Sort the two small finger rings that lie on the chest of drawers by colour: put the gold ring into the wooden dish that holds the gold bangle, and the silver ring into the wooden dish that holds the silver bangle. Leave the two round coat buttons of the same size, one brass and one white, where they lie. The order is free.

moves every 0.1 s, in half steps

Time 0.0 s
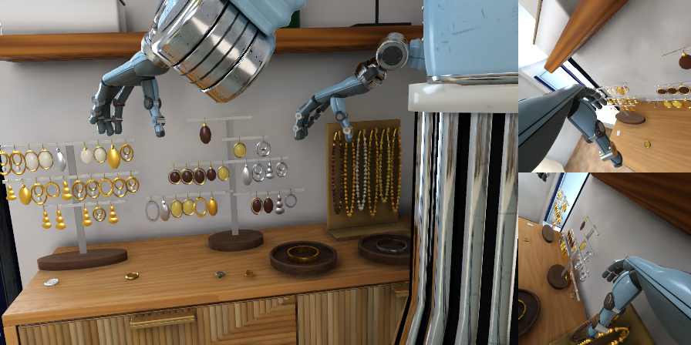C512 R537536512500600500419500559108t516523626i525655627m507655627r489656622l472656603e640497467 L441522456500600500581500441108t516477626i525345627m506345627r489344622l472344603e489493361

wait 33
Lr500512503l500503502
Lr499548501l502530515
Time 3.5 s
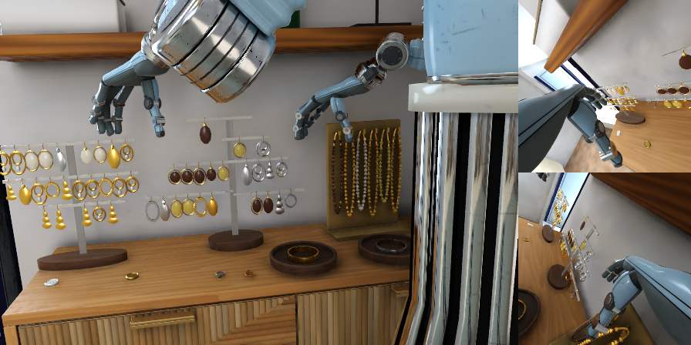C512 R537536512500600500419500559108t516523626i525655627m507655627r489656622l472656603e640497467 L441522456500600500581500441108t516477626i525345627m506345627r489347623l472345604e489493361

Li501500500r500579477l507571508
Lr501574450l509586472
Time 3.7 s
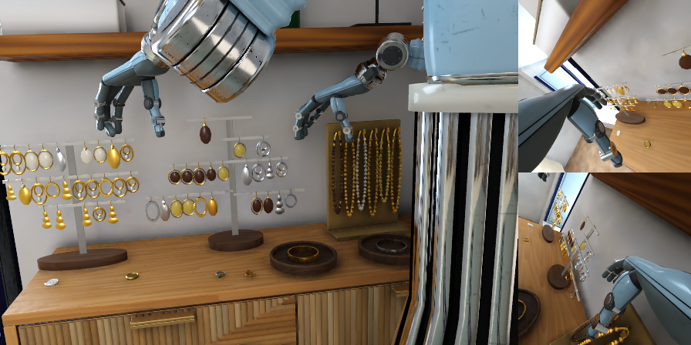C512 R537536512500600500419500559108t516523626i525655627m507655627r489656622l472656603e640497467 L441522456500600500581500441108t516477626i525345627m506345627r488396621l475380618e489493361

Lr502541453l504558448
Lr501512478l502522458
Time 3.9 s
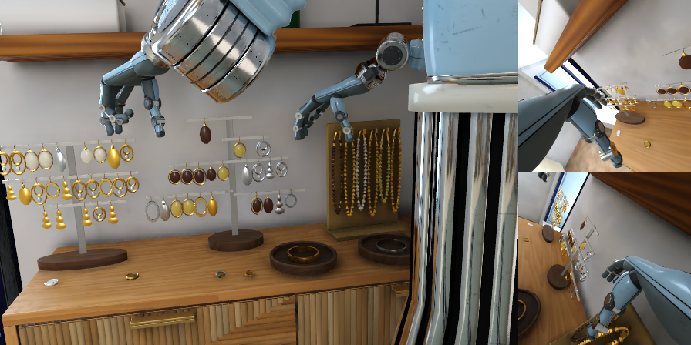C512 R537536512500600500419500559108t516523626i525655627m507655627r489656622l472656603e640497467 L441522456500600500581500441108t516478627i526345627m506345627r489435580l479437585e489493361

Lr501501496l500502480
Lt500501500r501501497l501501493
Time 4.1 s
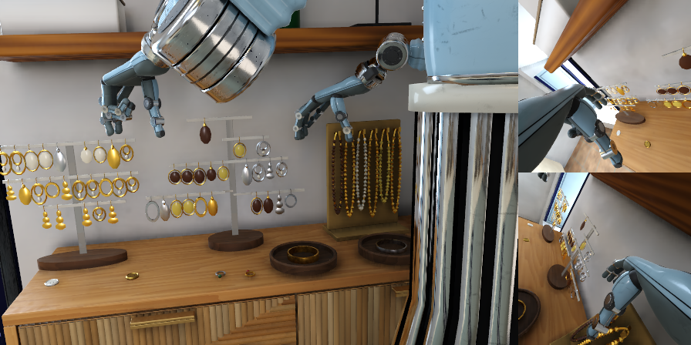C512 R537536512500600500419500559108t516523626i525655627m507655627r489656622l472656603e640497467 L441522456500600500581500441108t516477627i526345627m506345627r490436577l479439568e489493361

R499500498 L516512502500502500500t500488501i500512500m500512500r501500495l501500495
R498498495 L542538505500508500500t500488500
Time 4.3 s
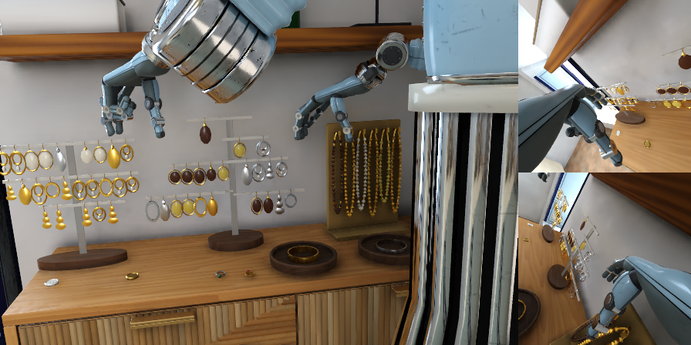C512 R537536512500600500419500559108t516523626i525655627m507655627r489656622l472656603e640497467 L442523456500600500581500441108t516474628i526348628m506348627r491437574l479440564e490493361

R494496492 L562556507501512502500t500483500i500512500m500512500r500500498
R493496490 L572564509501516502500t500491500i500512500m500512500
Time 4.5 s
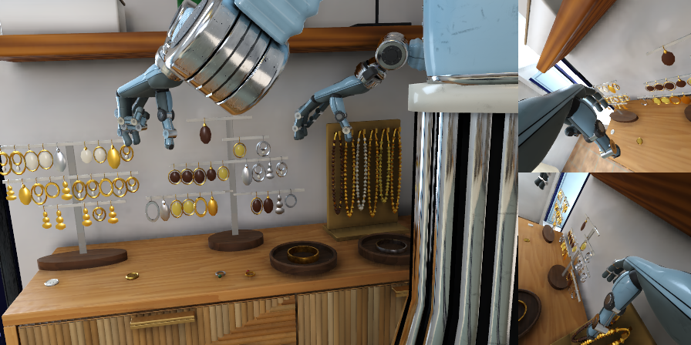C512 R537536511500600500419500559108t516523626i525655627m507655627r489656622l472656603e639498467 L449529457499600500578501437090t516464627i526357627m506357627r491437572l479439563e493497359

R492496488 L574566509503518501500t500494500i500512500m500512500
R490496487 L574566509502520499500t500496498i500512500m500512500
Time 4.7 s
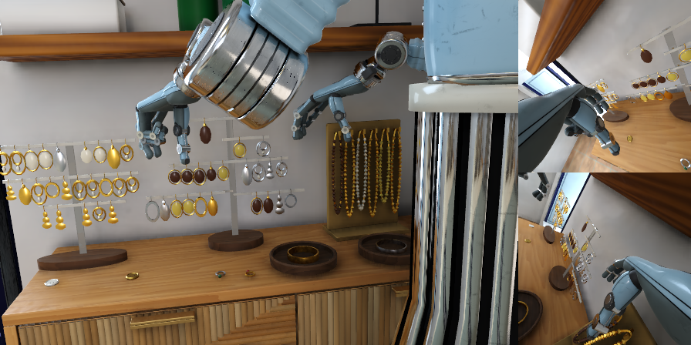C512 R536535510500600500419500559108t516523626i525655627m507655627r489656622l472656603e639498467 L457536458499600501573501432079t516461629i526366627m506365627r491437572l479439563e498500357

R490496487 L572566509502520499500t500495498i500512500m500512500
R490496487 L572566509501520502500t500492500i500512500m500512500
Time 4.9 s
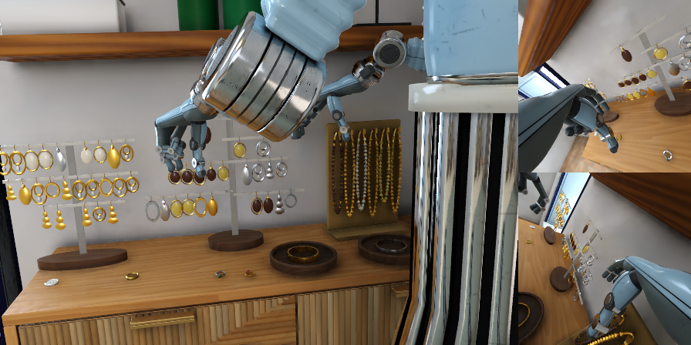C512 R535535508500600500419500559108t516523626i525655627m507655627r489656622l472656603e638499466 L465544459499600502568502426067t516457628i526373627m506373627r491437572l479439563e501503355

R490498487 L572568509501522502500t500488500i500511500m500512500
R492498486 L572568509503522501500t500488500i500505500m500505500e526514489
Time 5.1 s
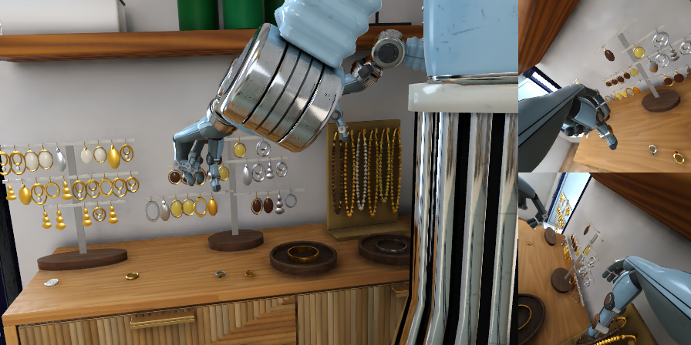C512 R534535507500600500419500559108t516523626i525655627m507655627r489656622l472656603e637500466 L473551460498600502561503421054t516451628i526381627m506380627r491437572l479439563e505505354

R492496486 L569568508502520499500t500488499i500504500m500504500
R491496489 L569568508502518499500t500499500
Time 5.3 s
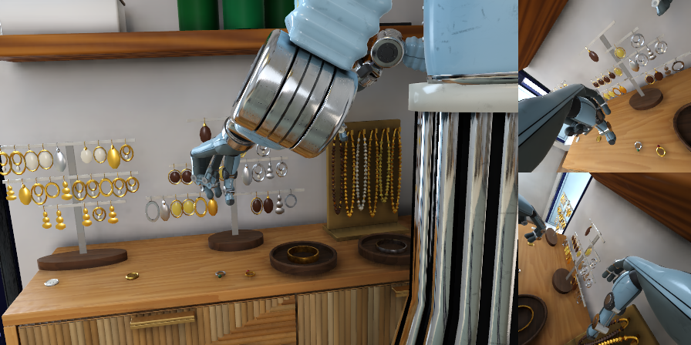C512 R533534506500600500419500559108t516523626i525655627m507655627r489656622l472656603e636500465 L480559461498600503555503417044t516443628i526383627m506383627r491437572l479439563e508507353

R491498491 L562566507502514499500t500499500i500504500m500504500r500500497l501500498
R494498492 L551560506500512500500t500499500i500501500m501500500r500500499l501500500
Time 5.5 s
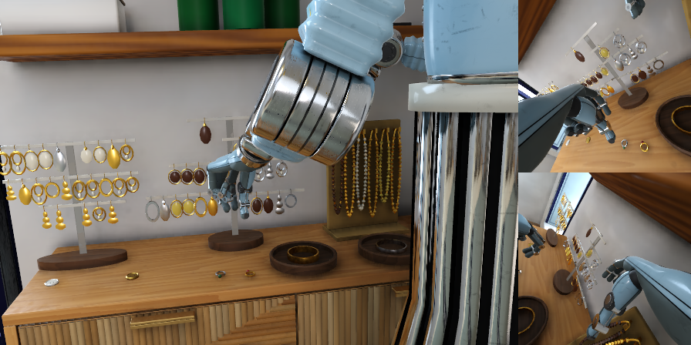C512 R532534505500600500419500559108t516523626i525655627m507655627r489656622l472656603e635501465 L487566462498600503550504414042t516443628i526385627m506385627r491437572l479439562e512509353

R495498494 L533542505500508500500t500495500i500501500m500501500r500500498l501500499
L514518502t500499500i500499500m500499500r499500501l500500501
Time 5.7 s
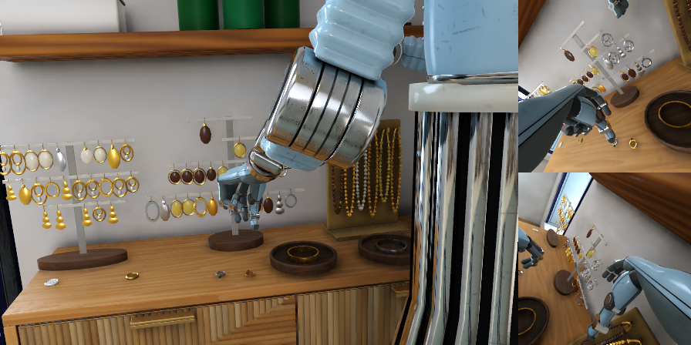C512 R531534504500600500419500559108t516523626i525655627m507655627r489656622l472656603e634501465 L492571463498600503547504412039t516441627i526386627m507385627r491437571l480439562e515510354

Lt500499500i500501500m500501500r499500499l501500500
L499500498t500498499i500499500m500499500r500500501l500500501
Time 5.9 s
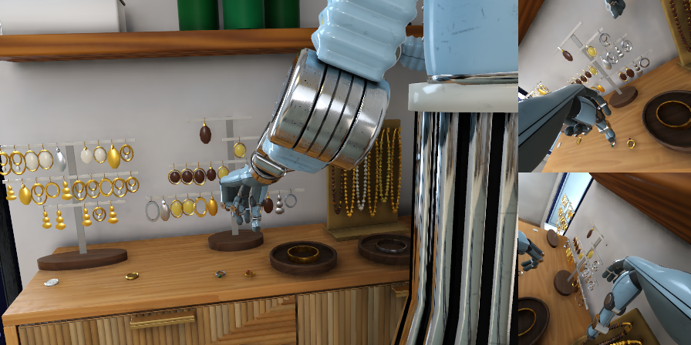C512 R531534504500600500419500559108t516523626i525655627m507655627r489656622l472656603e634502465 L492572463498600503547504412038t516440627i526386627m507385627r490437571l479439562e515510354

hold
hold
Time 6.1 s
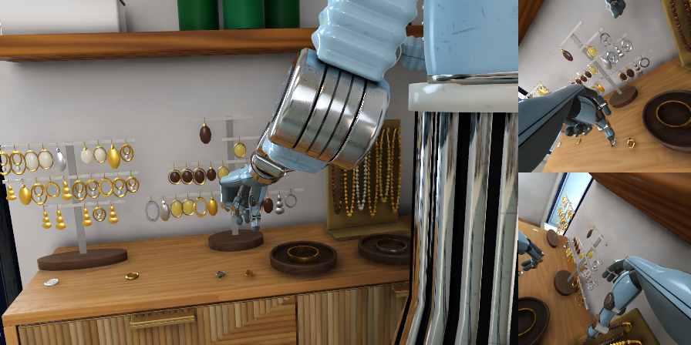C512 R531534504500600500419500559108t516523626i525655627m507655627r489656622l472656603e634501465 L492572463498600503547504412036t516437627i526385627m507384627r491437572l479439562e515510354

hold
R502498499 L500504500e511510500
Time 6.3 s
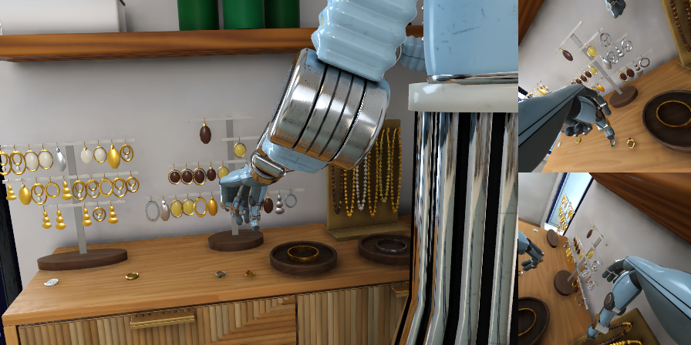C512 R531534504500600500419500559108t516523626i525655627m507655627r489656622l472656603e634501465 L492572463498600503547504412035t517436627i526385627m507384627r491437572l479439562e515510354

Re501510506 L500512500e524524500
R500498500e498518510 L502522499e530534500
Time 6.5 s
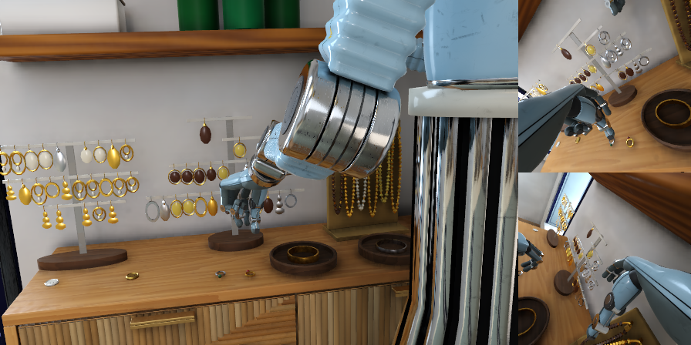C512 R531534504500600500419500559108t516523626i525655627m507655627r489656622l472656603e634503465 L492574463498600503547504412035t517436627i526385627m507384627r491437572l479439562e517513354

Re495524513 L500528500e529540500
Re496526515 L499532498e527542501
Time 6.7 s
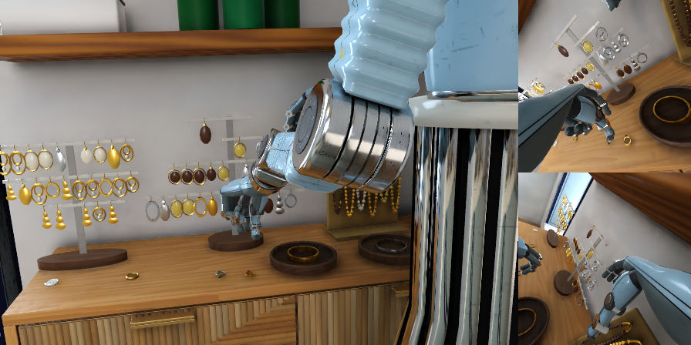C512 R531534504500600500419500559108t516523626i525655627m507655627r489656622l472656603e634505467 L492577463499600503547503412035t517436627i526385627m507384627r491437572l479439562e521517355

Re497528517 L499534498e525544502
Re495528518 L500534500e523544503
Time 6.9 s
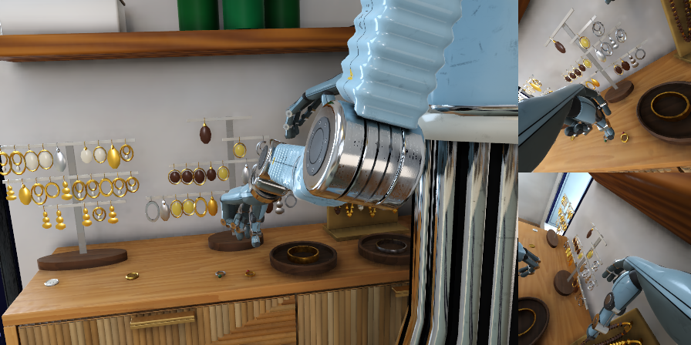C512 R531534504500600500419500559108t516523626i525655627m507655627r489656622l472656603e634508468 L492581463499600503547503412035t517436627i526385627m507384627r491437572l479439562e523522355

Re494526516 L500532500e521540504
R500500500e495522513 L500526500e521532504
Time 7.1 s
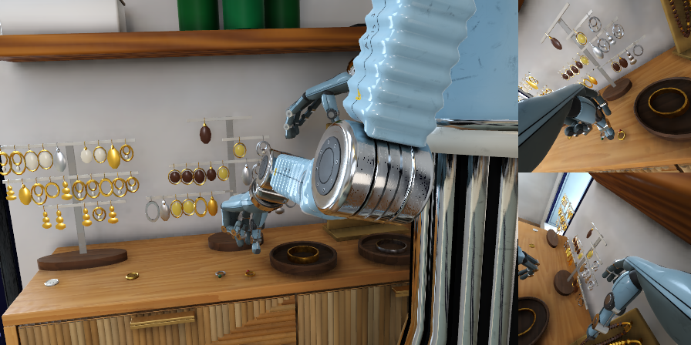C512 R531534504500600500419500559108t516523626i525655627m507655627r489656622l472656603e633511470 L492585463499600503547504412035t517436627i526385627m507384627r491437572l479439562e526526355

Re496516511 L500518500e520524504
L500510500e520516504
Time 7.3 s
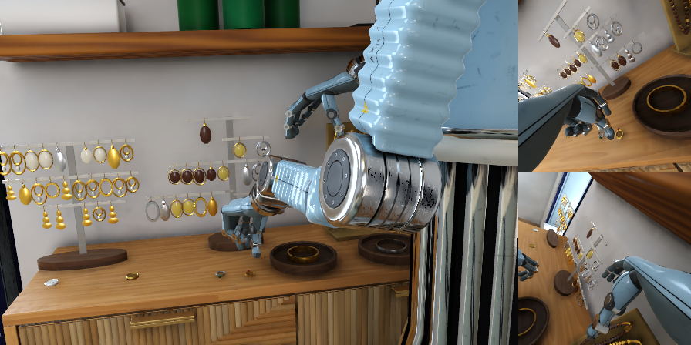C512 R531534504500600500419500559108t516523626i525655627m507655627r489656622l472656603e633513471 L492586463499600503547504412035t517436627i526385627m507384627r491437572l479439562e528529356

Le514506502
hold
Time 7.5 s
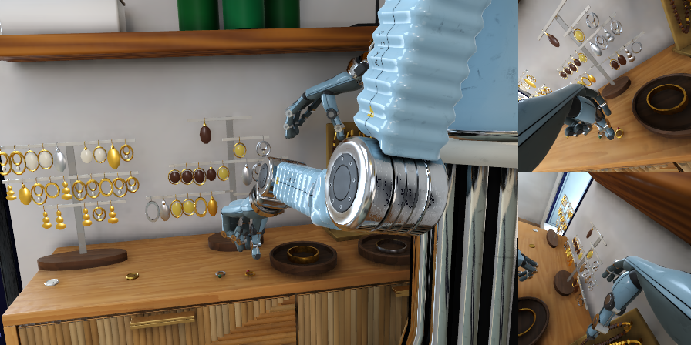C512 R531534504500600500419500559108t516523626i525655627m507655627r489656622l472656603e632513472 L492587463498600503547504412035t517436627i526385627m507384627r491437572l479439562e529530356

hold
hold
L502524499
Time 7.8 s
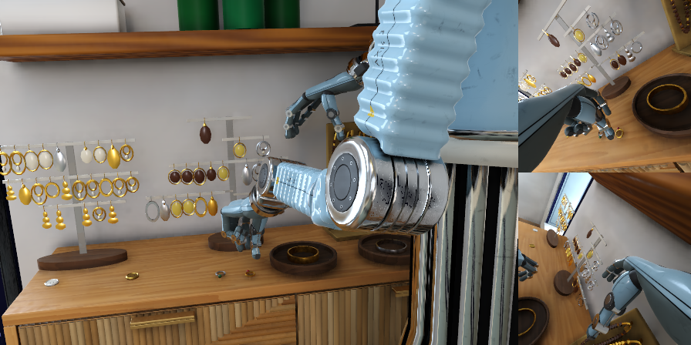C512 R531534504500600500419500559108t516523626i525655627m507655627r489656622l472656603e632513472 L492587463498600503547504412035t517436627i526385627m507384627r491437572l479439562e529530356

L502548499
L502548499501500502500
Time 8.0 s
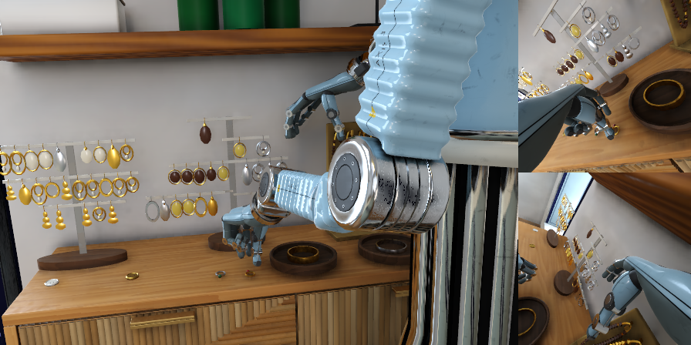C512 R531534504500600500419500559108t516523626i525655627m507655627r489656622l472656603e632513472 L492592463499600503547504412035t517436627i526385627m507384627r491437572l479439562e530530358

L500538500
L502526499
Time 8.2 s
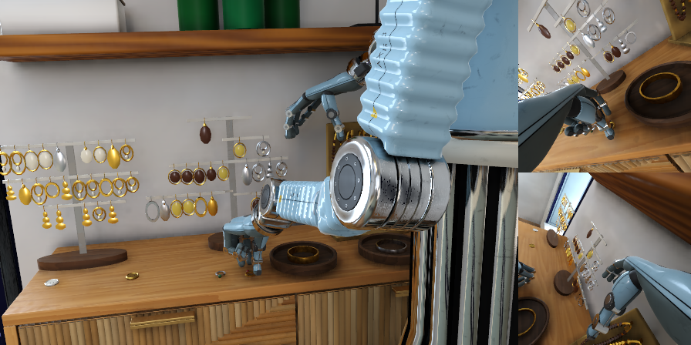C512 R531534504500600500419500559108t516523626i525655627m507655627r489656622l472656603e632513472 L492596463498600503547504412035t517436627i526385627m507384627r491437572l479439562e531530359

L500516500
L499510498
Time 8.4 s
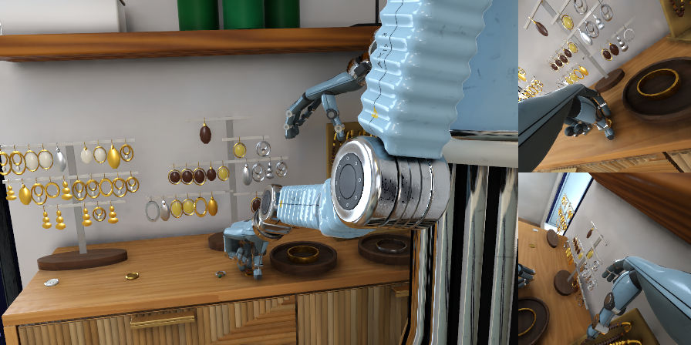C512 R531534504500600500419500559108t516523626i525655627m507655627r489656622l472656603e632513472 L492598463498600503547504412035t517436627i526385627m507384627r491437572l479439562e531530360

hold
hold
L500502500
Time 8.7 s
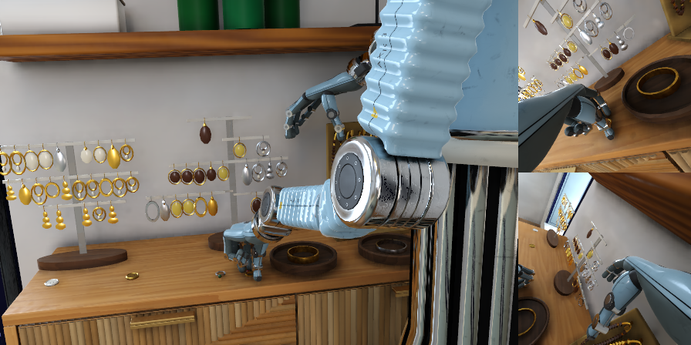C512 R531534504500600500419500559108t516523626i525655627m507655627r489656622l472656603e632513472 L492599463498600504547504412035t517436627i526385627m507384627r491437572l479439562e531530360

L500506500t499502500
Lt499503500
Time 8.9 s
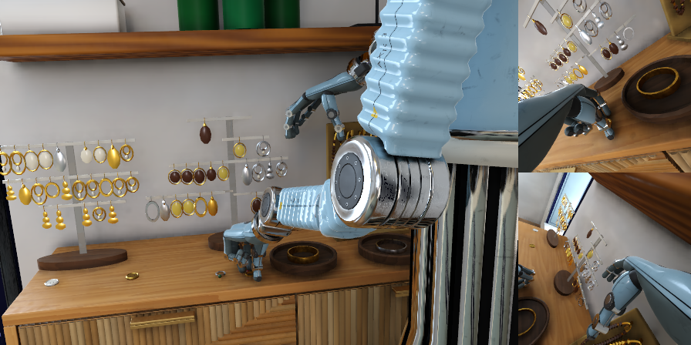C512 R531534504500600500419500559108t516523626i525655627m507655627r489656622l472656603e632513472 L492599463498600504547504412035t516436627i526385627m507384627r491437572l479439562e531530360

Li500499500
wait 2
L499504498t500496499i500505500m500505500
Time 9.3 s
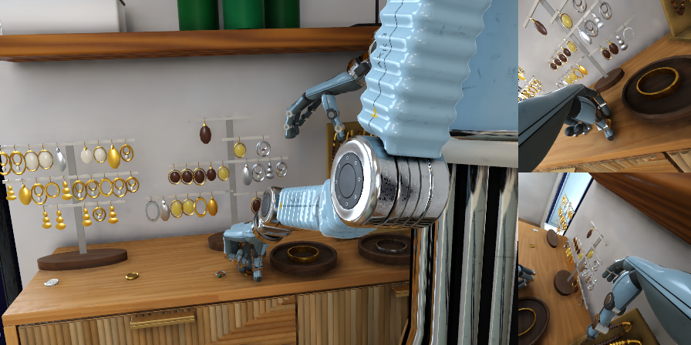C512 R531534504500600500419500559108t516523626i525655627m507655627r489656622l472656603e632513472 L492599463498600504547504412036t516437627i526385627m507384627r491437572l479439562e531530360

L496504500t500495499
Lm500505500
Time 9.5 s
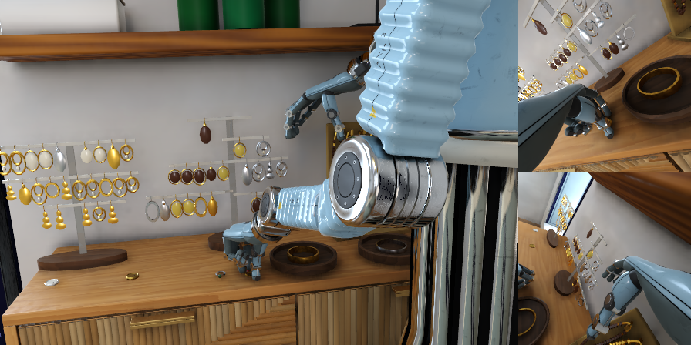C512 R531534504500600500419500559108t516523626i525655627m507655627r489656622l472656603e632513472 L491599463498600504547504412028t516433626i526389627m507388627r491437572l479439562e531530361

Lt500496502i500505500m500505500
Lt500496500i500505500m500505500
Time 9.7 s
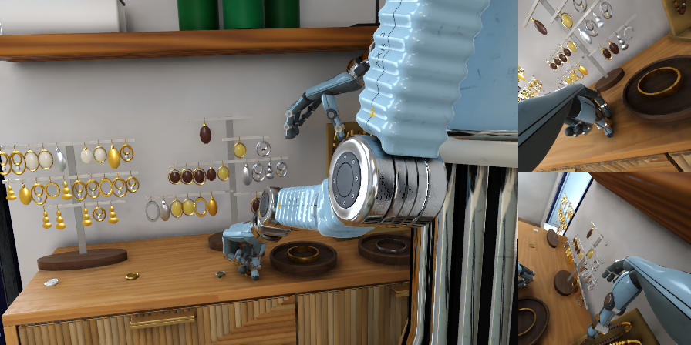C512 R531534504500600500419500559108t516523626i525655627m507655627r489656622l472656603e632513472 L491599464498600504547505412024t516432628i526391627m507391627r491437572l479439562e531530361

Lt500495500m500505500
L499506498t500495499i500505501m500505500
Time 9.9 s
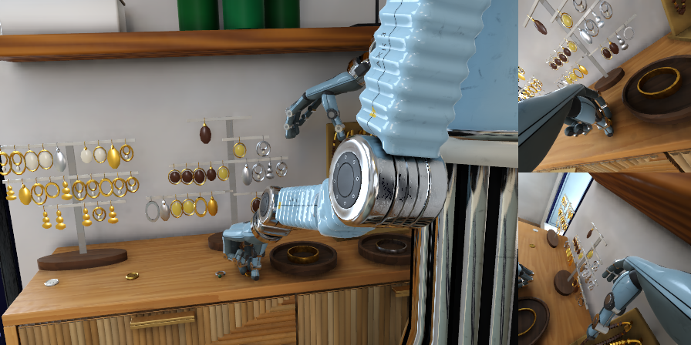C512 R531534504500600500419500559108t516523626i525655627m507655627r489656622l472656603e632513472 L492599463498600503547504412019t516429627i526393627m507394627r491437572l479439562e531530361

Li500505500m500505500
Lt500501501i500505500m500499500
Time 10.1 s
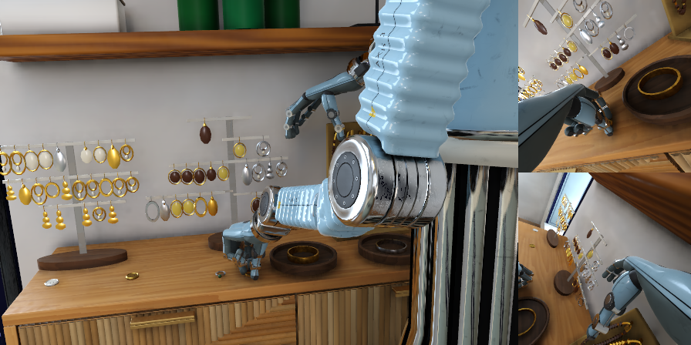C512 R531534504500600500419500559108t516523626i525655627m507655627r489656622l472656603e632513472 L491599463498600504547504412016t516429627i526397627m507396628r491437572l479439562e531530361

Li500501500m500500499
Lt500498500m500502499r499500499l501500499
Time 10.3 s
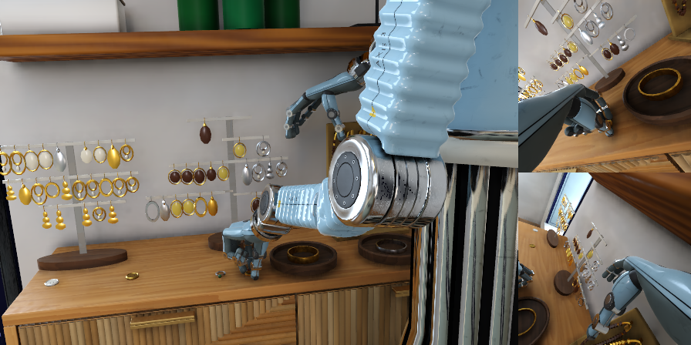C512 R531534504500600500419500559108t516523626i525655627m507655627r489656622l472656603e632513472 L491598463498600504547504412018t516430628i526397627m507395627r491437572l479439562e531530361

Lt501495499i499501500m500504499r500500496l501500497
Lt501494498i499502499l501500496
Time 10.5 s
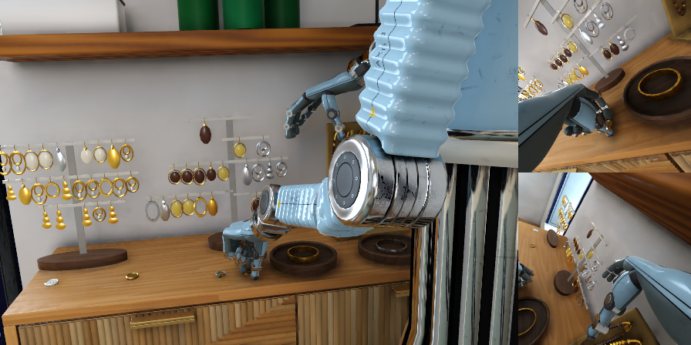C512 R531534504500600500419500559108t516523626i525655627m507655627r489656622l472656603e632513472 L492598463498600503547504412016t516430628i525398627m507396627r491437570l479439560e531530360

Lr500500496
L499508498t501494498i500503499m500503499r499500496l501500497
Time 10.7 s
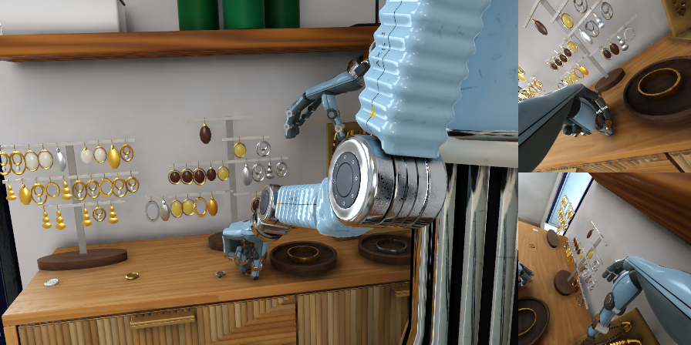C512 R531534504500600500419500559108t516523626i525655627m507655627r489656622l472656603e632513472 L492598463498600503547504412015t516429628i525398627m507396627r491438568l480439558e530530360

L500504500t501493498i500505499m500506499r499500496l501500497
L500496500t501492497i500504500r500500496l501500497
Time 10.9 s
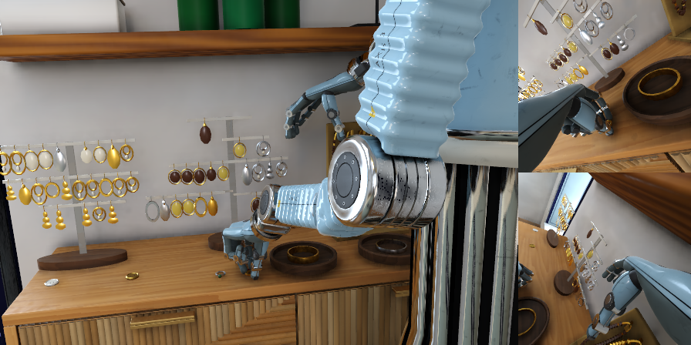C512 R531534504500600500419500559108t516523626i525655627m507655627r489656622l472656603e632513472 L492598463498600503547504412014t516429628i526399627m507397627r491438565l479439556e531530360

L504486500r500500496l500500497
L513470505503506501500t501493497m500505499r500500496l500500497
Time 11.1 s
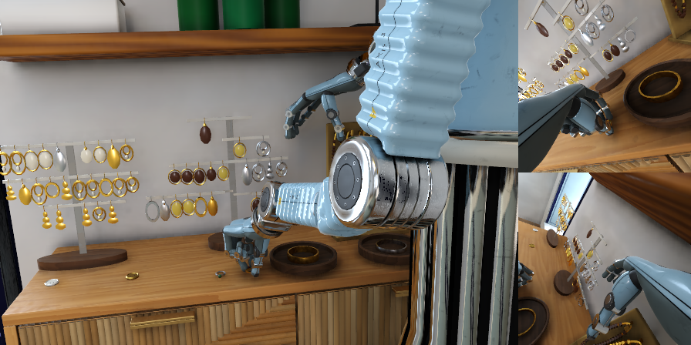C512 R531534504500600500419500559108t516523626i525655627m507655627r489656622l472656603e632513472 L492596464498600503547504412014t516428627i526399627m507397627r491438563l479439554e531530360

L525460511505512502500t500495498r499500496l500500497
L539456518507522501500m500505499r499499497l500499497
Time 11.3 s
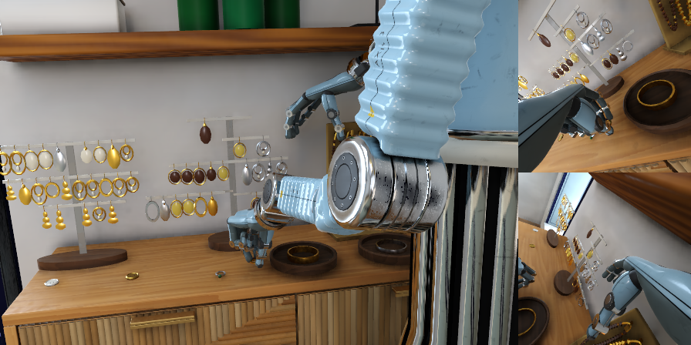C512 R531534504500600500419500559108t516523626i525655627m507655627r489656622l472656603e632513472 L496591465497600506541506409014t516429627i526399627m507397627r491438561l479439552e530530358

L557460525509530500500
L563470529510534502500t501493498r500498499
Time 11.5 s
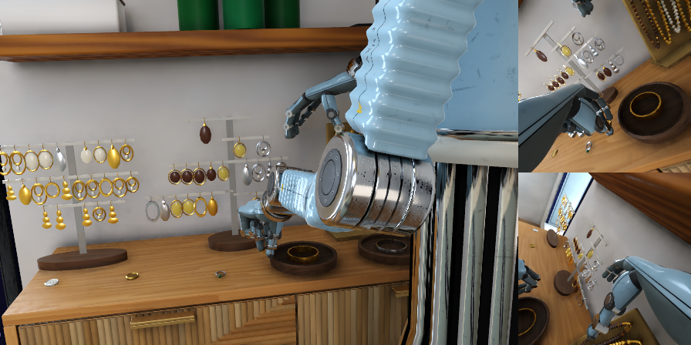C512 R531534504500600500419500559108t516523626i525655627m507655627r489656622l472656603e632513472 L502587468497600510530510405014t516429627i526399627m507397627r490438559l478438551e526529356

L566482530510536502500m499505499r500498499
L568492529510534502500
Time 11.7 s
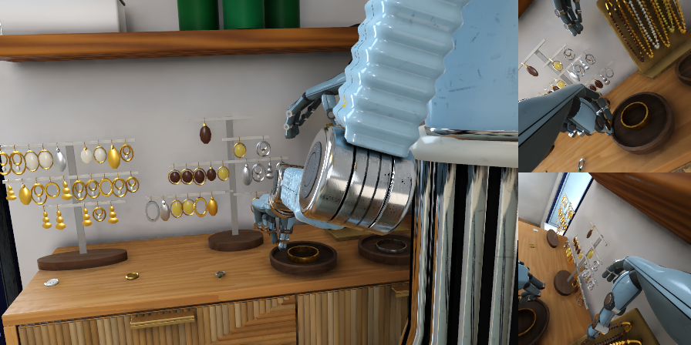C512 R531534504500600500419500559108t516523626i525655627m507655627r489656622l472656603e632513472 L510586472498599513517514402014t516429627i526399627m507397628r491437559l478438551e522528356

L563500529509528500500r499498499
L550504524507520501500
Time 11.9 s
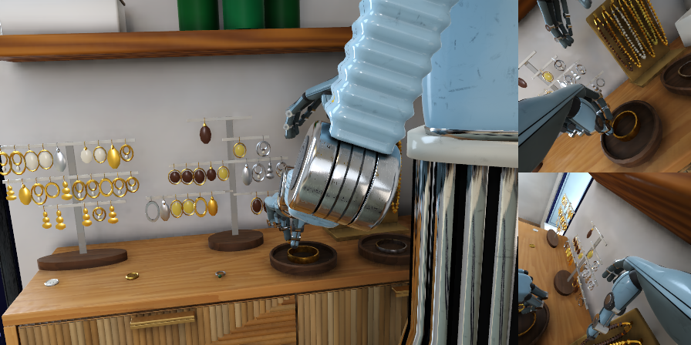C512 R531534504500600500419500559108t516523626i525655627m507655627r489656622l472656603e632513472 L516586475498599517508517402014t516429627i526399627m507397628r490436558l478438551e519527358

L536506517504512500500
L521506508
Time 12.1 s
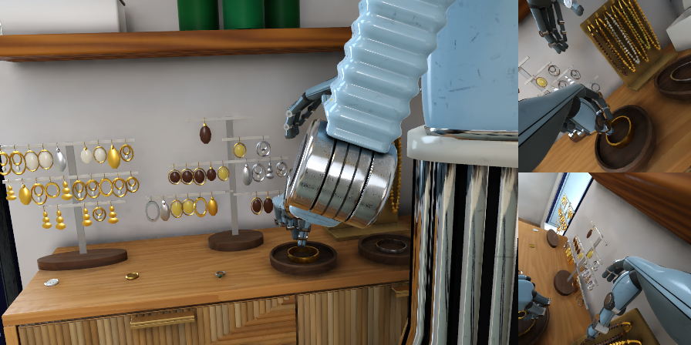C512 R531534504500600500419500559108t516523626i525655627m507655627r489656622l472656603e632513472 L520587476499598518504518402014t516429627i526399627m507397628r490435558l478438551e519527359

L511504504t500495498
L505502502
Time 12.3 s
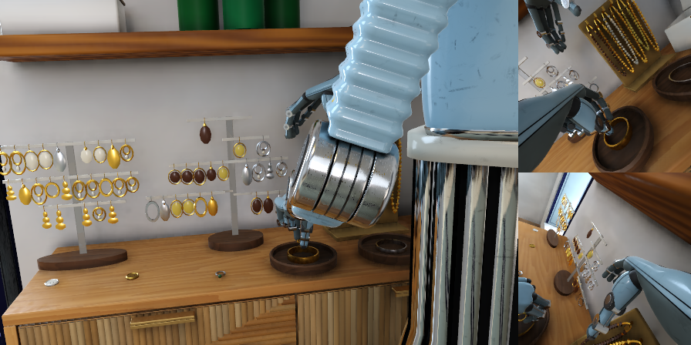C512 R531534504500600500419500559108t516523626i525655627m507655627r489656622l472656603e632513472 L520587477499598518504518402014t516429627i526399627m507397628r490435558l478438551e520527360

hold
Lt501494498m500504499
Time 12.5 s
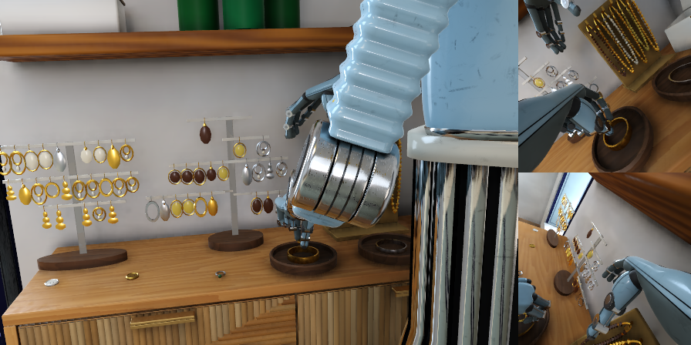C512 R531534504500600500419500559108t516523626i525655627m507655627r489656622l472656603e632513472 L521587477499598518504518402014t516429627i526400627m507397628r490435558l478438551e520527360

hold
L500502500
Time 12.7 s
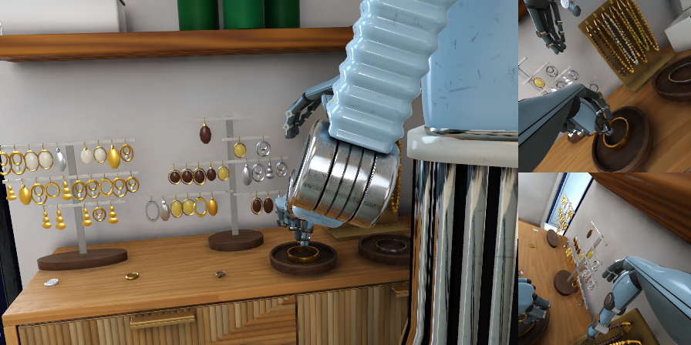C512 R531534504500600500419500559108t516523626i525655627m507655627r489656622l472656603e632513472 L521587477499598518504518402014t516429627i526399627m507397628r490435558l478438551e520527360

L499520503
L500534504
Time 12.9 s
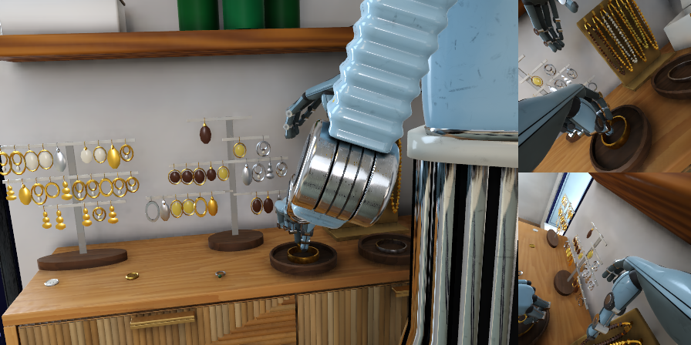C512 R531534504500600500419500559108t516523626i525655627m507655627r489656622l472656603e632513472 L521590477499598518504518402014t516429627i526399627m507397628r490435558l478438551e520527361

L499534503
L500522500498500501500
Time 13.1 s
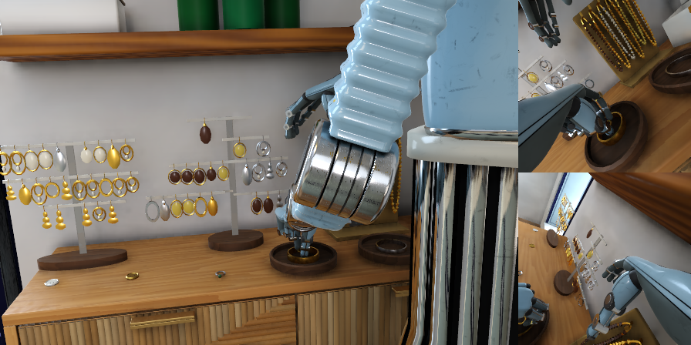C512 R531534504500600500419500559108t516523626i525655627m507655627r489656622l472656603e632513472 L520594477499598518504518402014t516429627i526399627m507397628r490435558l478438551e521527363

L499510498
L499504498
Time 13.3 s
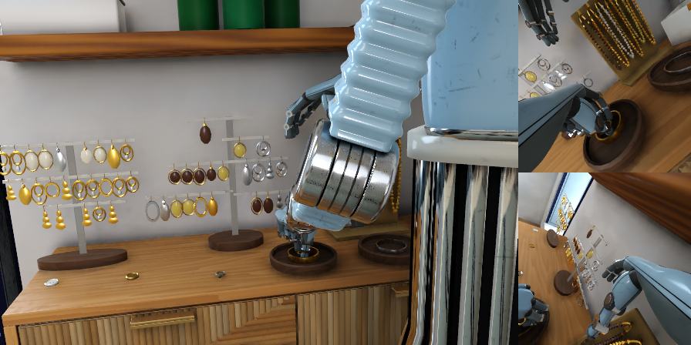C512 R531534504500600500419500559108t516523626i525655627m507655627r489656622l472656603e632513472 L520594477499599517504517402014t516429627i526399627m507397628r490435558l478438551e521527364

hold
hold
L500498500t500496499i500502500m500503499
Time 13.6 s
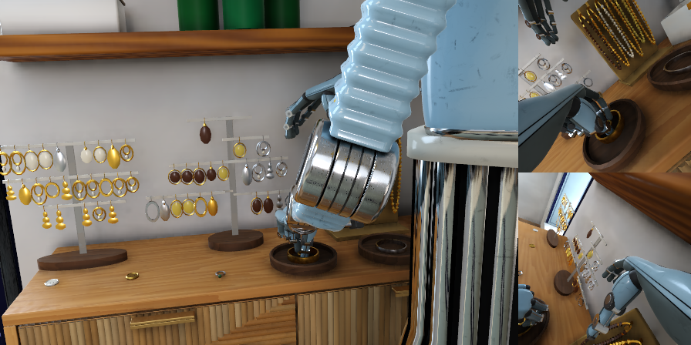C512 R531534504500600500419500559108t516523626i525655627m507655627r489656622l472656603e632513472 L520594477499599517504517402014t516429627i526399627m507397628r490435558l478438551e521527364

L500496500t500499500i500501500m500501500
Lt500501500i500499500m500499500
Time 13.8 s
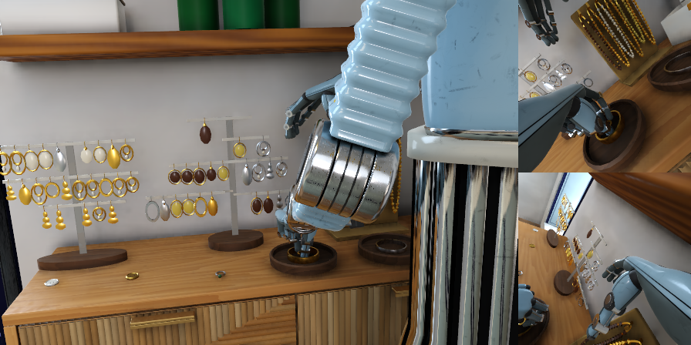C512 R531534504500600500419500559108t516523626i525655627m507655627r489656622l472656603e632513472 L520594477499599517504517402015t516430627i526399628m507397628r490435558l478438551e521527364

L499498498t500503500i500497500m500497500
L497492499t500504501i500495500m500495500
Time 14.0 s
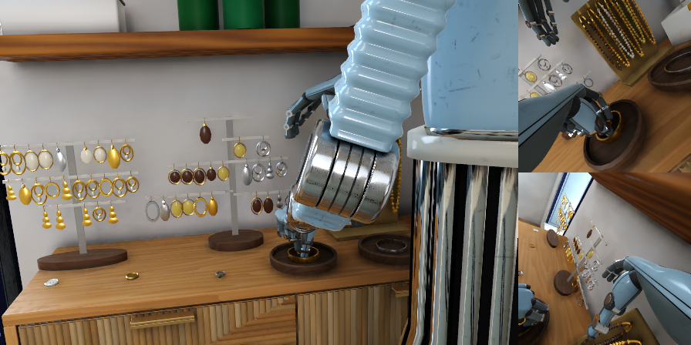C512 R531534504500600500419500559108t516523626i525655627m507655627r489656622l472656603e632513472 L520594477499599517504517402018t516431627i526398628m507396628r490435558l478438551e521527363

L495484498t500510500i500485499m500486499r500503504l501502504
L489474496t500506500m500489499r501503506l501503505
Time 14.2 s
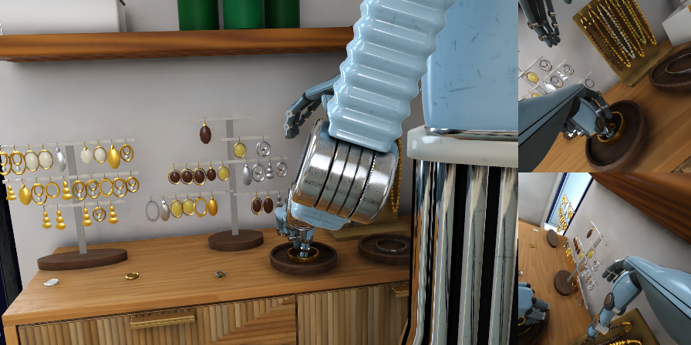C512 R531534504500600500419500559108t516523626i525655627m507655627r489656622l472656603e632513472 L520592477499599517504517402027t516435628i526392628m507390628r490436559l478438552e520527363

L480466494t500502500i499492500m500494500r500501509l501500505
L456458489497498499500t500499500r500500505l501500504
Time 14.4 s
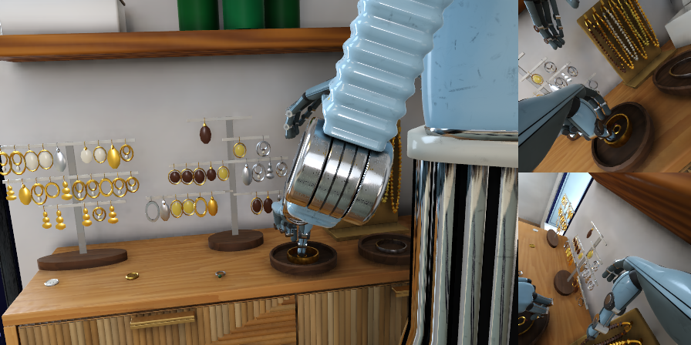C512 R531534504500600500419500559108t516523626i525655627m507655627r489656622l472656603e632513472 L518589477499599517504517402039t516439629i526384627m507384627r491438564l479440556e518526361

R499500498 L433456482495494498500r500500503
L418468478492492497500t500498498r500500503l501500502
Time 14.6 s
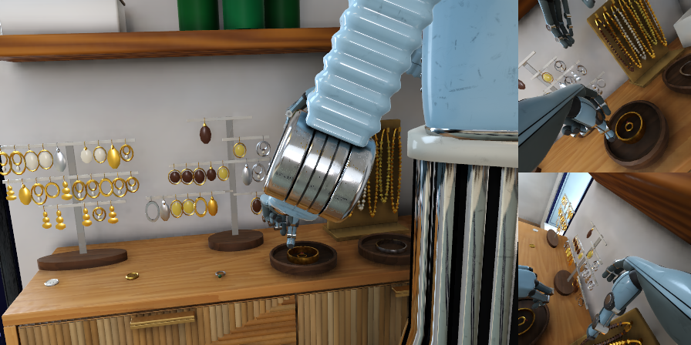C512 R531534504500600500419500559108t516523626i525655627m507655627r489656622l472656603e632513471 L511584475499599515507515401038t516438628i525384627m507384628r491438567l479440558e512524359

L411482476490490498500l501500502
L406494476491488500500r500500503l501500502
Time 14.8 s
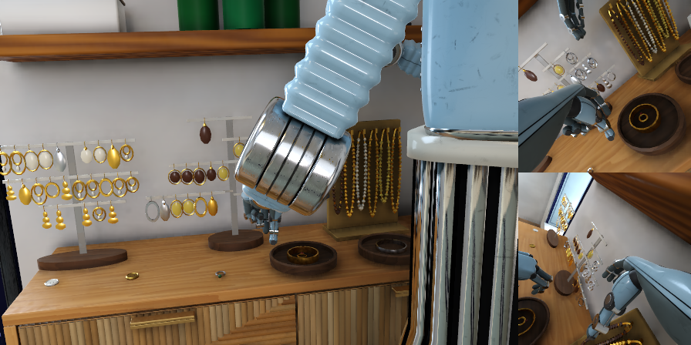C512 R531534504500600500419500559108t516523626i525655627m507655627r489656622l472656603e632513471 L501582472499599511510511401037t516438627i525384628m507384628r491438569l479440559e506521357

L408504475491490500500r500499502l501500502
L412512476493492499500r500499502l501500502
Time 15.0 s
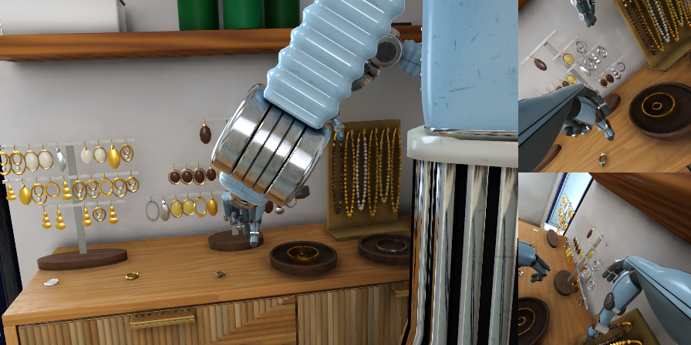C512 R531534504500600500419500559108t516523626i525655627m507655627r489656622l472656603e632513471 L491582469499600508514508401037t516437627i525384628m507384628r491438570l479440561e500517357

L420518479493492499500l501499502
L441520485496494500500
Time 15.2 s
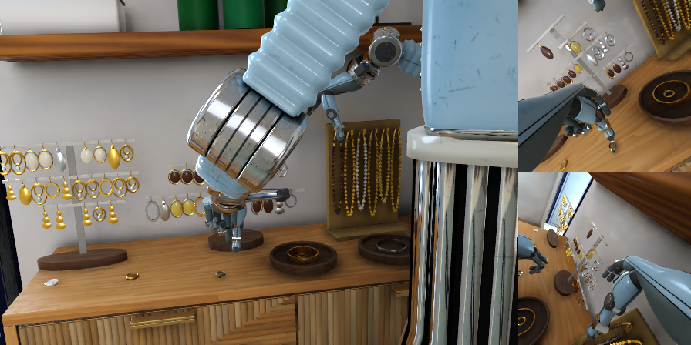C512 R531534504500600500419500559108t516523626i525655627m507655627r489656622l472656603e632513471 L482584467500600505517505402037t516437627i525384628m507384628r491437571l480440562e496514358

L463516490
L480512494498498501500
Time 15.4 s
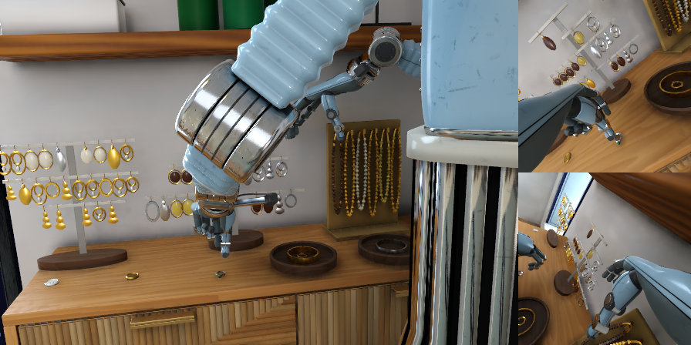C512 R531534504500600500419500559108t516523626i525655627m507655627r489656622l472656603e632513471 L477586466500600505518505402037t516437627i525384628m507384628r491437572l480439563e493512359

L489510496
L495506498
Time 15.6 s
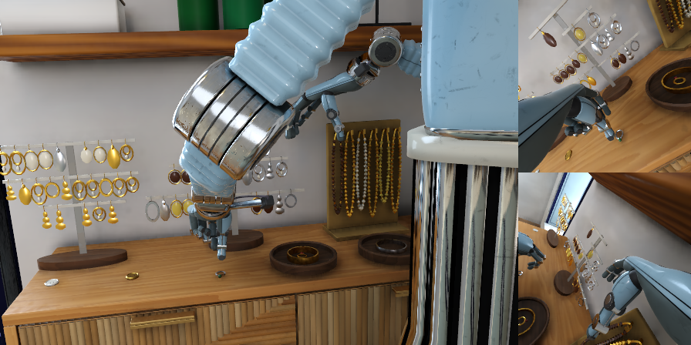C512 R531534504500600500419500559108t516523626i525655627m507655627r489656622l472656603e632513471 L476587465500600504519504402037t516437627i525384628m507384628r491437572l480439563e493512359

L497504499
hold
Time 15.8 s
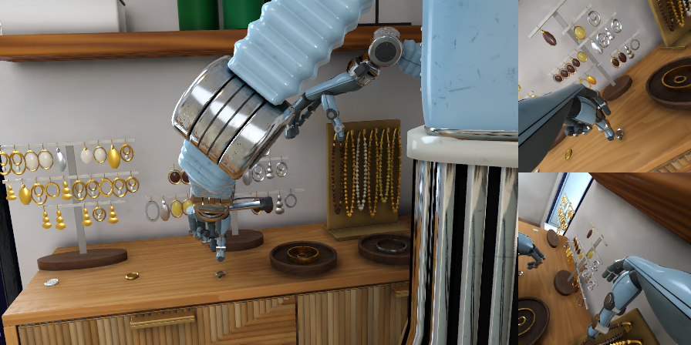C512 R531534504500600500419500559108t516523626i525655627m507655627r489656622l472656603e632513471 L475588465500600504519504402037t516437627i525384628m507384628r491437572l480439563e493512360

L503500501
hold
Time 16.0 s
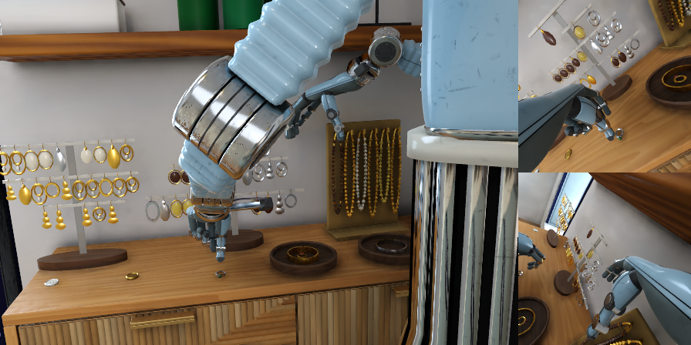C512 R531534504500600500419500559108t516523626i525655627m507655627r489656622l472656603e632513471 L475588465500600504519504402037t516437627i525384628m507384628r491437572l480439563e493512360

hold
L502522499
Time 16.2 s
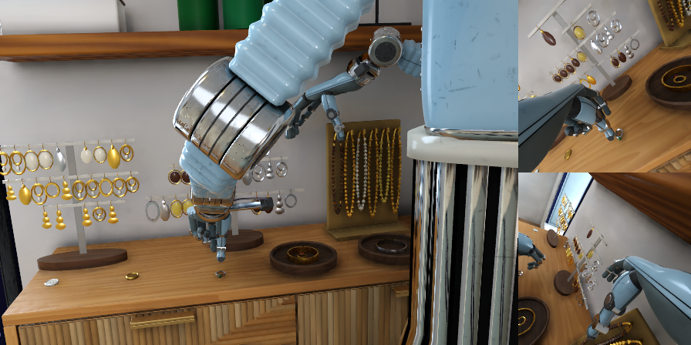C512 R531534504500600500419500559108t516523626i525655627m507655627r489656622l472656603e632513471 L476588465499600504519504402037t516437627i525384628m507384628r491437572l480439563e493512360

L502544499
L502546499
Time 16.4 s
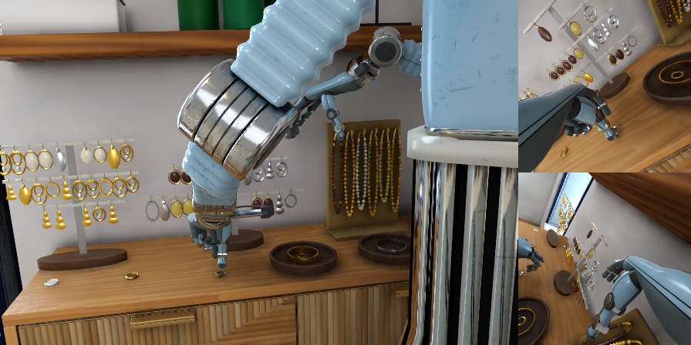C512 R531534504500600500419500559108t516523626i525655627m507655627r489656622l472656603e632513471 L476593465500600504519504402037t516437627i525384628m507384628r491437572l480439563e494512362

L500534500
L502524499
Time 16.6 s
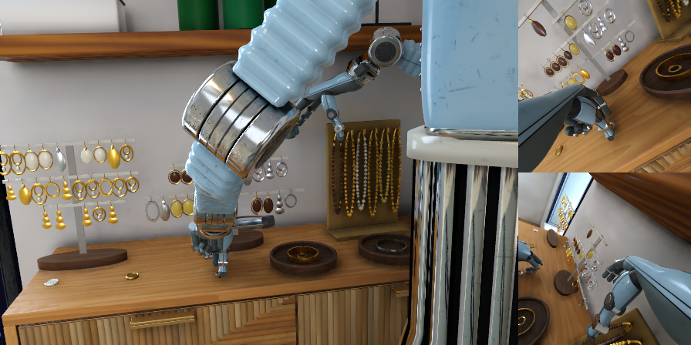C512 R531534504500600500419500559108t516523626i525655627m507655627r489656622l472656603e632513471 L476597465500600504519504402037t516437627i525384628m507384628r491437572l480439563e495512365

L499516498
L500508500
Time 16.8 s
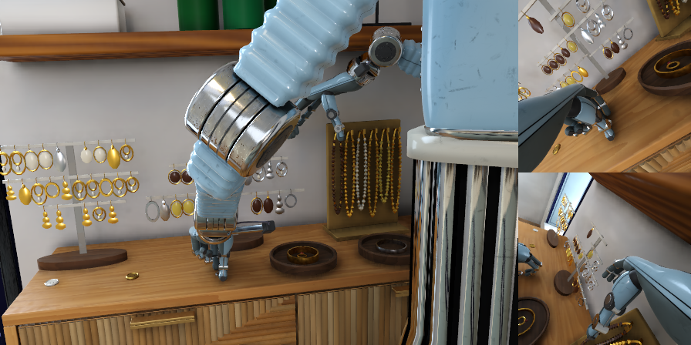C512 R531534504500600500419500559108t516523626i525655627m507655627r489656622l472656603e632513471 L476599465500600504519504402037t516437627i525384628m507384628r491437572l480439563e495512366

hold
hold
Lt500496499i500505500m500505500
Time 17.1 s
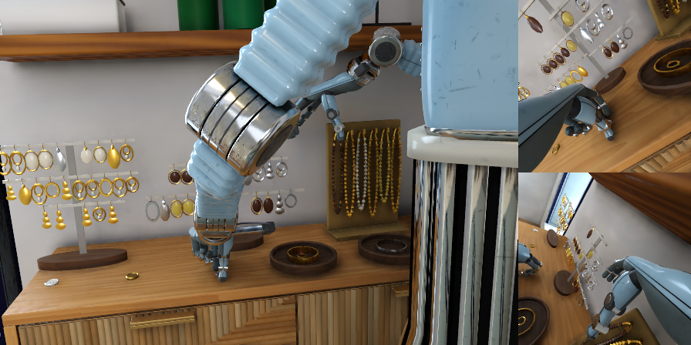C512 R531534504500600500419500559108t516523626i525655627m507655627r489656622l472656603e632513471 L476599465499600504519504402037t516438627i525384628m507384628r491437572l480439563e495512366

L501500502
Lt500496500i500505500m500505500
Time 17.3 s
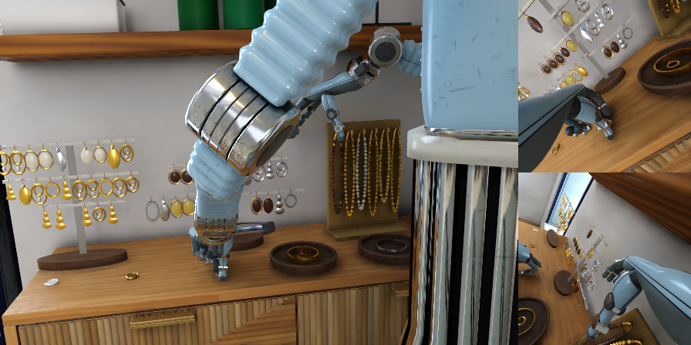C512 R531534504500600500419500559108t516523626i525655627m507655627r489656622l472656603e632513471 L476599465500600504519504402030t516435627i525388628m507388628r491437572l480439563e495512366

Lt500495502i500505500m500505500
Lt500495500i500505500m500505500
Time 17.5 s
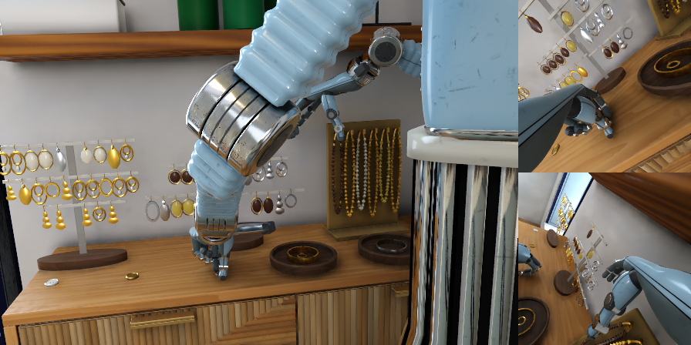C512 R531534504500600500419500559108t516523626i525655627m507655627r489656622l472656603e632513471 L476599465500600504519504402025t516432627i525390628m507390628r491437572l480439563e495513367

Lt500494499i500505500m500505500
L499504498i500505500m500505500
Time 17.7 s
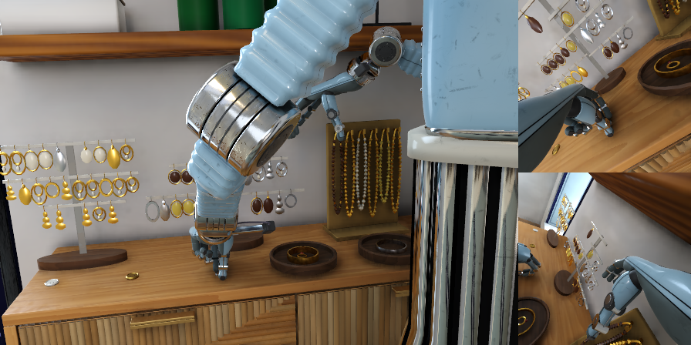C512 R531534504500600500419500559108t516523626i525655627m507655627r489656622l472656603e632513471 L476599465500600504519504402019t516429627i525394628m507393628r491437572l480439563e495512366

Li500505500m500505500
Lt500503501i500505500m500500499
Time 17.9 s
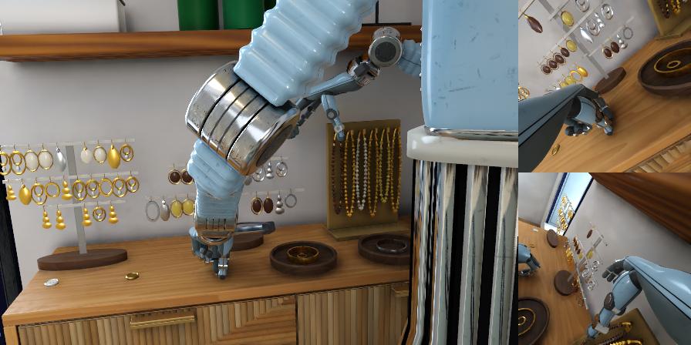C512 R531534504500600500419500559108t516523626i525655627m507655627r489656622l472656603e632513471 L476599465500600504519504402016t516428627i525396628m507395628r491437572l480439563e495512367

Li500505500
Lt500501501i500500499m500502499
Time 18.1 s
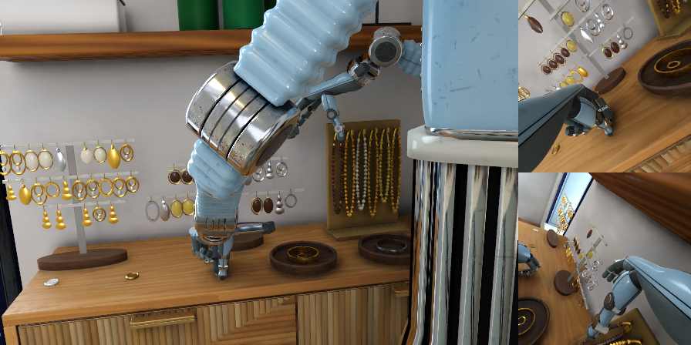C512 R531534504500600500419500559108t516523626i525655627m507655627r489656622l472656603e632513471 L476599465500600504519504402016t516430628i525399628m507394627r491437572l480439563e495512367

R500500500 Lt500498500m500503500r500500498l500500499
Lt500495499i500500499m500504499r500501496l501500497
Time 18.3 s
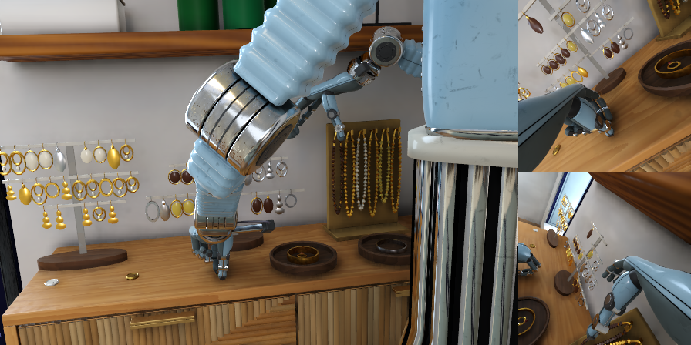C512 R531534504500600500419500559108t516523626i525655627m507655627r489656622l472656603e632513471 L476598465500600504519504402017t516430628i525398627m507396627r491437571l480439562e495512366

L500506500t500494499i500502500l501500496
L500504500i500503500m500503499r499500496l501500496
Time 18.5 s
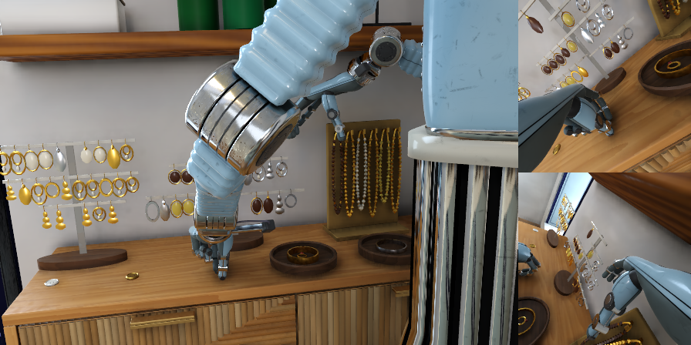C512 R531534504500600500419500559108t516523626i525655627m507655627r489656622l472656603e632513471 L476598465500600503519503402015t516429628i526399627m507396627r491438569l480439560e495512366

L501500502t500494499r499500496l501500497
L505494502t500494498m500503500r500500496l501500497
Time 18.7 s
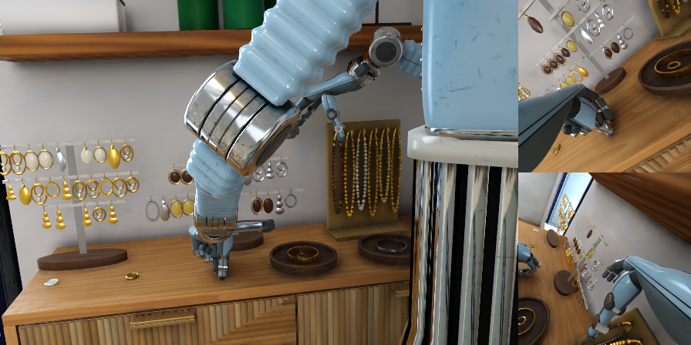C512 R531534504500600500419500559108t516523626i525655627m507655627r489656622l472656603e632513471 L476598465500600503519503402014t516429628i526400627m507396627r491438566l479439558e495512366

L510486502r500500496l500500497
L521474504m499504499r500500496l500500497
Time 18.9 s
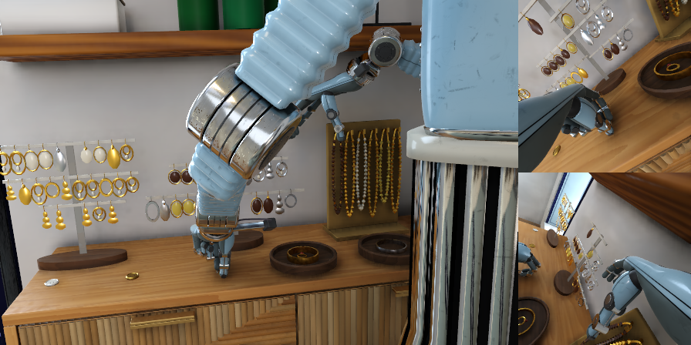C512 R531534504500600500419500559108t516523626i525655627m507655627r489656622l472656603e632513471 L477597466500600504519504402014t516428628i526400627m507396628r491438564l479439556e496513365

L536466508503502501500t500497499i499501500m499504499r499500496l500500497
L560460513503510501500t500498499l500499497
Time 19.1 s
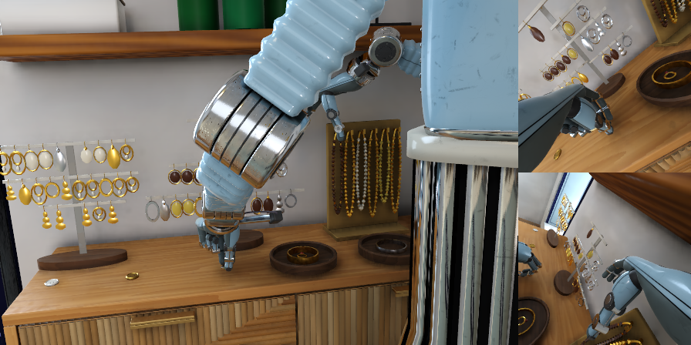C512 R531534504500600500419500559108t516523626i525655627m507655627r489656622l472656603e632513471 L481593466499600504518504402012t516427627i525400627m507396628r491438562l479439554e498515362

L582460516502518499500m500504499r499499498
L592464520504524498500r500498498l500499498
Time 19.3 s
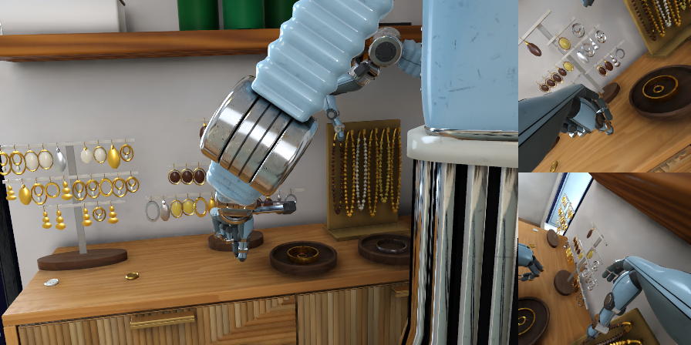C512 R531534504500600500419500559108t516523626i525655627m507655627r489656622l472656603e632513471 L489589468499600505512505401012t516427627i525400627m506396628r490438560l478438552e499517360

L599472520505528498500t500497499i500501500
L601480521505532498500t500496499m500504499r500498498
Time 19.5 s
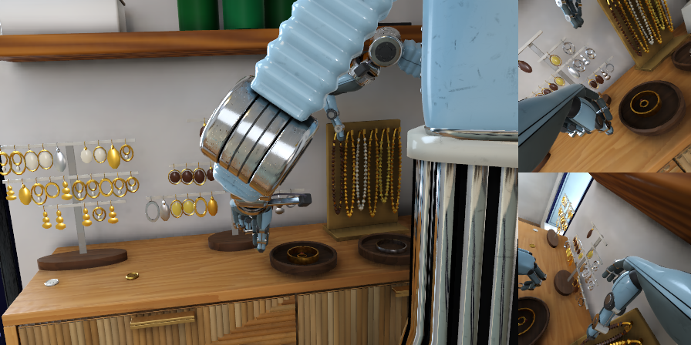C512 R531534504500600500419500559108t516523626i525655627m507655627r489656622l472656603e632513471 L500585470501600507502507400012t516427627i525400627m507396628r491437559l478437551e499516360

L603484520505534498500
L601488521505536498500t500494497i500503499m500507498
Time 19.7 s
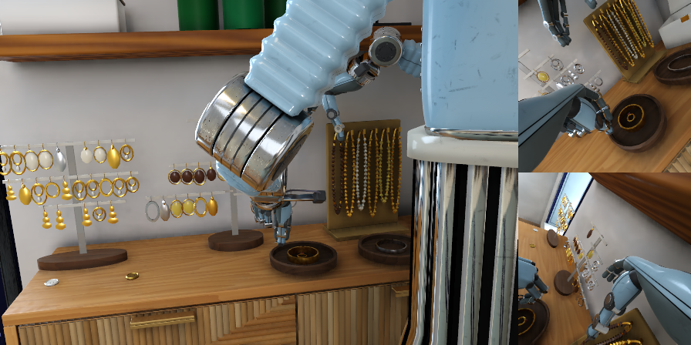C512 R531534504500600500419500559108t516523626i525655627m507655627r489656622l472656603e632513471 L511584473502600509489509401012t516427627i525401627m507396628r491436558l478437551e498515362

L601492521505536498500
L601494521505536498500i500503500m500508498
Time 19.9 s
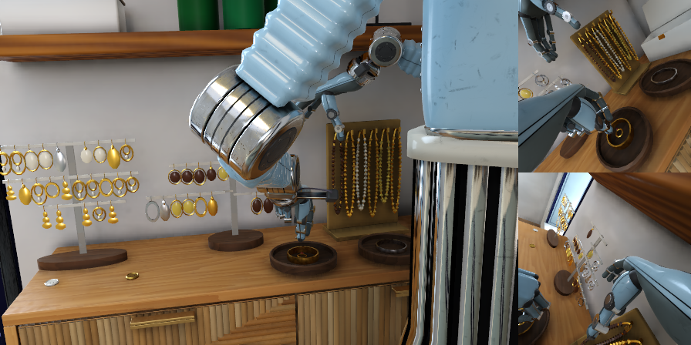C512 R531534504500600500419500559108t516523626i525655627m507655627r489656622l472656603e632513471 L523583475504599510476511404010t516426626i525402627m507396628r491436558l478437551e496513367

L601496521505536498500
L601498521504536498500
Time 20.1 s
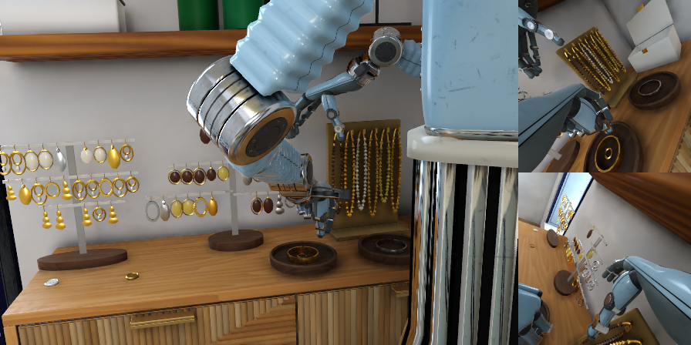C512 R531534504500600500419500559108t516523626i525655627m507655627r489656622l472656603e632513471 L534582477506599512463513408010t516426626i525402627m507396629r491436558l478437551e494510374

L601500521504534498500
L599504521504532498500
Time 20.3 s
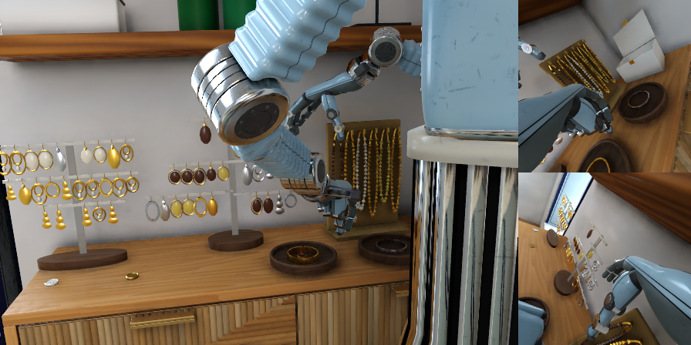C512 R531534504500600500419500559108t516523626i525655627m507655627r489656622l472656603e632513471 L546582480508599513452515414010t516426626i525402627m507396629r491436558l478437551e494505384

L597508520504530498500
L590510519504524498500
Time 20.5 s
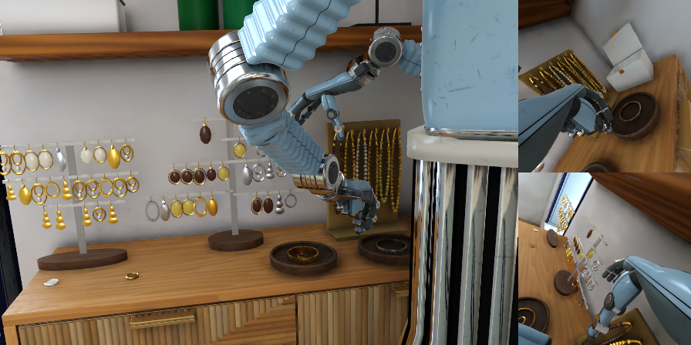C512 R531534504500600500419500559108t516523626i525655627m507655627r489656622l472656603e632513471 L557583482510599513442516420010t516426626i525402627m507396629r491436558l478437551e497500396

L580510517502518499500
L560510511
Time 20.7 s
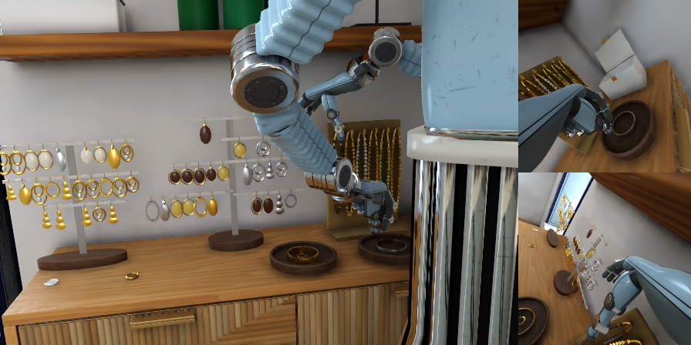C512 R531534504500600500419500559108t516523626i525655627m507655627r489656622l472656603e632513471 L566585484511598513437517425010t516426626i525403627m507396629r491436558l478437551e503498404

L538508507
L521508504502500499500e519516498
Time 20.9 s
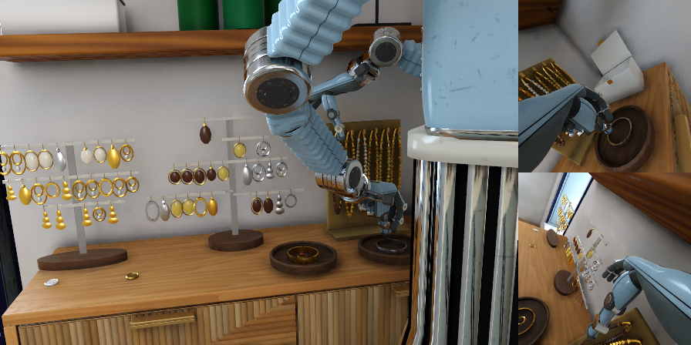C512 R531534504500600500419500559108t516523626i525655627m507655627r489656622l472656603e632513471 L570586485511599513436517425010t516426626i525403627m507396629r491436558l478437551e506500405

L512506501e513512499
L504504500e505506498
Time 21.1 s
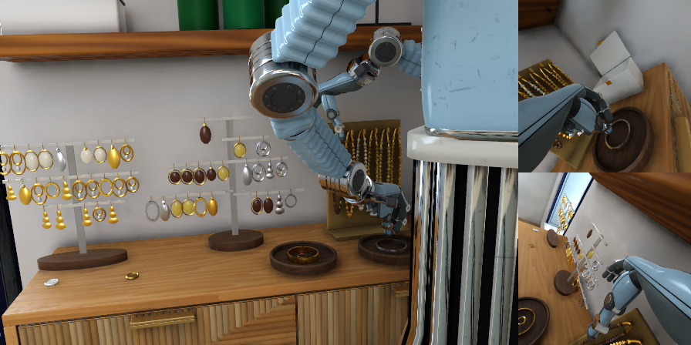C512 R531534504500600500419500559108t516523626i525655627m507655627r489656622l472656603e632514471 L571587485511598514436518425010t516426626i525403627m507396629r491436558l478437551e508501405

L502500499e502502499
Lt501496499m499508496
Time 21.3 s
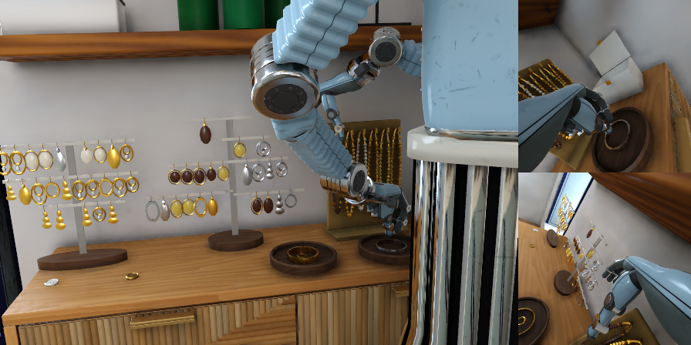C512 R531534504500600500419500559108t516523626i525655627m507655627r489656622l472656603e632513472 L572587485511598514436518425010t516426626i525403627m507396629r491436558l478437551e508501405

hold
L500504500
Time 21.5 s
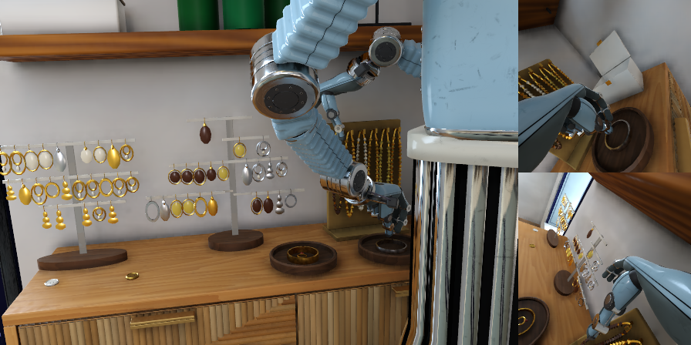C512 R531534504500600500419500559108t516523626i525655627m507655627r489656622l472656603e632513471 L572587485511598514436518425010t516427626i525403627m507397628r491436558l478437551e508501405

L501520502e518504507
L499536503498500501500e534510511
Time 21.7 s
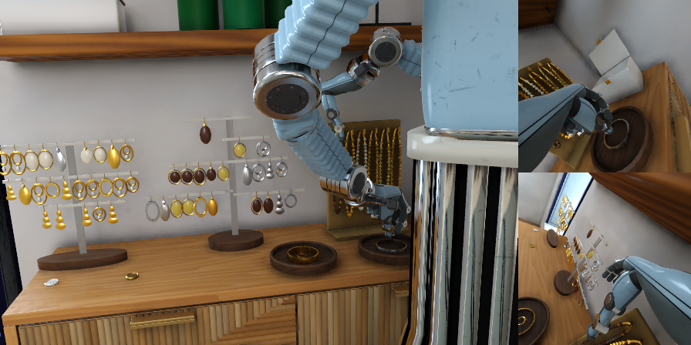C512 R531534504500600500419500559108t516523626i525655627m507655627r489656622l472656603e632513471 L572589485511598514436518425010t516427626i525403627m507397628r491436558l478437551e510502406

L501536502e533512509
L500524500e525510506
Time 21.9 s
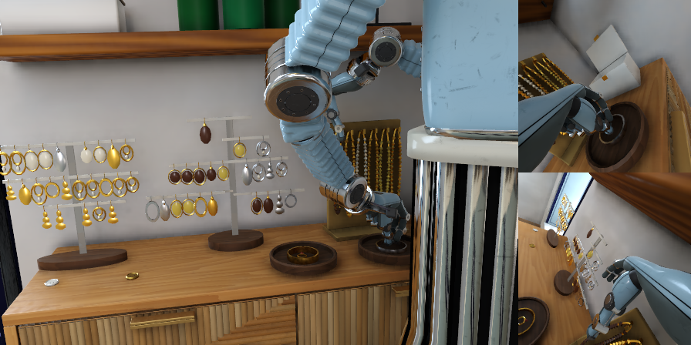C512 R531534504500600500419500559108t516523626i525655627m507655627r489656622l472656603e632514471 L572593485511599513436517425010t516427626i525403627m507397628r491436558l478437551e514503407

L500512500e512506501
Le504502500
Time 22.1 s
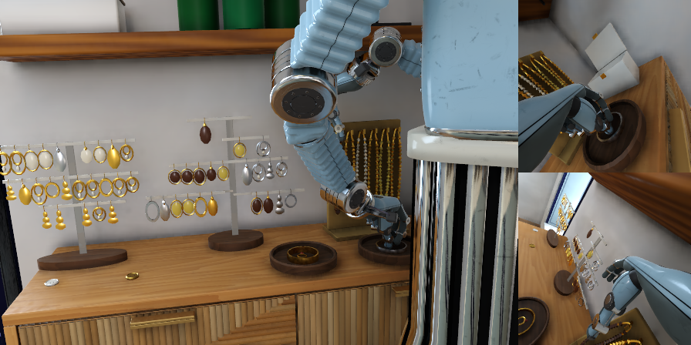C512 R531534504500600500419500559108t516523626i525655627m507655627r489656622l472656603e632514471 L572594486511599513436517425010t516427626i525403627m507397628r491436558l478437551e515504408

hold
hold
L500498500t500496499m500506498
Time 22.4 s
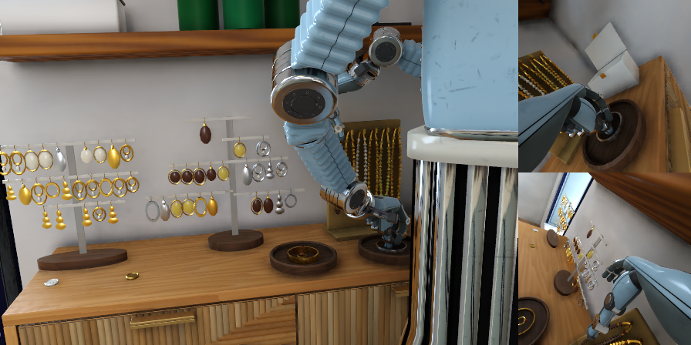C512 R531534504500600500419500559108t516523626i525655627m507655627r489656622l472656603e632513471 L572594486511599513436517425010t516427626i525403627m507397628r491436558l478437551e515504408

L500496500t500499500i500501500m500502499
Lt500501500i500499500m500499500
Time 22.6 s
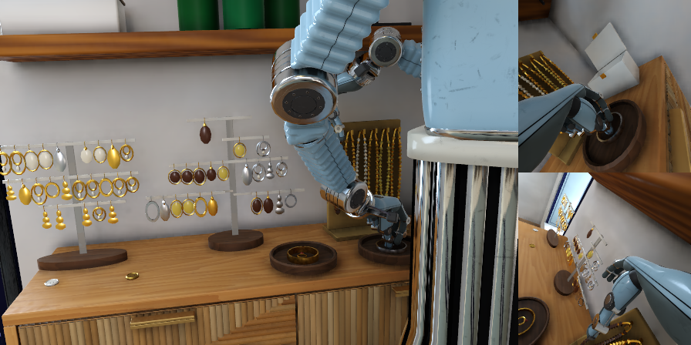C512 R531534504500600500419500559108t516523626i525655627m507655627r489656622l472656603e632513471 L572594486511599513436517425011t516427627i525403627m507397628r491436558l478437551e515504407

L499498498t500504500i500496500m500497500
L499494498t500504502i500494500m500494500
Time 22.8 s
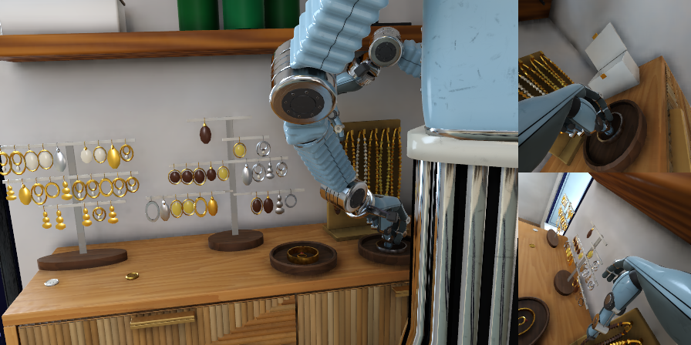C512 R531534504500600500419500559108t516523626i525655627m507655627r489656622l472656603e632513471 L572594486511599513436517425013t516428626i525402627m507396628r491436558l478437551e515503407

L498486496t500514501i500483500m500487499r500499504l501502504
L493476494t500507500m500490499r500501505l501501504e471498484
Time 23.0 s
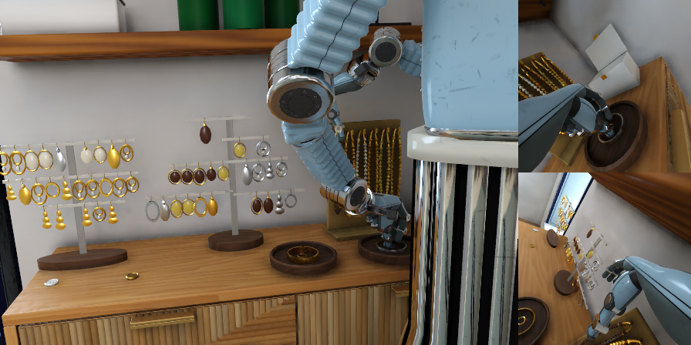C512 R531534504500600500419500559108t516523626i525655627m507655627r489656622l472656603e632514471 L572593485511599513436517425025t516434628i525395627m507390628r491436559l478438552e513503407

L490466491t500505499r500501510l501501507e462496478
L477456482r499500506l501500504e444488472
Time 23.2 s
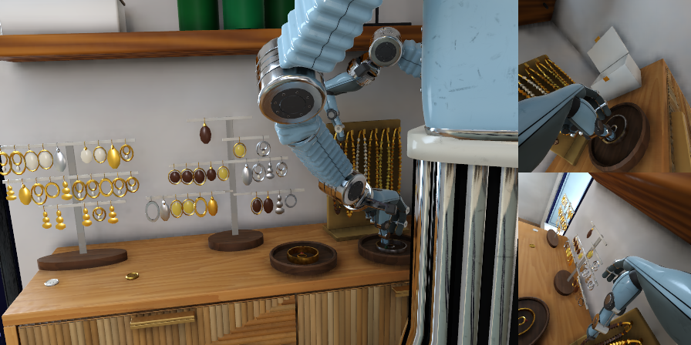C512 R531534504500600500419500559108t516523626i525655627m507655627r489656622l472656603e632513471 L570589485511599513436517425038t516439629i525385627m507384627r491437564l479439556e509503404

L464446472t500502499r499499505e429478464
L448448462t501497498r500500503l501500502
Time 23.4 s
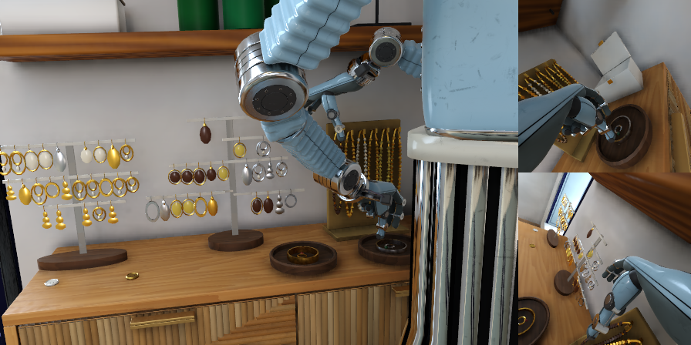C512 R531534504500600500419500559108t516523626i525655627m507655627r489656622l472656603e632514471 L567583482511599513436517425039t516440628i525385627m507384627r490436567l479439558e501501400

L439456457r500500503l501500502
L444468457l501500502
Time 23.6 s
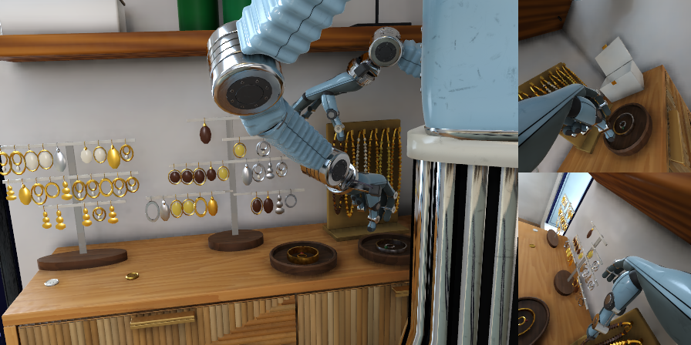C512 R531534504500600500419500559108t516523626i525655627m507655627r489656622l472656603e632513471 L560578477511599513436517425038t516438627i525385627m507384627r491437569l479439560e493498395

L454478466r500500502l501500502
L474490481l501500502
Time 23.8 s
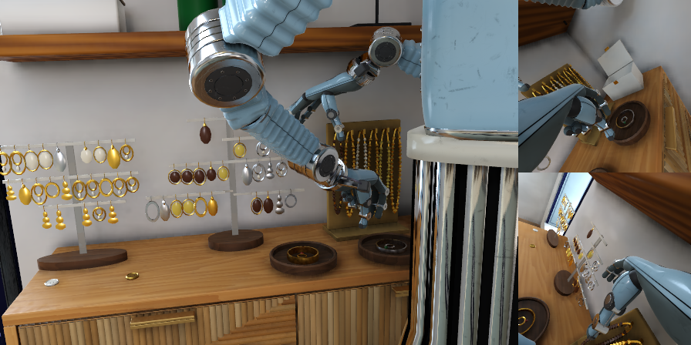C512 R531534504500600500419500559108t516523626i525655627m507655627r489656622l472656603e632513471 L555575473511598513436517425037t516438627i525385627m507384627r490436570l479439561e488495391

L492498492
hold
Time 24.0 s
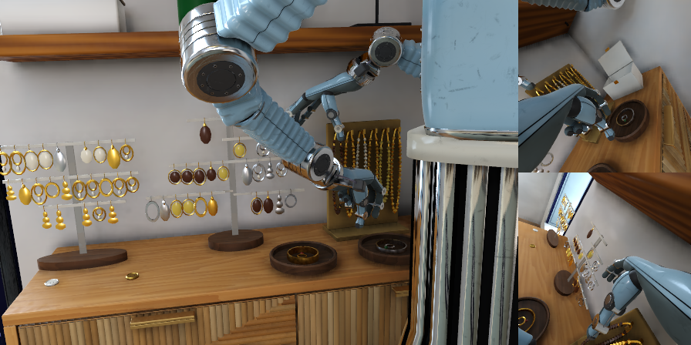C512 R531534504500600500419500559108t516523626i525655627m507655627r489656622l472656603e632513471 L553575472511599513436517425037t516437627i525385627m507384627r491437571l479439562e487494391

hold
hold
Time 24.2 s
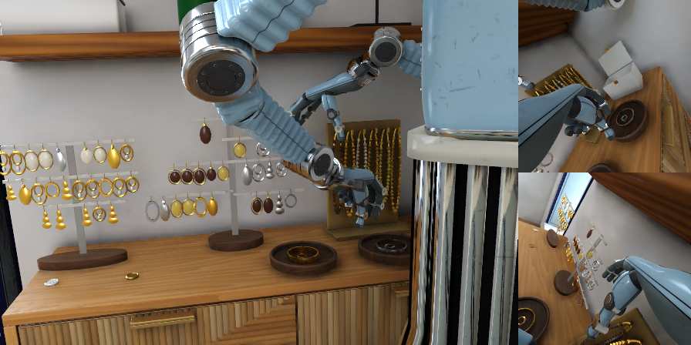C512 R531534504500600500419500559108t516523626i525655627m507655627r489656622l472656603e632513471 L554575472511599513436517425037t516437627i525385627m507384627r491437571l479439562e487494391

hold
hold
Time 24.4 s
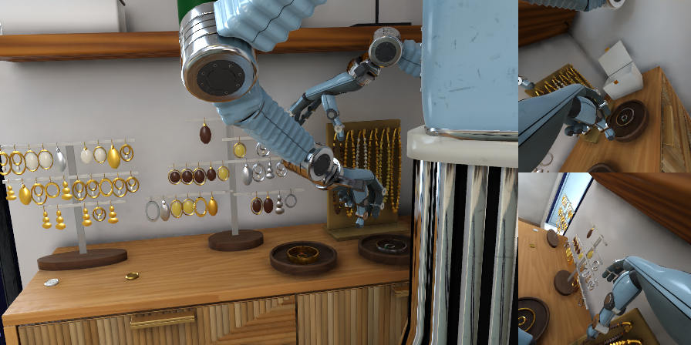C512 R531534504500600500419500559108t516523626i525655627m507655627r489656622l472656603e632513471 L554575472511599513436517425037t516437627i525385627m507384627r491437571l479439562e487494391

hold
hold
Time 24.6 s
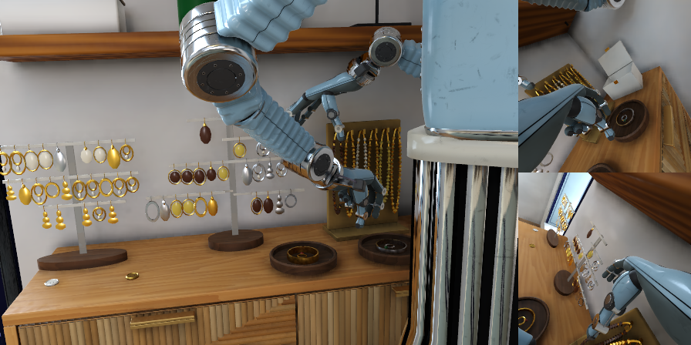C512 R531534504500600500419500559108t516523626i525655627m507655627r489656622l472656603e632513471 L554575472511599513436517425037t516437627i525385627m507384627r491437571l479439562e487494391

hold
hold
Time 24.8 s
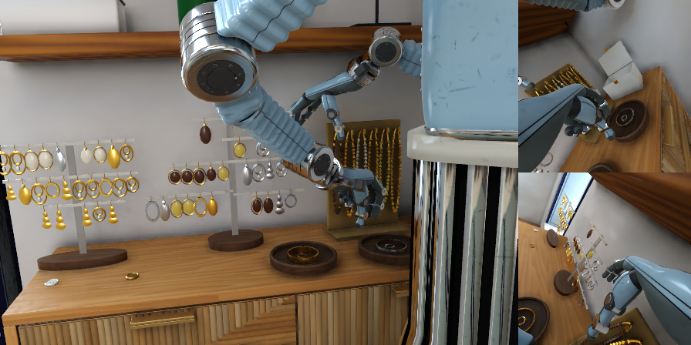C512 R531534504500600500419500559108t516523626i525655627m507655627r489656622l472656603e632513471 L554575472511599513436517425037t516437627i525385627m507384627r491437571l479439562e487494391

done
